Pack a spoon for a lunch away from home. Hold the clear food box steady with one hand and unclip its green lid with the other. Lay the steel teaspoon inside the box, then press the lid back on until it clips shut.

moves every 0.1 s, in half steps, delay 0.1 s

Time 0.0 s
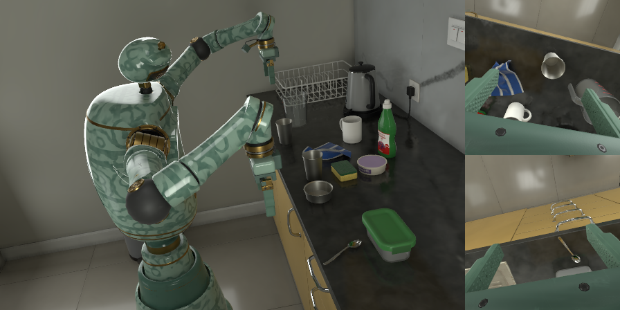C526 R498642472500600499489501599110e439611436 L518628672500600500490500600110e450592694

hold
R500504500 L500504500
R500514500e504522501 L500514500e502512501
R500528500e508542500 L500528500e503526503
R502542500500500502500e510558500 L502544501e505540505
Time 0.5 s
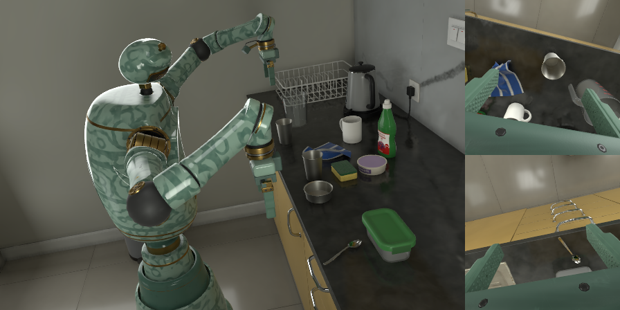C526 R498644472500600499488501599110e439612436 L518630672500600500490500600110e451593694

R502550501e510562500 L502550501e506548509
R500560500e508566498 L500560500500500502500e507554511
R500558500e504562499 L500558498e507552511
R500550500e506554499 L500548500e504546509
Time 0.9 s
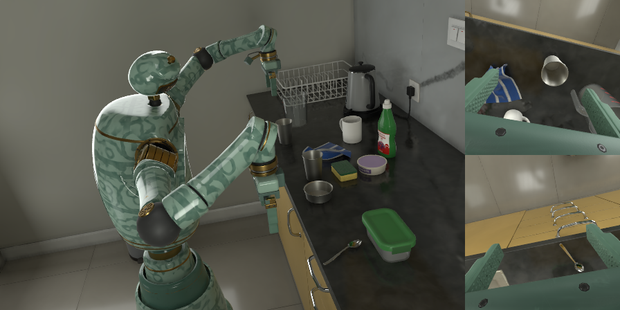C526 R498657472499600500488500599110e441629436 L518643672500600501490499600110e452606696

R504546501499500502500e510546500 L500540500e502542510
R506546501499500504500e515542501 L498538500e504540507
R508550500499500506500e517542502 L500540500e504540507
R511552502e517542502 L500540500e504542507
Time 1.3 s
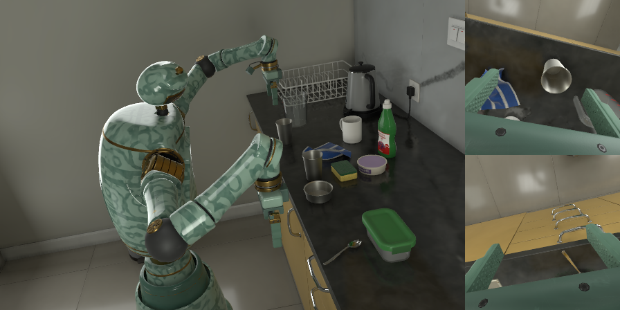C526 R500667472497600499488501599110e444638436 L518652672500600501490499600110e453614698

R511552502499500504500e517542502 L498538499e504542509
R511552502499500506500e517542502 L498538499e502542510
R511552502499500506500e519542502 L498536500e502540508
R511552502499500506500e519544502 L498536500e502542508
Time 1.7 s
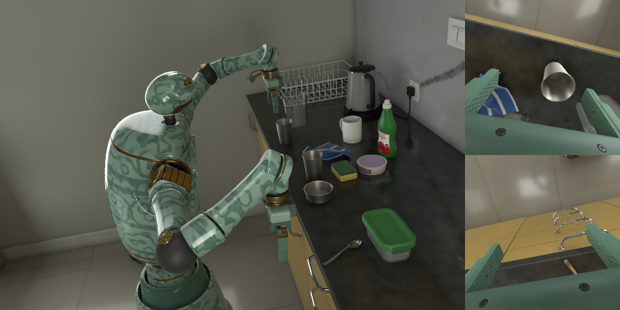C526 R502677472493600499488500599110e447645437 L518659672500600501490499600110e453621700

R509548502499500504500e517544502 L498532499e502540508
R506538501499500504500e517544502 L496524499500500498500e502536508
R504522499500500502500 L496510501
L496502501
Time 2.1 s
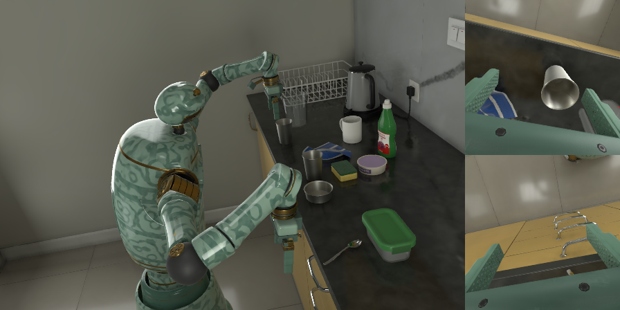C526 R504687472490599498488501599110e451655437 L518665672500600500490500600110e454630701

hold
hold
hold
R502500501
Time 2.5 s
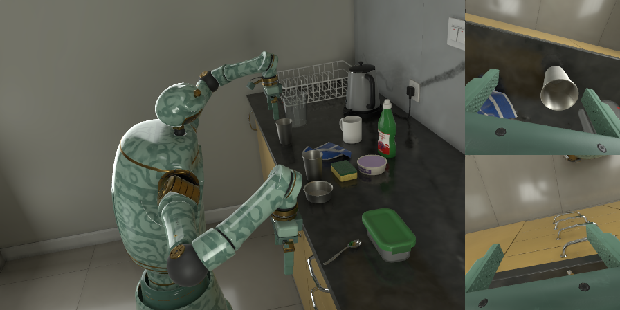C526 R504686472490599498488500599110e451655437 L518665672501600500490500600110e453630701

R509498502500494500500
R522496505501486498500
R540494511503472497500
R558492517507462494500
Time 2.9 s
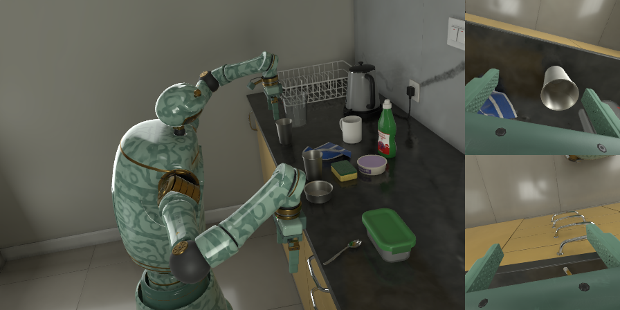C526 R507686473491600499482500598110e452653437 L518665672501600500490500600110e453630701

R577488521508452492500
R590486524508442492500
R595486527508438492500
R597486528510436489500
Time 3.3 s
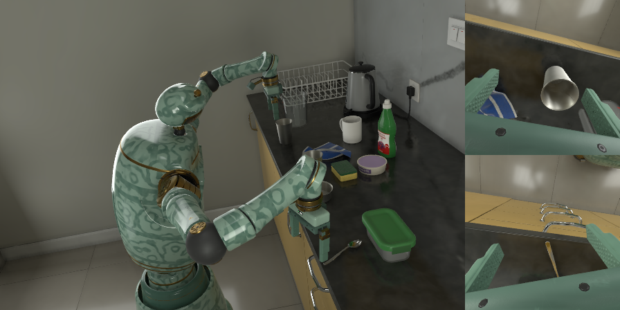C526 R526683479494600502443495582110e466643443 L518665672501600500490500600110e453630701

R597486526510436489500
R597486526510436489500
R595486529510438489500
R595486529510438489500
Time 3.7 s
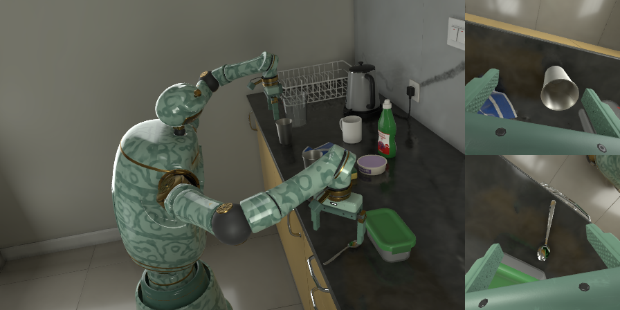C526 R546680484498600508412494548110e481640452 L518665672501600500490500600110e453630701

R595484527510438491500
R592486525508440492500
R580488524508446492500
R567490521506454492500
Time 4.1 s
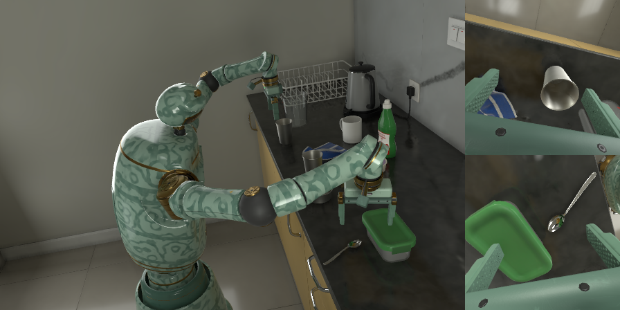C526 R563678489498599514401496512110e493640463 L518665672501600500490500600110e453630701

R547490516504468493500
R531494509503480495500
R515496503501490498500
R504498501500496498500 L498498499
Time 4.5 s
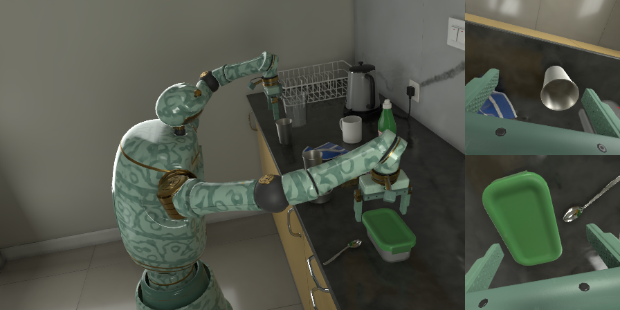C526 R572677492498598517400499490110e503640476 L518665672501600500490500600110e453630701

hold
hold
hold
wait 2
R498498499
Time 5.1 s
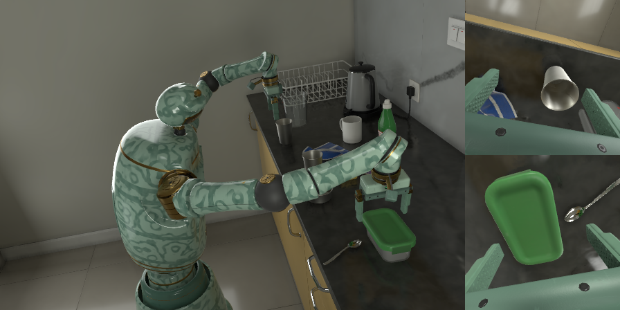C526 R572676492498599517401500489110e503640477 L518665672500600500490500600110e453630701

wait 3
R501504506
R503510514
R508518525
R514526534
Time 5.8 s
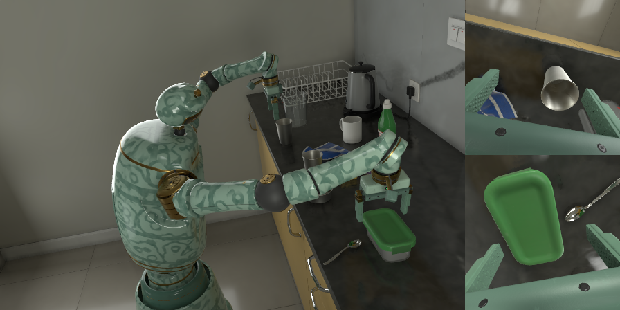C526 R573677494498599517401500490110e503641477 L518665672500600500490500600110e453630701

R515534538500498500500
R515538538
R511536528
R507534519
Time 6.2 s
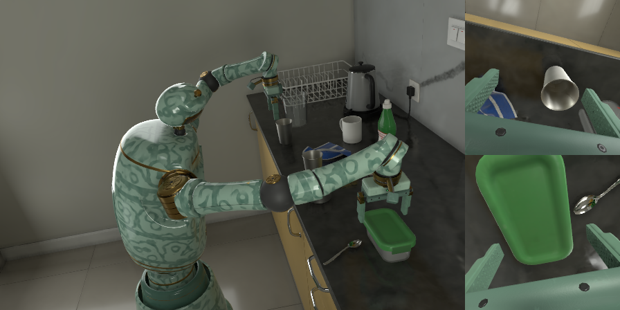C526 R576684501498599517401500489110e506644481 L518665672500600500490500600110e453630701

R504530509
R501522504
R500514500
R498508500
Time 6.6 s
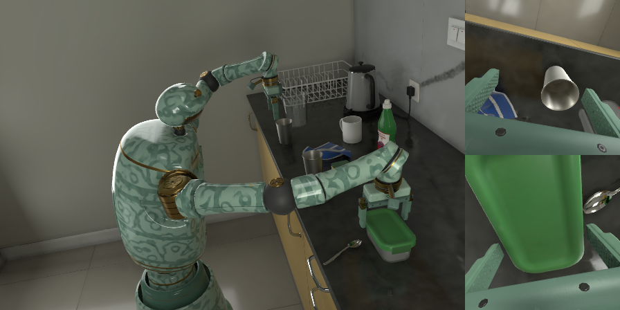C526 R577691504498599517401500489110e507648482 L518665672500600500490500600110e453630701

R498504500
hold
hold
R500498500500500500460
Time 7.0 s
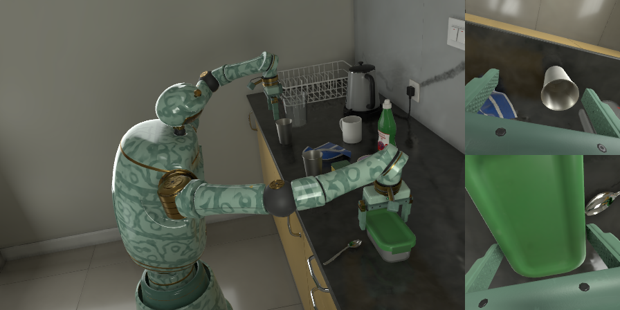C526 R577692504498599517401500489110e507648482 L518665672500600500490500600110e453630701

R500498500500500500460
R498498500500500500460
R498498500500500500490
R498498499500500500490
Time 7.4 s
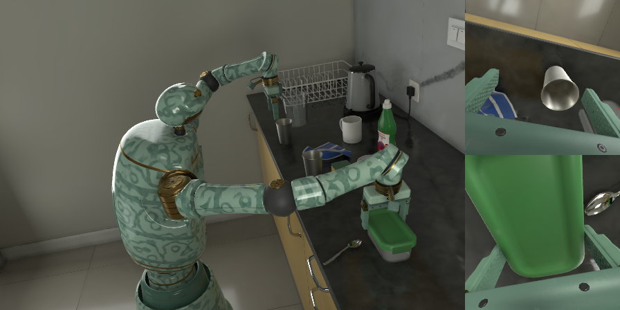C526 R577692504498598517401500489097e507648482 L518665672500600500490500600110e453630701

R498498499500500500490
hold
hold
R500498500
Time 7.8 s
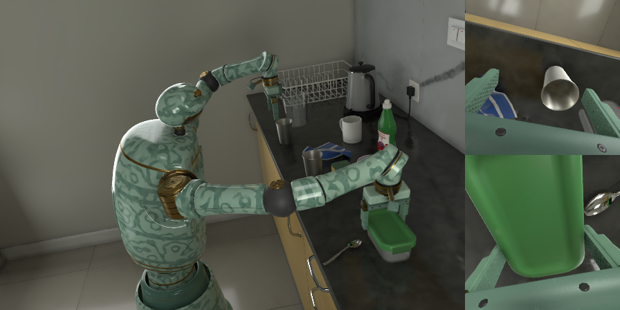C526 R577692504498598517401500489097e507648482 L518665672500600500490500600110e453630701

hold
hold
R498498500
hold
R497496503500498500500 L500500492498498500489
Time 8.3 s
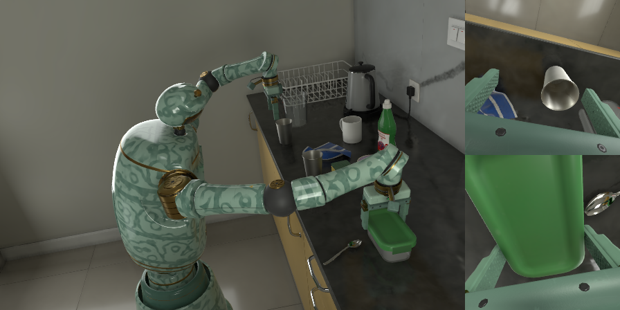C526 R577692504498598517401500489097e507648482 L518665672500600500490500600110e453630701

R496496509500494500500 L505500478495492503500
R494494520500488500500 L512500454491482504500
R491494531500480500500 L519500426485472508500
R487492540500474500500 L525500399478462511500
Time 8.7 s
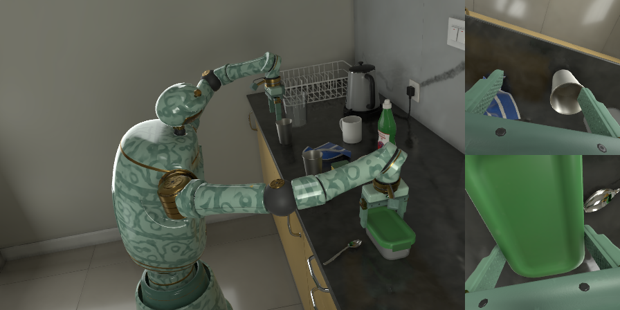C526 R576691507497598517401500483097e507648482 L520665665498600495481504598099e456628700

R484492547500468500500 L533500379474454512500
R485496549500468500500 L537502370472448513500
R487500548500470500500 L540502365470446513500e558504457
R489502540500474500500 L541500363468446514500
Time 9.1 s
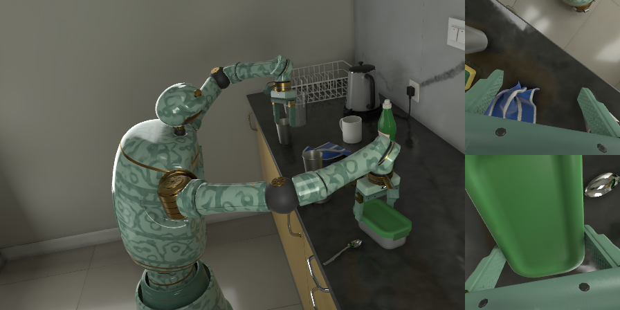C526 R573691516493599516408500462097e508648485 L527666640494597476449517584099e467624691

R491504531500478500500 L541498363468448514500e554516458
R492502520500486500500 L542496365470448513500e554530460
R493502512500492500500e501496504 L542498365470446513500e554542460
R496500507500496500500 L544500364470446513500e551540457
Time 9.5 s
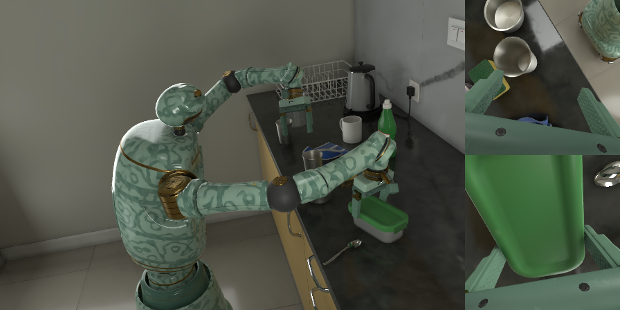C526 R571692522491599514414500449097e510649488 L537666609498588452417525550099e481630680

L544496364470446511500
L544502366470446511500
L547508370468448512500
L546518372470448511500
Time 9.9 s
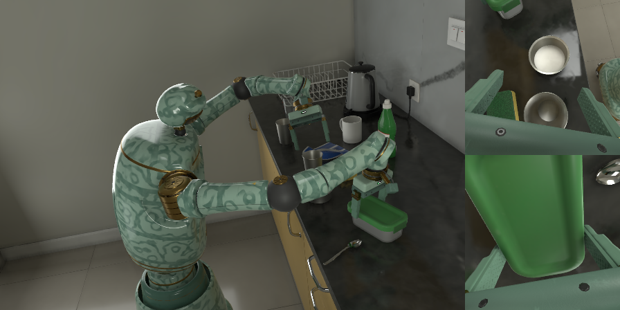C526 R571692522491599515414500448097e510648488 L546667581511577437403523511099e490633668

L544528374470450511500e527498434
L543536377472450511500e523490425
L544544381472450511500e522490412
L540546390474454512500e515480400
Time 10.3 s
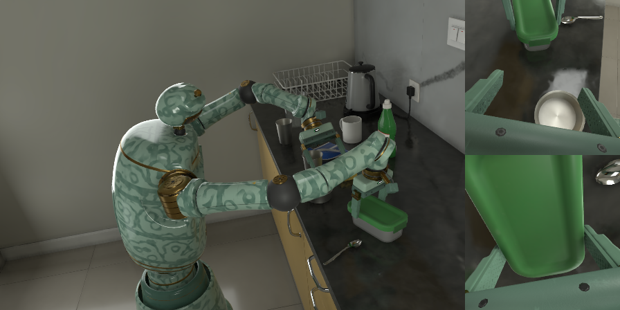C526 R571692522491599515414500448097e509648488 L554673558526567430404514477099e495633657

R500500500 L537542403478460509500e505470392
L529528425483466506500e497472402
L519518450486476503500e493478428
L512510472492486502500
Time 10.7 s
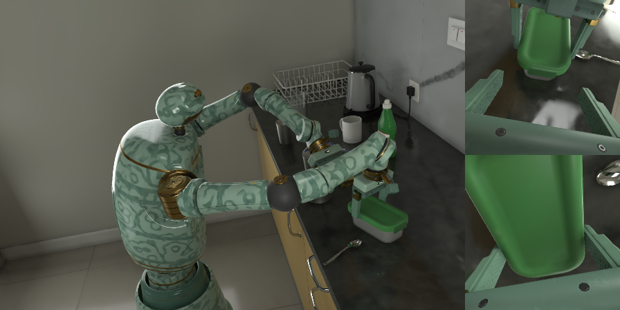C526 R572692522491599515414500448097e510648488 L561682540540559430412501452099e497629636

hold
L502498500500498498500
hold
hold
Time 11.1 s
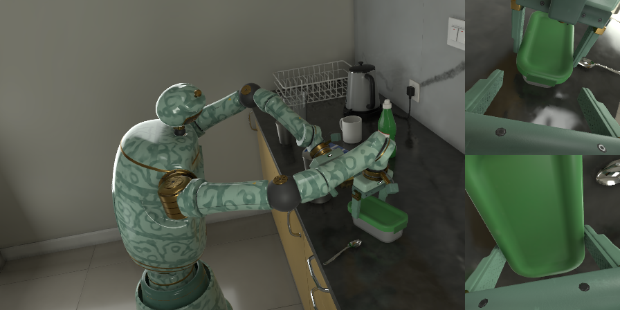C526 R572692522491599515414500448097e510648488 L563683538543557430415500448099e496628630

R498498500
hold
hold
L496498499
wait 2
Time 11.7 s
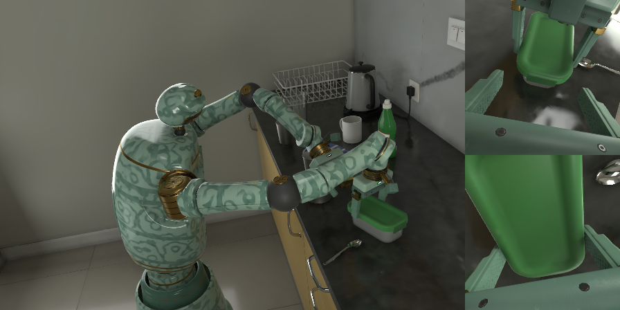C526 R571692522491599515414500448097e510648488 L562683537543557430415500448099e496627630

hold
L501506496
L504516491
L508530482
L512542474
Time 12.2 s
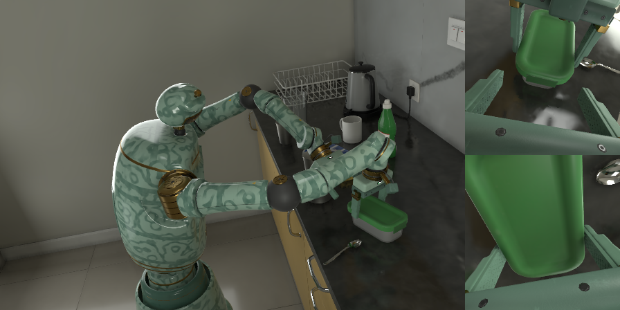C526 R571692522491599515414500448097e510648488 L563685536543557430415500448099e497629629

L517550469
L519550467
L519542467
L515530470500498500500
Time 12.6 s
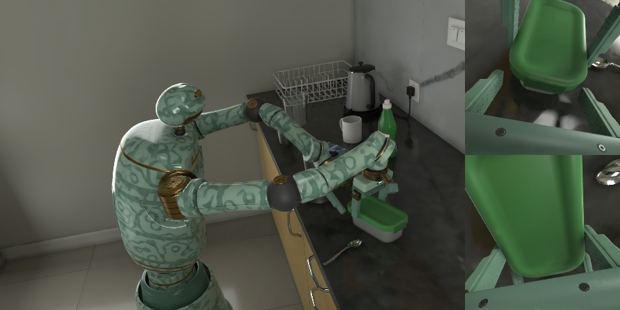C526 R571692522491599515414500448097e510648488 L567695530543557430414500448099e499639622

L514520474
L511514479500500500500
L509508486
L506504492
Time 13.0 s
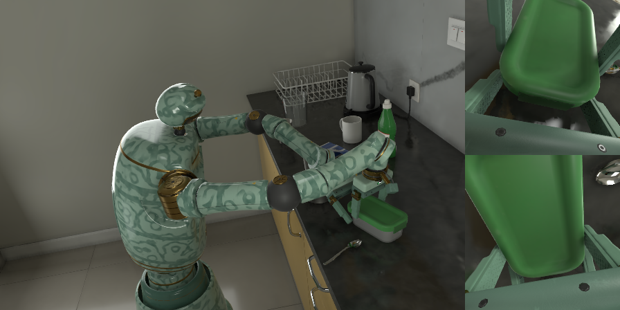C526 R571692522491599515414500448097e510648488 L570700524542558430415500448099e499649616

L501500496
hold
hold
L498498500500500500460
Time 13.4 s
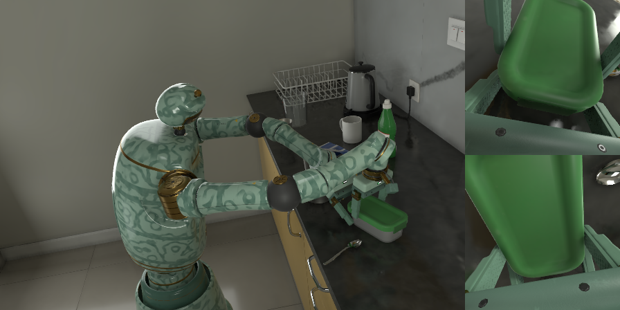C526 R571692522491599515414500448097e510648488 L570700524543557430415500448099e499651614

L498498500500500500460
R498498500500498500500 L500498500500500500460
L500498502500500500490
L500498502500500500490
L500498502500500500490
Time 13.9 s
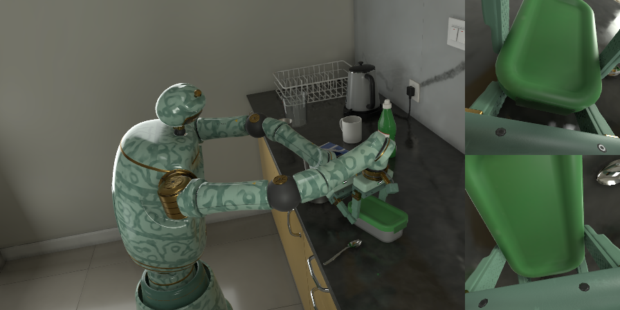C526 R572692523491599515414500448097e510648488 L570700523542558430415500448077e499651614

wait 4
R496492499
R496488501
R496480501
R496472501
R496460501
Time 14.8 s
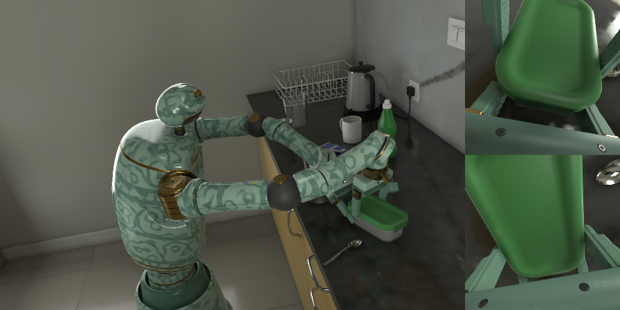C526 R572691522492599514414500448097e510648488 L570699523543557430415499448077e499651614

R498460499
R498464500
R498470500
R498482500
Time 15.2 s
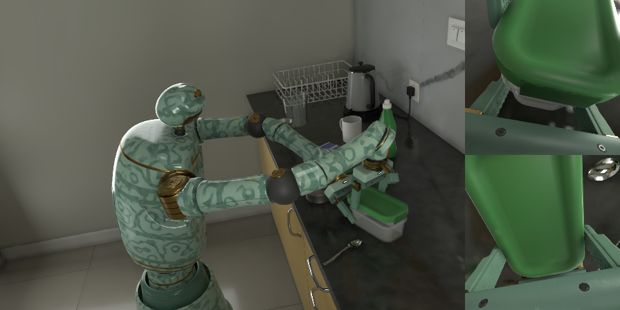C526 R571683522491599514415500448097e510643490 L571700524542557430415499448077e499651614

hold
hold
hold
R497498488
R495498472
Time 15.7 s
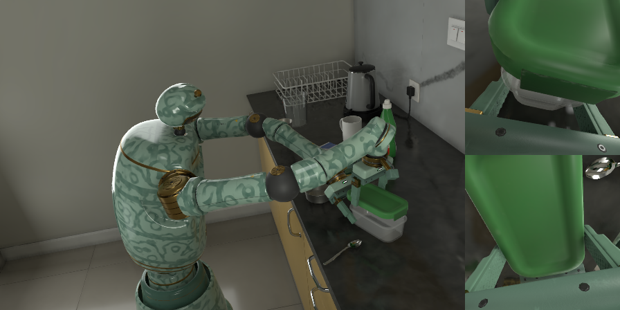C526 R571681522491599515415500448097e510643490 L571700524542557430415499448077e499651614

R490498449
R487498427
R484498405
R480500392500502500500
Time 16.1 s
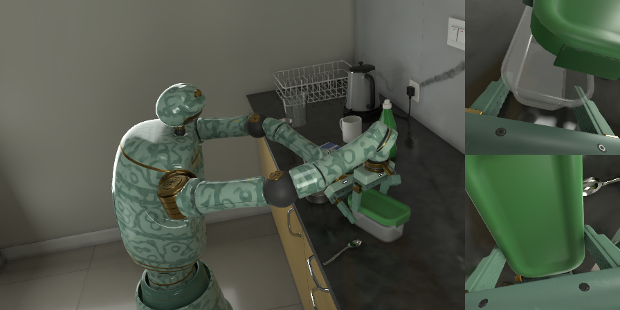C526 R570681513491599515415500448097e507643484 L571700524542557430415499448077e499651614

R479500386
R479502386
R481512395
R485526411
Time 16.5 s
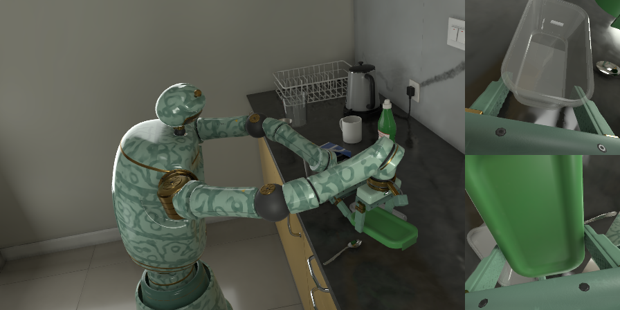C526 R567682490492598515414501448097e501645472 L571700524542557430415499448077e499651614

R487542429e483518473
R490554449e484522475
R492562467
R495562479
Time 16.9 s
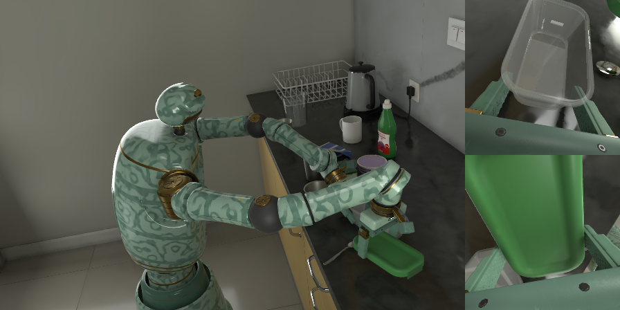C526 R564690474491598515414500448097e498649466 L571700524542558430415499448077e499651614

R497550488
R497536495 L498498500
R497522497
R500512498
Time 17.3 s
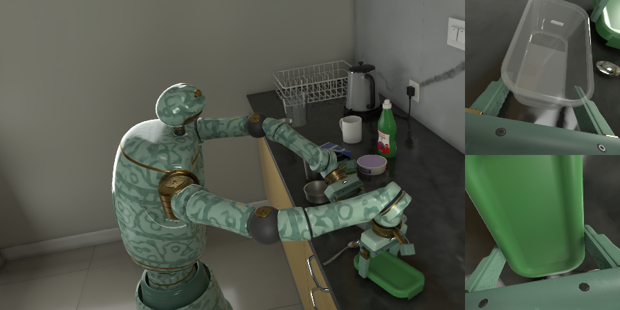C526 R564701471491598515414500448097e496654464 L571700524542558430415499448077e499651614

hold
R500502502500500500513
hold
R498500500
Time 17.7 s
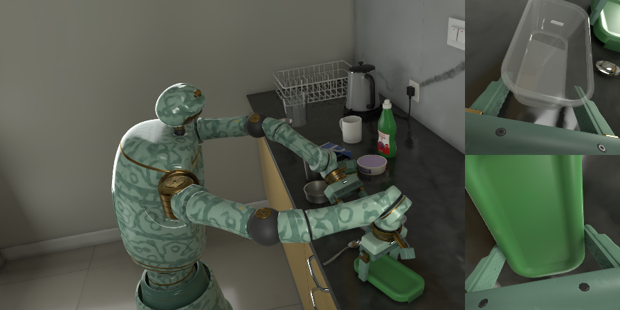C526 R564703471491598516414500448110e496655464 L570700523542558430415499448077e499651614

hold
hold
R500498500
hold
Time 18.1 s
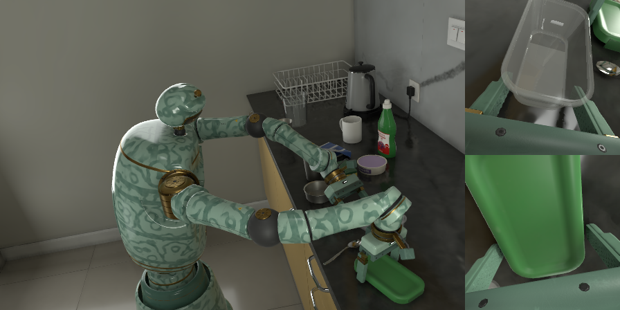C526 R564703471491598515414500448110e496655464 L570700524542558430415499448077e499651614

hold
hold
R498488500
R498476500
R497464503500504500500
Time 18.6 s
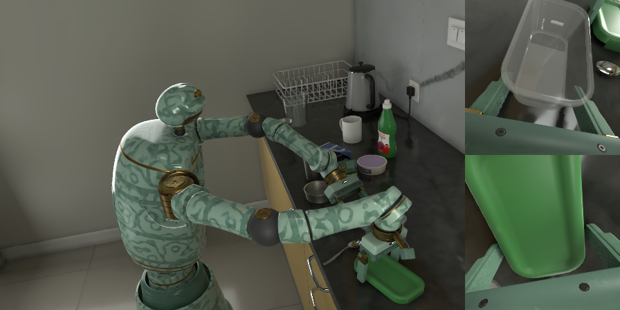C526 R564702471491598515414500448110e496655464 L571700523542558430415499448077e499651614

R493456506500510500500
R488454511500522498500
R483460514502534500500
R476474520502546500500
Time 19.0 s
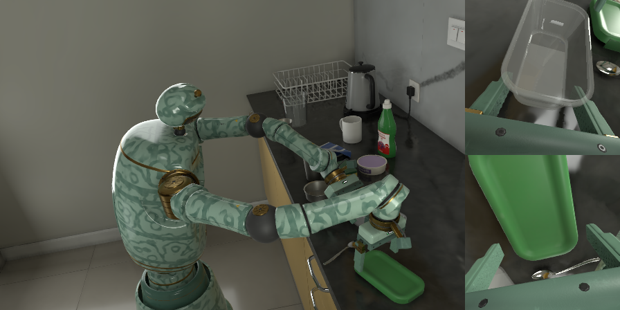C526 R562693473494599516409501458110e493651461 L570700524542558430415499448077e499651614

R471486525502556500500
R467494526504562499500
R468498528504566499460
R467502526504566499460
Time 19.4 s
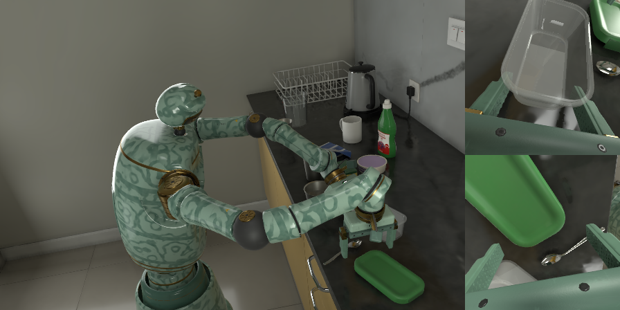C526 R556691477501598519400502498110e484650453 L570700523542558430415499448077e499651614

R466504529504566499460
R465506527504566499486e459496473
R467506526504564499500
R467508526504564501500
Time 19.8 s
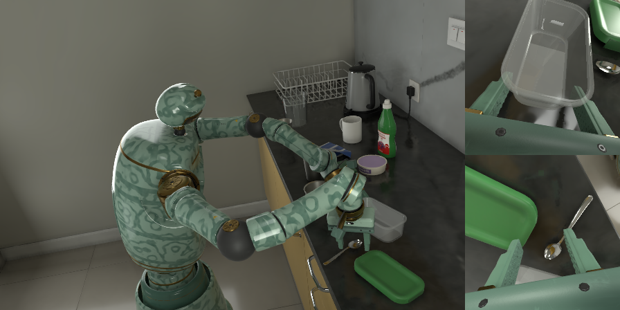C526 R549692483511598517410502544056e476650447 L570700524542558430415499448077e499651614

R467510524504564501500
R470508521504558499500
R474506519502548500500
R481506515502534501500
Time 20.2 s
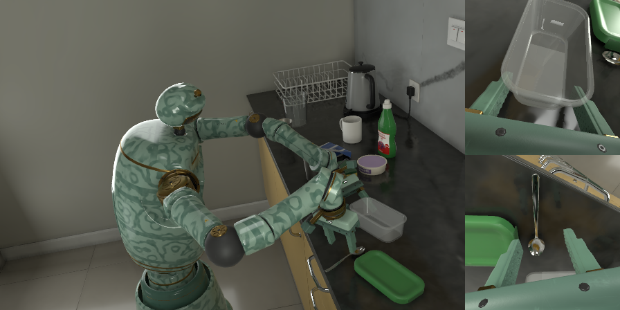C526 R543694488518597513437501578056e471651444 L570700523542558430415499448077e499651614

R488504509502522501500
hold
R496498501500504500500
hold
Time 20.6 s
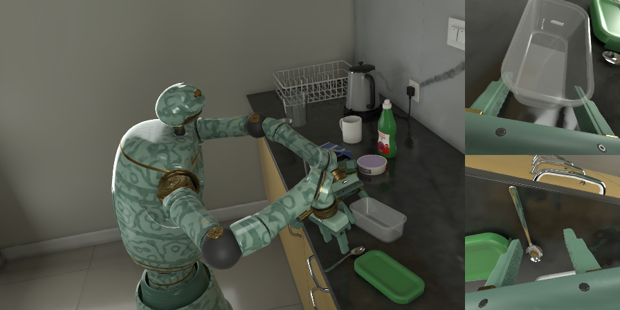C526 R541695489519597512449500586056e470651443 L570700524542558430415499448077e499651614

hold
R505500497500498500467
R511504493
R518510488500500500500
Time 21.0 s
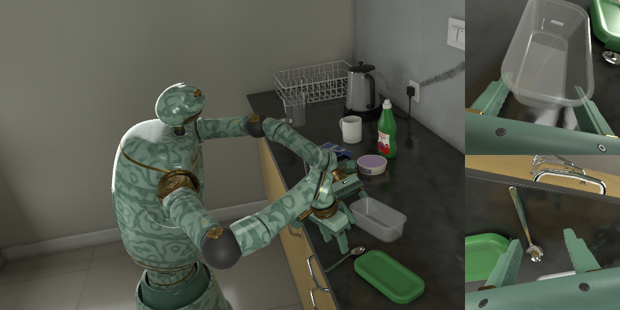C526 R541695489519598512449500586035e470651444 L570700524542558430415499448077e499651614

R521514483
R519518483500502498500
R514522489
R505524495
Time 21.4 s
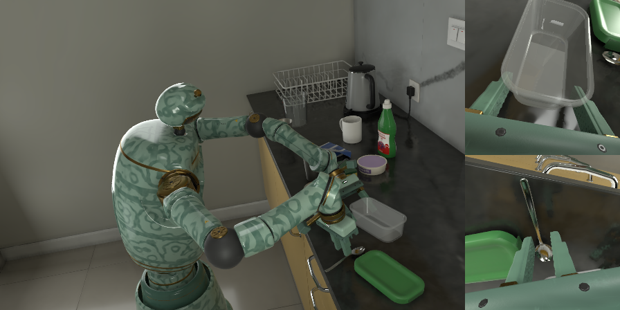C526 R545698486519597512449500586023e472652444 L570700523542558430415499448077e499651614

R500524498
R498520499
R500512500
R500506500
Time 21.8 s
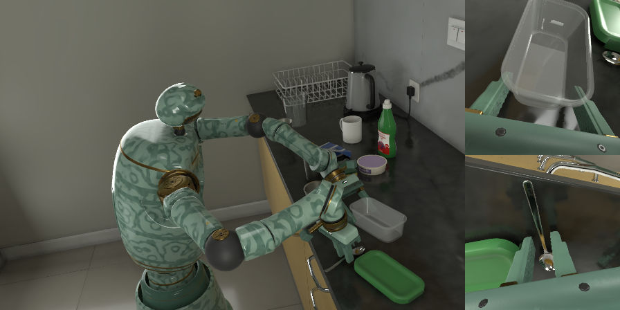C526 R546703485520597511449500586023e471653444 L570700523542558430415499448077e499651614

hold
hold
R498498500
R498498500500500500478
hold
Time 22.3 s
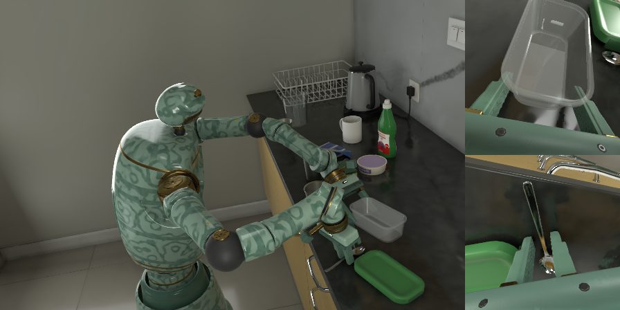C526 R546704485520597511449500586023e472653444 L570700524542558430415499448077e499651614

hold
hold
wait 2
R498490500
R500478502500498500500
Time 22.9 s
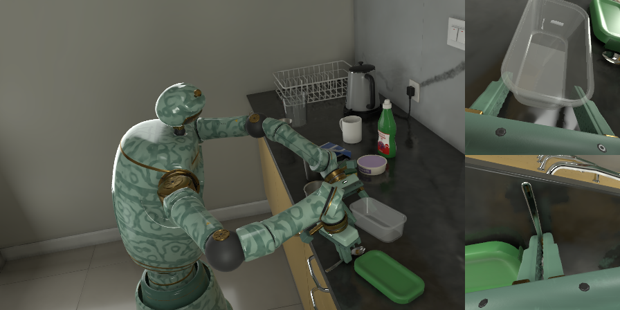C526 R546704485520597511449500586005e472653444 L570700523542558430415499448077e499651614

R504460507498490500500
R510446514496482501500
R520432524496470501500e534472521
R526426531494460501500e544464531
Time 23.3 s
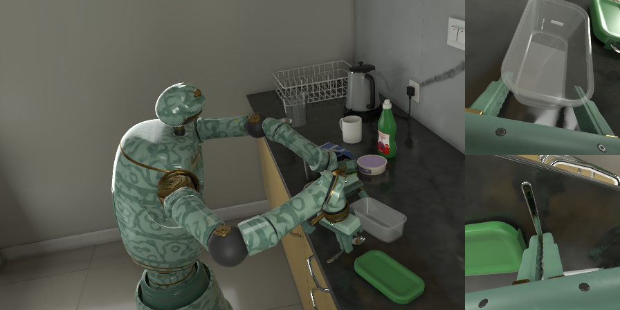C526 R548693488518598512439501579005e476650447 L570700523542558430415499448077e499651614

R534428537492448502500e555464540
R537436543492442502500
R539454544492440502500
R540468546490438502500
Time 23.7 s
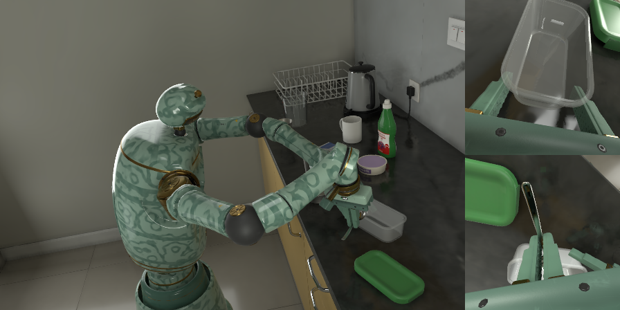C526 R555681495512598513416503554005e484645453 L570700524542558430415499448077e499651614

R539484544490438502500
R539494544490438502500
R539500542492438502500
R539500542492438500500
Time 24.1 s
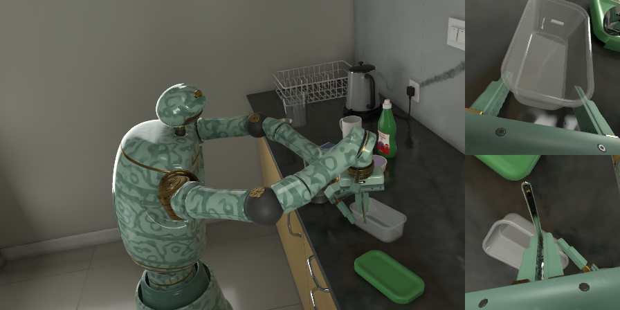C526 R565679505504599510400503505005e499642469 L570700524542558430415499448077e499651614

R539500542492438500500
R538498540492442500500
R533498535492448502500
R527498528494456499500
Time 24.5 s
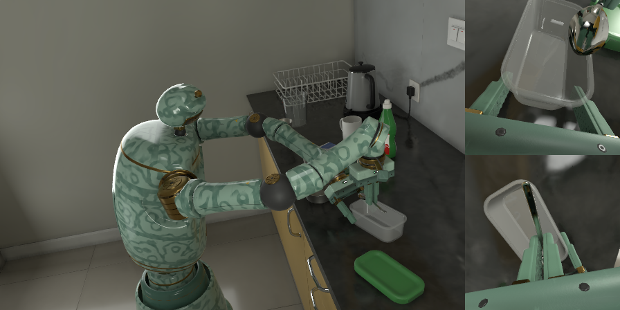C526 R572679513500600506405502468005e506643481 L571700524542558430415499448077e499651614

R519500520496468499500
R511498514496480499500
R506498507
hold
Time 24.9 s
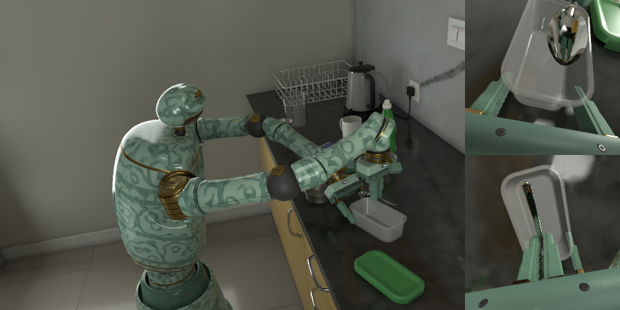C526 R576679517499600502414500449005e510643492 L571700523542558430415499448077e499651614

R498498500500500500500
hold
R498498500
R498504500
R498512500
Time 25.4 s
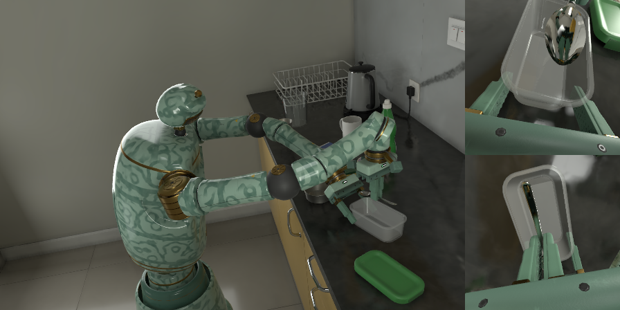C526 R576679517499600502414500449005e510643493 L570700524542558430415499448077e499651614

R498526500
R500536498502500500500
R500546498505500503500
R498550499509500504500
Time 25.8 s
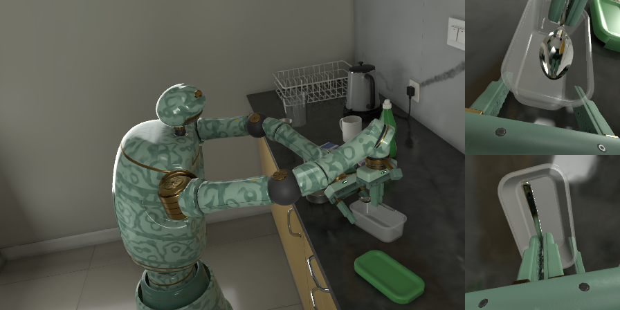C526 R576685517499600503414500448005e510646491 L571700524542558430415499448077e499651614

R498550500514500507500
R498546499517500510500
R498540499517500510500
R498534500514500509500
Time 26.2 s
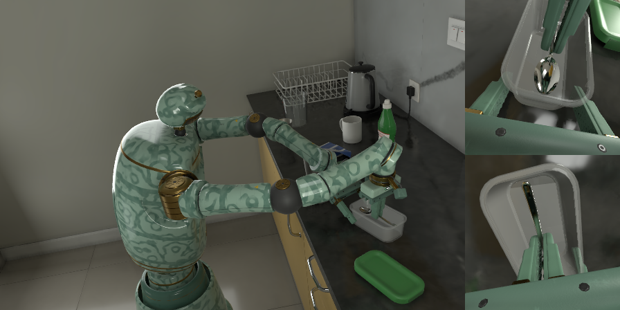C526 R576695516492599513414500448005e511652490 L571700524542558430415499448077e499651614

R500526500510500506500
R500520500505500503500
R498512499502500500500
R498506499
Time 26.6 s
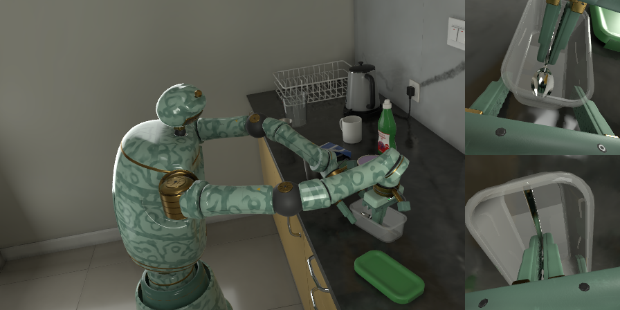C526 R576701517488597519414500448005e512656493 L571700523542558430415499448077e499651614

R498502499
R500500498500500500514
R500500498
hold
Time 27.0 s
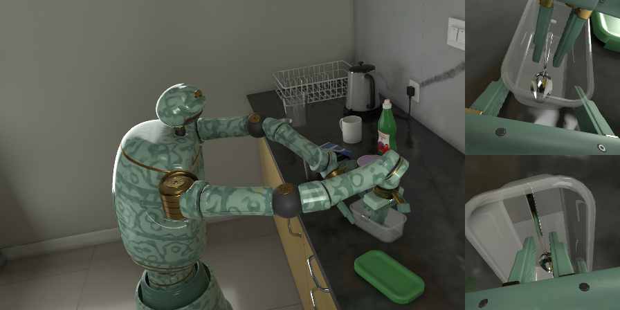C526 R576702516489597520414500448019e512657492 L570700524542558430415499448077e499651614

hold
hold
hold
R498488500
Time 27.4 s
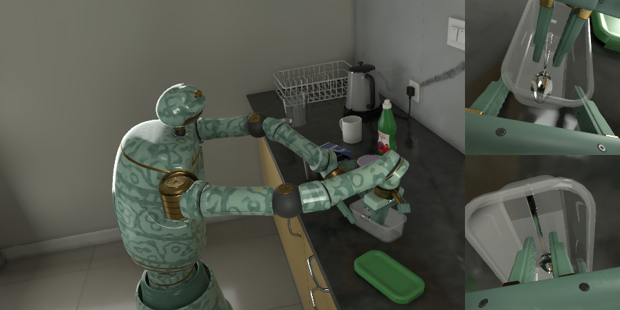C526 R576702516489597520414500448019e512657492 L570700524542558430415499448077e499651614

R498474500
R498454500
R498440499
R494434485
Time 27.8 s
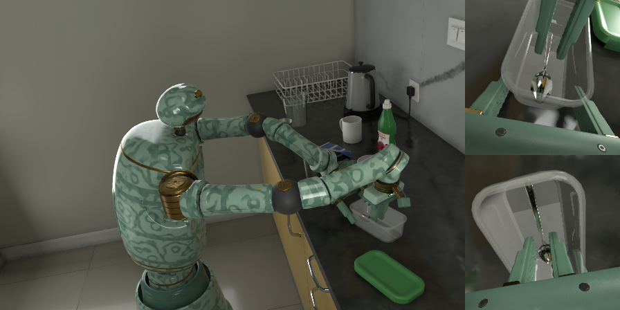C526 R576694516489597519414500448019e512652493 L571700524542558430415499448077e499651614

R488436468e493460489
R482448441498500500500
R474464416498500499540
R468482392498500499540
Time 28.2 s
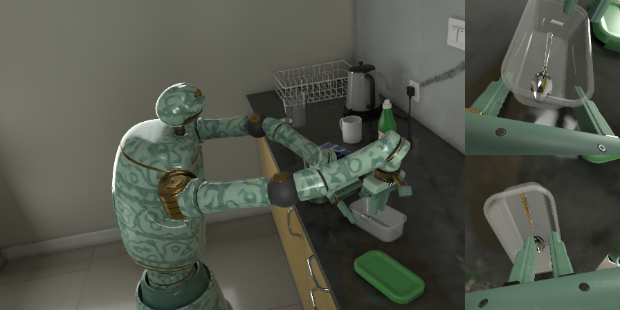C526 R573683505489598518414500448031e509646486 L570700524542558430415499448077e499651614

R463490379498500499540
R462494373496500499540
R463496377496500499540
R466498391
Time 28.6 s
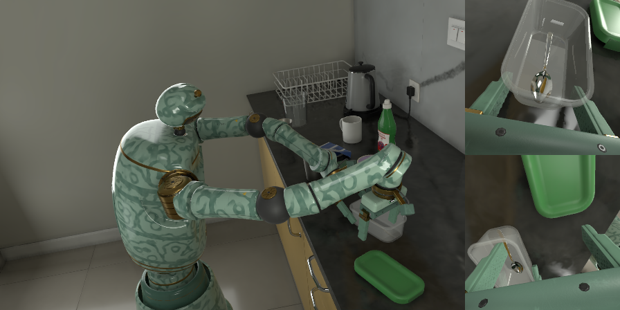C526 R566682479491598516414500448110e501647471 L570700524542558430415499448077e499651614

R470498407
R478498431498500500500
R485498456
R493498479
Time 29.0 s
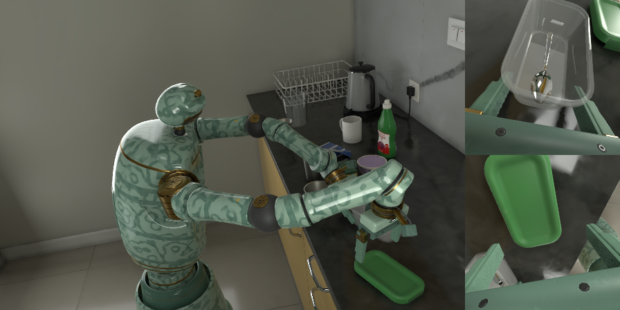C526 R562682465491598516414500448110e498647467 L570700523542558430415499448077e499651614

hold
hold
R499498502
R499500502
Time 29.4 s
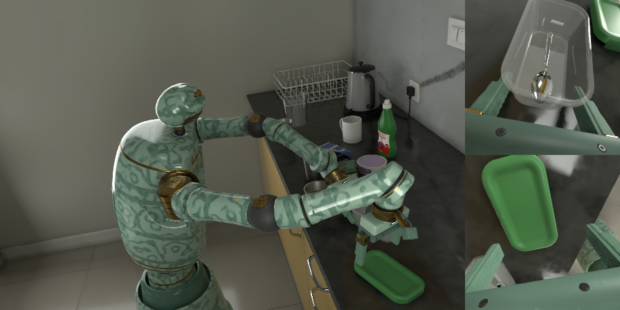C526 R561682463491598515414500448110e498647466 L570700523542558430415499448077e499651614

R499506504
R502514510
R504526518502500501500
R506538523504500501500
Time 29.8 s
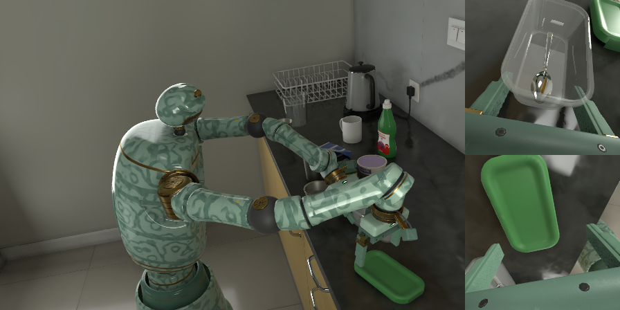C526 R562684464490598515414500448110e497648466 L570700523542558430415499448077e499651614

R506550527504500501500
R506554527504500501500
R505552521
R504546516502500501500
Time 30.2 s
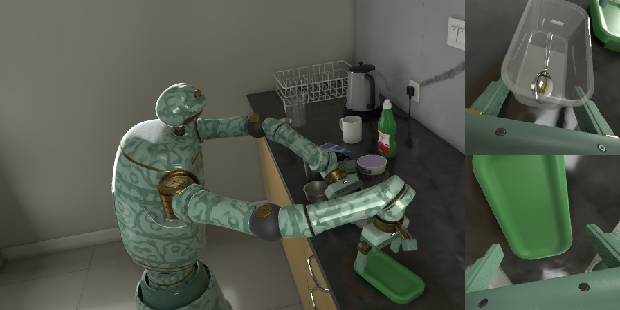C526 R563696470489598518414500448110e498655466 L571700524542558430415499448077e499651614

R502534508
R499524504
R499514502
R498508500
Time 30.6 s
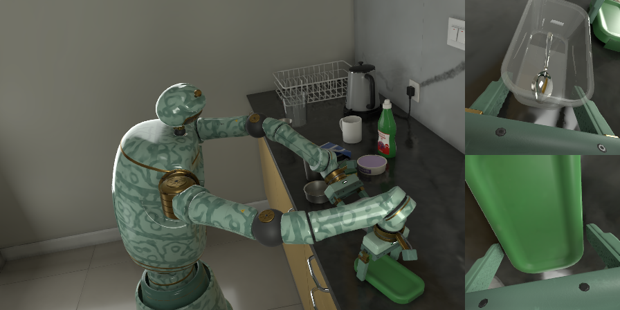C526 R564702471488597519415500448110e499658466 L571700524542558430415499448077e499651614

hold
hold
hold
R500498500500500500460
R500498500500500500460
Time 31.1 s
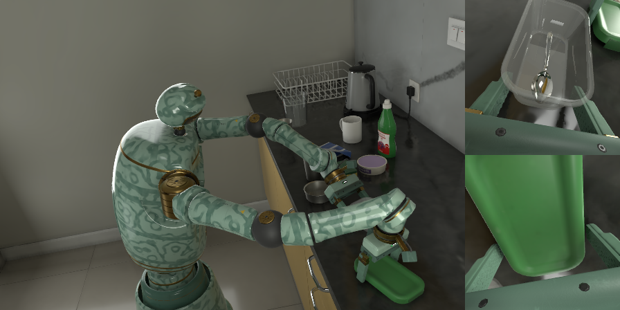C526 R564703471488597519414500448110e498659466 L570700523542558430415499448077e499651614

R498498500500500500460
R498498500500500500490
R498498500500500500490
R498498500500500500490
hold
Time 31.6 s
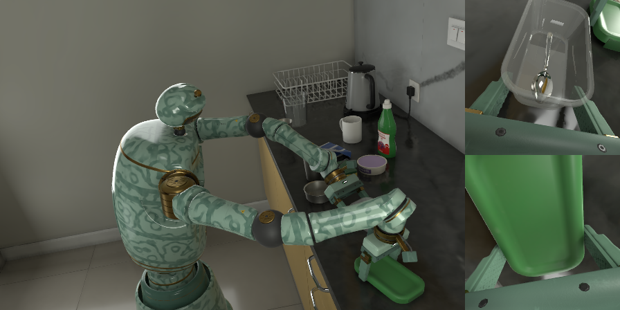C526 R564703471488597519414500448097e499659467 L570700524542558430415499448077e499651614

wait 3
R498488500
R499476502
R501458514
R505442528501500498500
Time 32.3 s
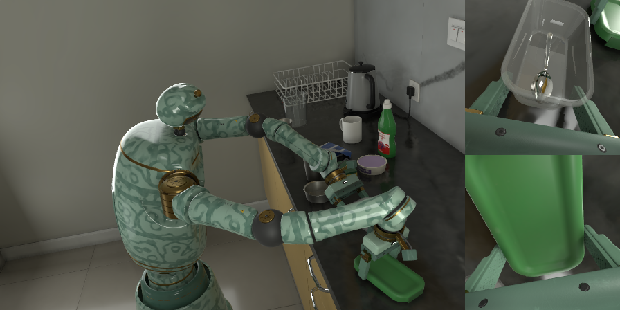C526 R564701471488597519414500448097e499658466 L571700523542558430415499448077e499651614

R507430548503500497500e507460513
R509426566505500497500
R513434589505500497500
R517450607505500497500
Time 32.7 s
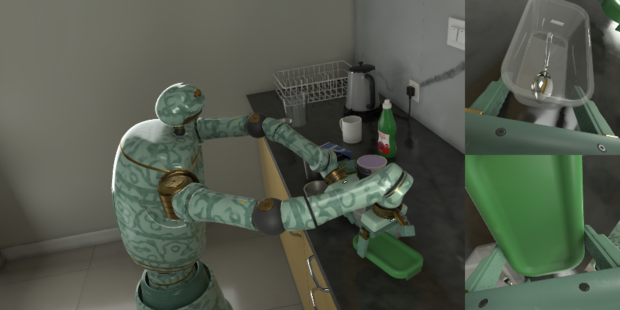C526 R565687480490597521414502448097e500650469 L570700523542558430415500448077e499651614

R518470619507502496500
R519484623509502496500
R517492613507500496500
R514496595505500497500
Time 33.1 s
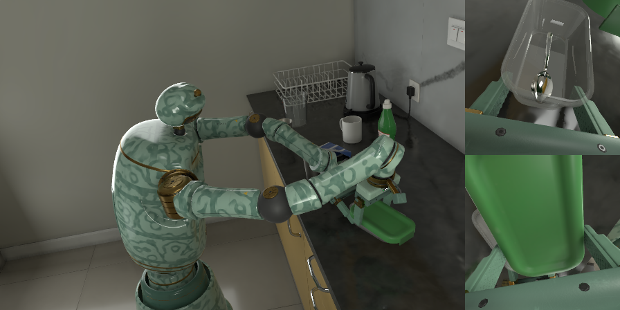C526 R569680504492596525414507449097e504648477 L570700523542558430415499448077e499651614

R510498568505500497500
R506498544
R501498522
hold
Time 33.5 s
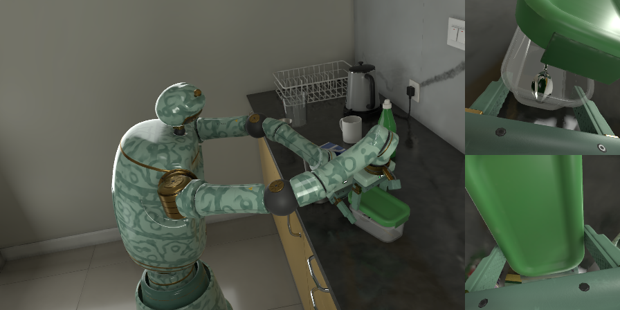C526 R571680519494596528414510449097e508648483 L571700524542558430415499448077e499651614

hold
R500498498
hold
hold
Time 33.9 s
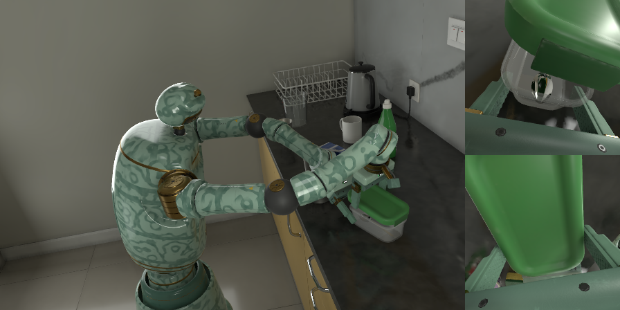C526 R571680520494596529414510449097e508648484 L570700524542558430415499448077e499651614

R498512500
R498524499
R498532499
R498530500501500498500
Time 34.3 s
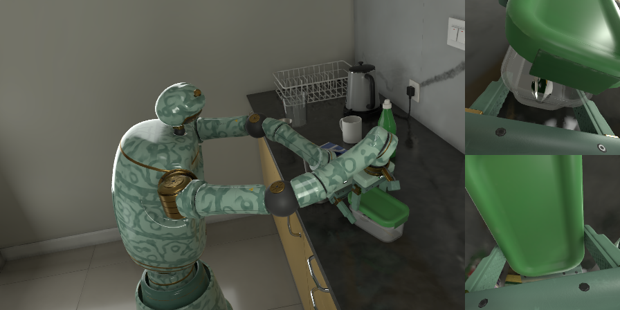C526 R571684520494596529414510449097e508651483 L570700524542558430415499448077e499651614

R495518505
R492506510
R491498514
R489498515
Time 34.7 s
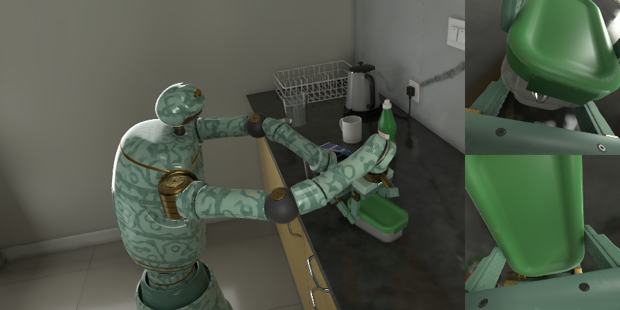C526 R571687521495596529415511449097e507653481 L570700523542558430414500448077e499651614

R491502513496500499500
R495508512493500496500
R496510509492502494500e496498491
R497514507492502492500
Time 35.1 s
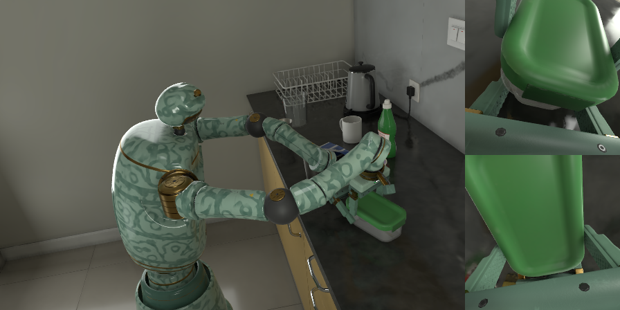C526 R570687523498597525415512448097e507653480 L570700524541558429414500449077e499651615

R504516507493502496500
R506516509
R507504511
R505498511
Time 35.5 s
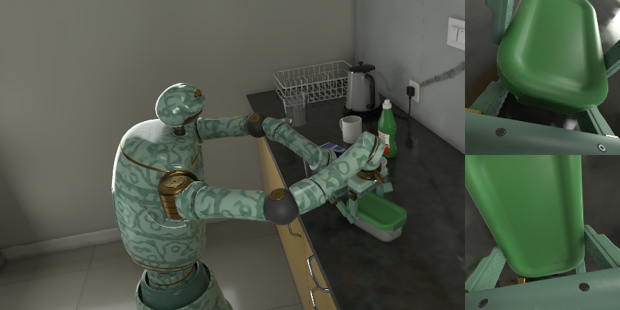C526 R571689523502598520415513448097e507653481 L570700524542558430414499448077e499651614

R504500507499500506500
R501502506495500512500
R499504504493500514500
R497502505493502512500
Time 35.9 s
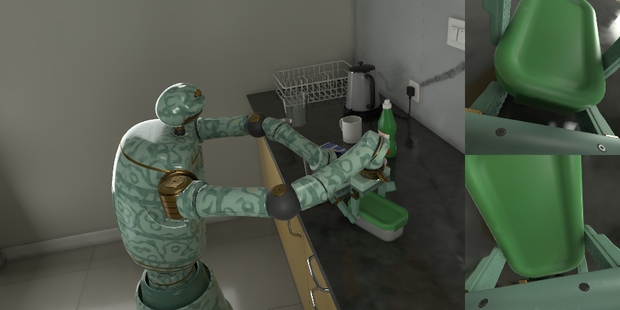C526 R572690524498598518415508448097e509652485 L571700524543558430415499447077e499651614

R498504499496500507500
R497504495
L497498497500500498500
R497500497
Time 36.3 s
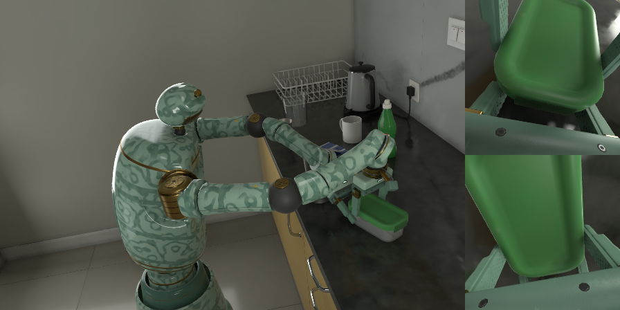C526 R572691523492599514414501448097e510651488 L571700524542558430415500448077e499651614

L498498500
hold
hold
R498504500
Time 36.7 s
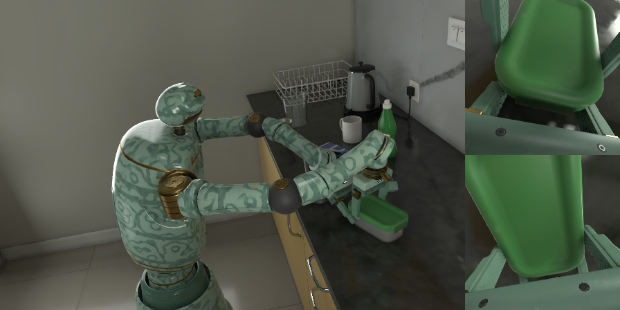C526 R572691523492599514415501448097e510651488 L570700524543558430415500447077e499651614

R498508500
R498512500
R500516500
R500520500
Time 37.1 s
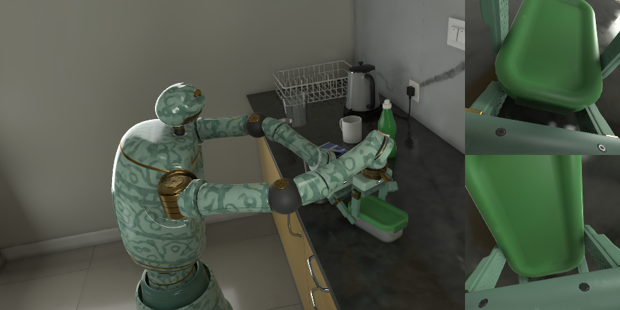C526 R572692523492599513415500448097e510651489 L570700523543557430415500447077e499651613

R500524500
R500524500
R500522498502502501500
hold
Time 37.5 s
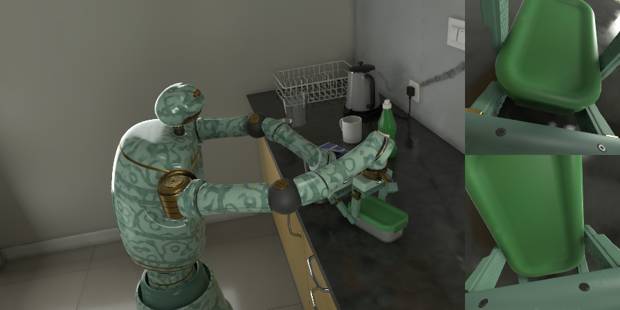C526 R572692523492599514415500448097e510652489 L570700524543557430415500447077e499651613

hold
R500510500
R498500500 L500498500500502500522
R498498500
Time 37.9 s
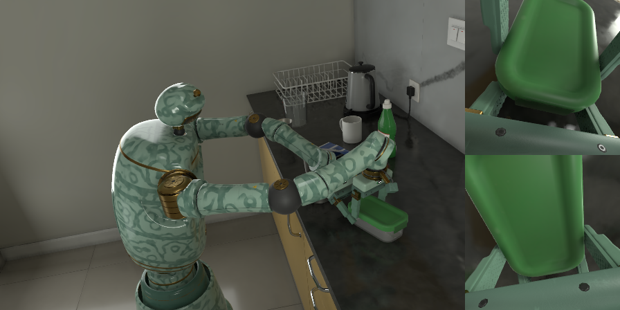C526 R572692523492599514415500448097e510651489 L570700524543557430415500447077e499651614

hold
hold
L497498503
L492494510
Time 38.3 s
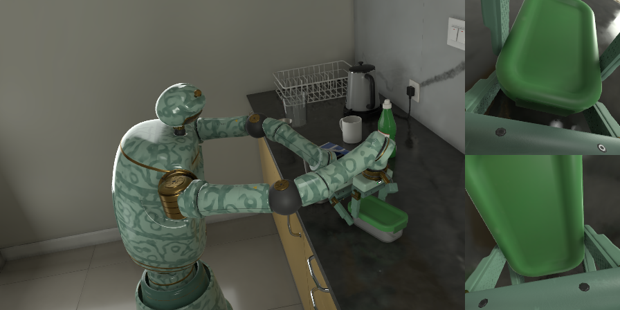C526 R572692523492599515414500449097e510651488 L570700523542557430415500448099e499651614

L487488522
L478478536
L470468546
L465452553
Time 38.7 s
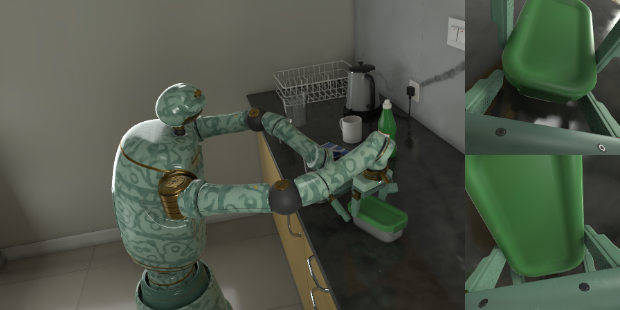C526 R572692523491599515414500449097e510651488 L567697529543557430415500448099e499641622

L463442554500500500500
L470446546
L477458532
L488476517
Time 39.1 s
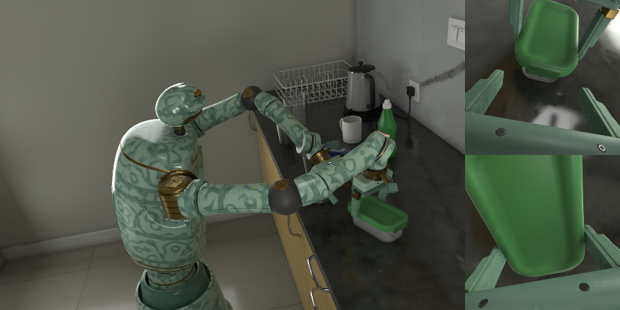C526 R572692523491599515414500449097e510651488 L562688538543557430415500447099e497629630

hold
hold
hold
hold
hold
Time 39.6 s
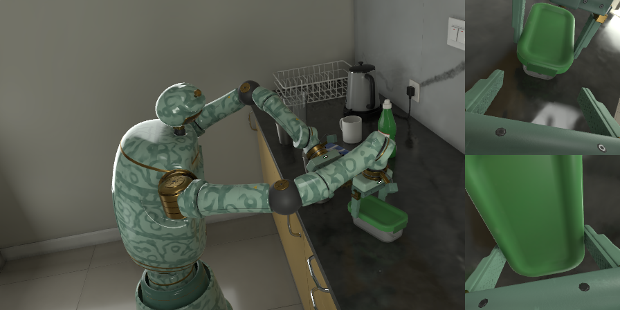C526 R572692523491599515414500449097e510651488 L560685541543557430415500448099e496626632

R501498494500504500500
R503496487500508500500
R504494474500516498500
R506492466500524498500
R508492457500530500500
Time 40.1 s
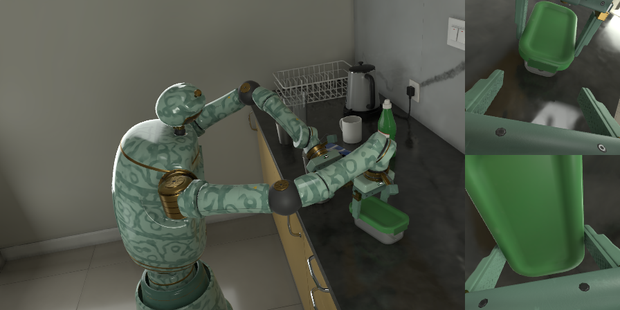C526 R572692520493599515411500454097e510651487 L560685541543557430415500448099e496626632

R511494452500532500500
R511498452500530500500
R510500455500528500500
R506502466500522498500
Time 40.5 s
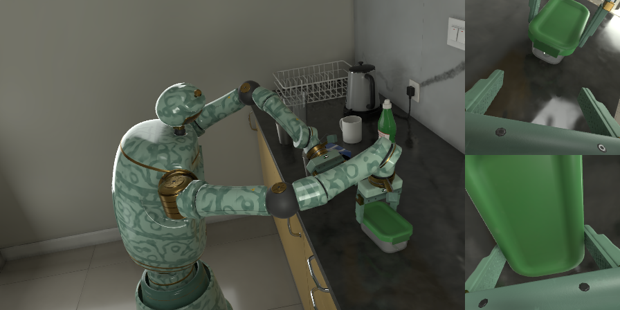C526 R575691510496598517403500477097e508651483 L560685541543557430415500448099e496626632

R504502474498516499500
R502502483498510500500
R502500489500508500500
hold
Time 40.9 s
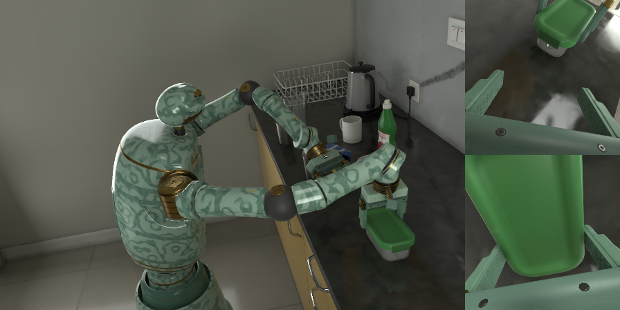C526 R576692505498599517401500487097e507651481 L560685541543557430415500448099e496626632

R500500498500502500513
hold
hold
R498498500
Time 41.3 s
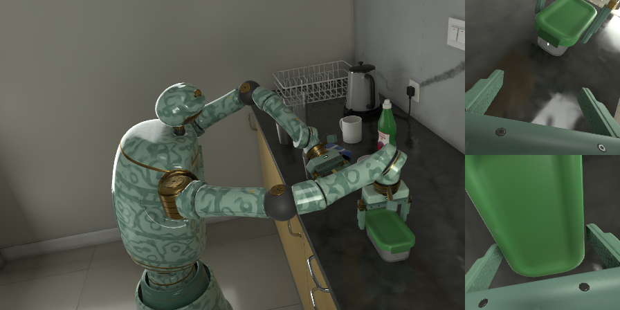C526 R576692505498599517401500489110e507651482 L560685541543557430415500448099e496626632

hold
hold
hold
R498490500
R498482500
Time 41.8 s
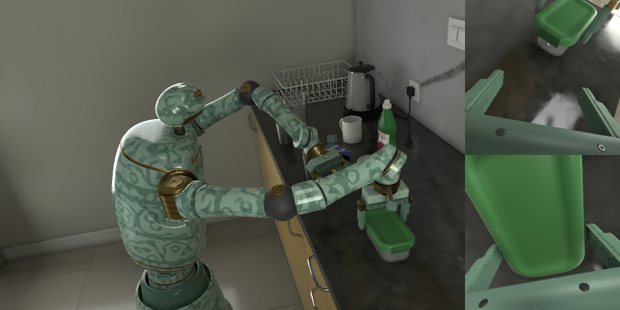C526 R576692505498599517401500489110e507651481 L560685541543557430415500448099e496626632

R494468501
R486456501
R474444502
R462438505
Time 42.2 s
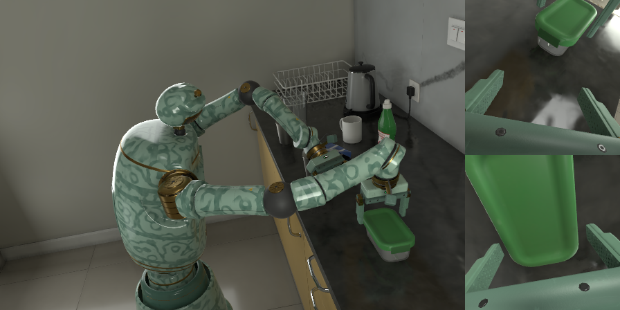C526 R575686505498599517401500489110e507648481 L560685541543557430415500448099e496626632

R456442504
R456452504e473472465
R464466502
R474476502
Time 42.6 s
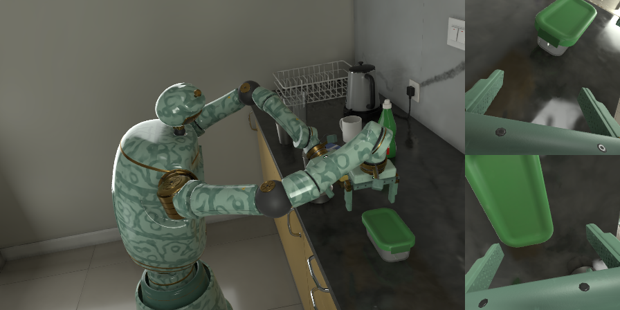C526 R567675505499599517401501489110e502643474 L560685541543557430415500448099e496626633

L498498500
hold
hold
hold
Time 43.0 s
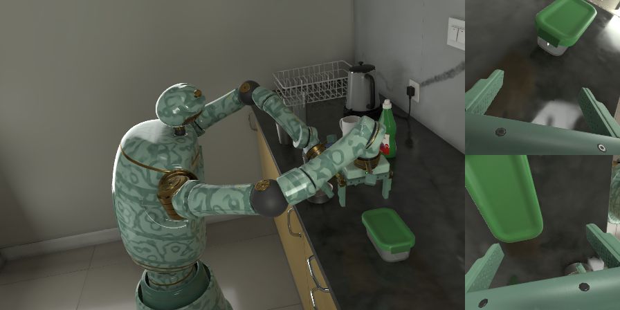C526 R564672506498599517401500489110e500641472 L560685541543557430415500448099e496626633

R498498500
hold
hold
hold
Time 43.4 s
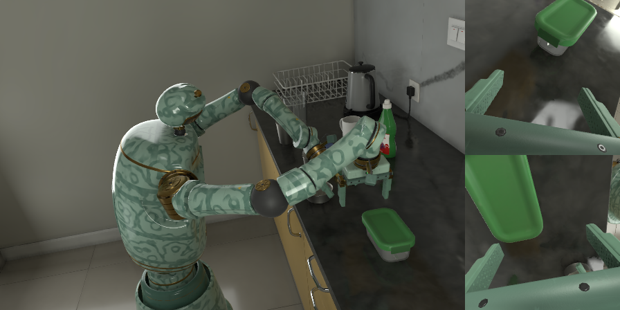C526 R564672506498599517401500489110e500641472 L560685541543557430415500448099e496626632

hold
hold
hold
hold
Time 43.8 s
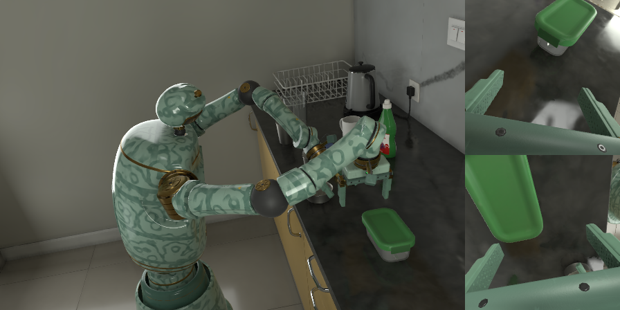C526 R564672506498599517401500489110e500641472 L560685541543557430415500448099e496626632

done
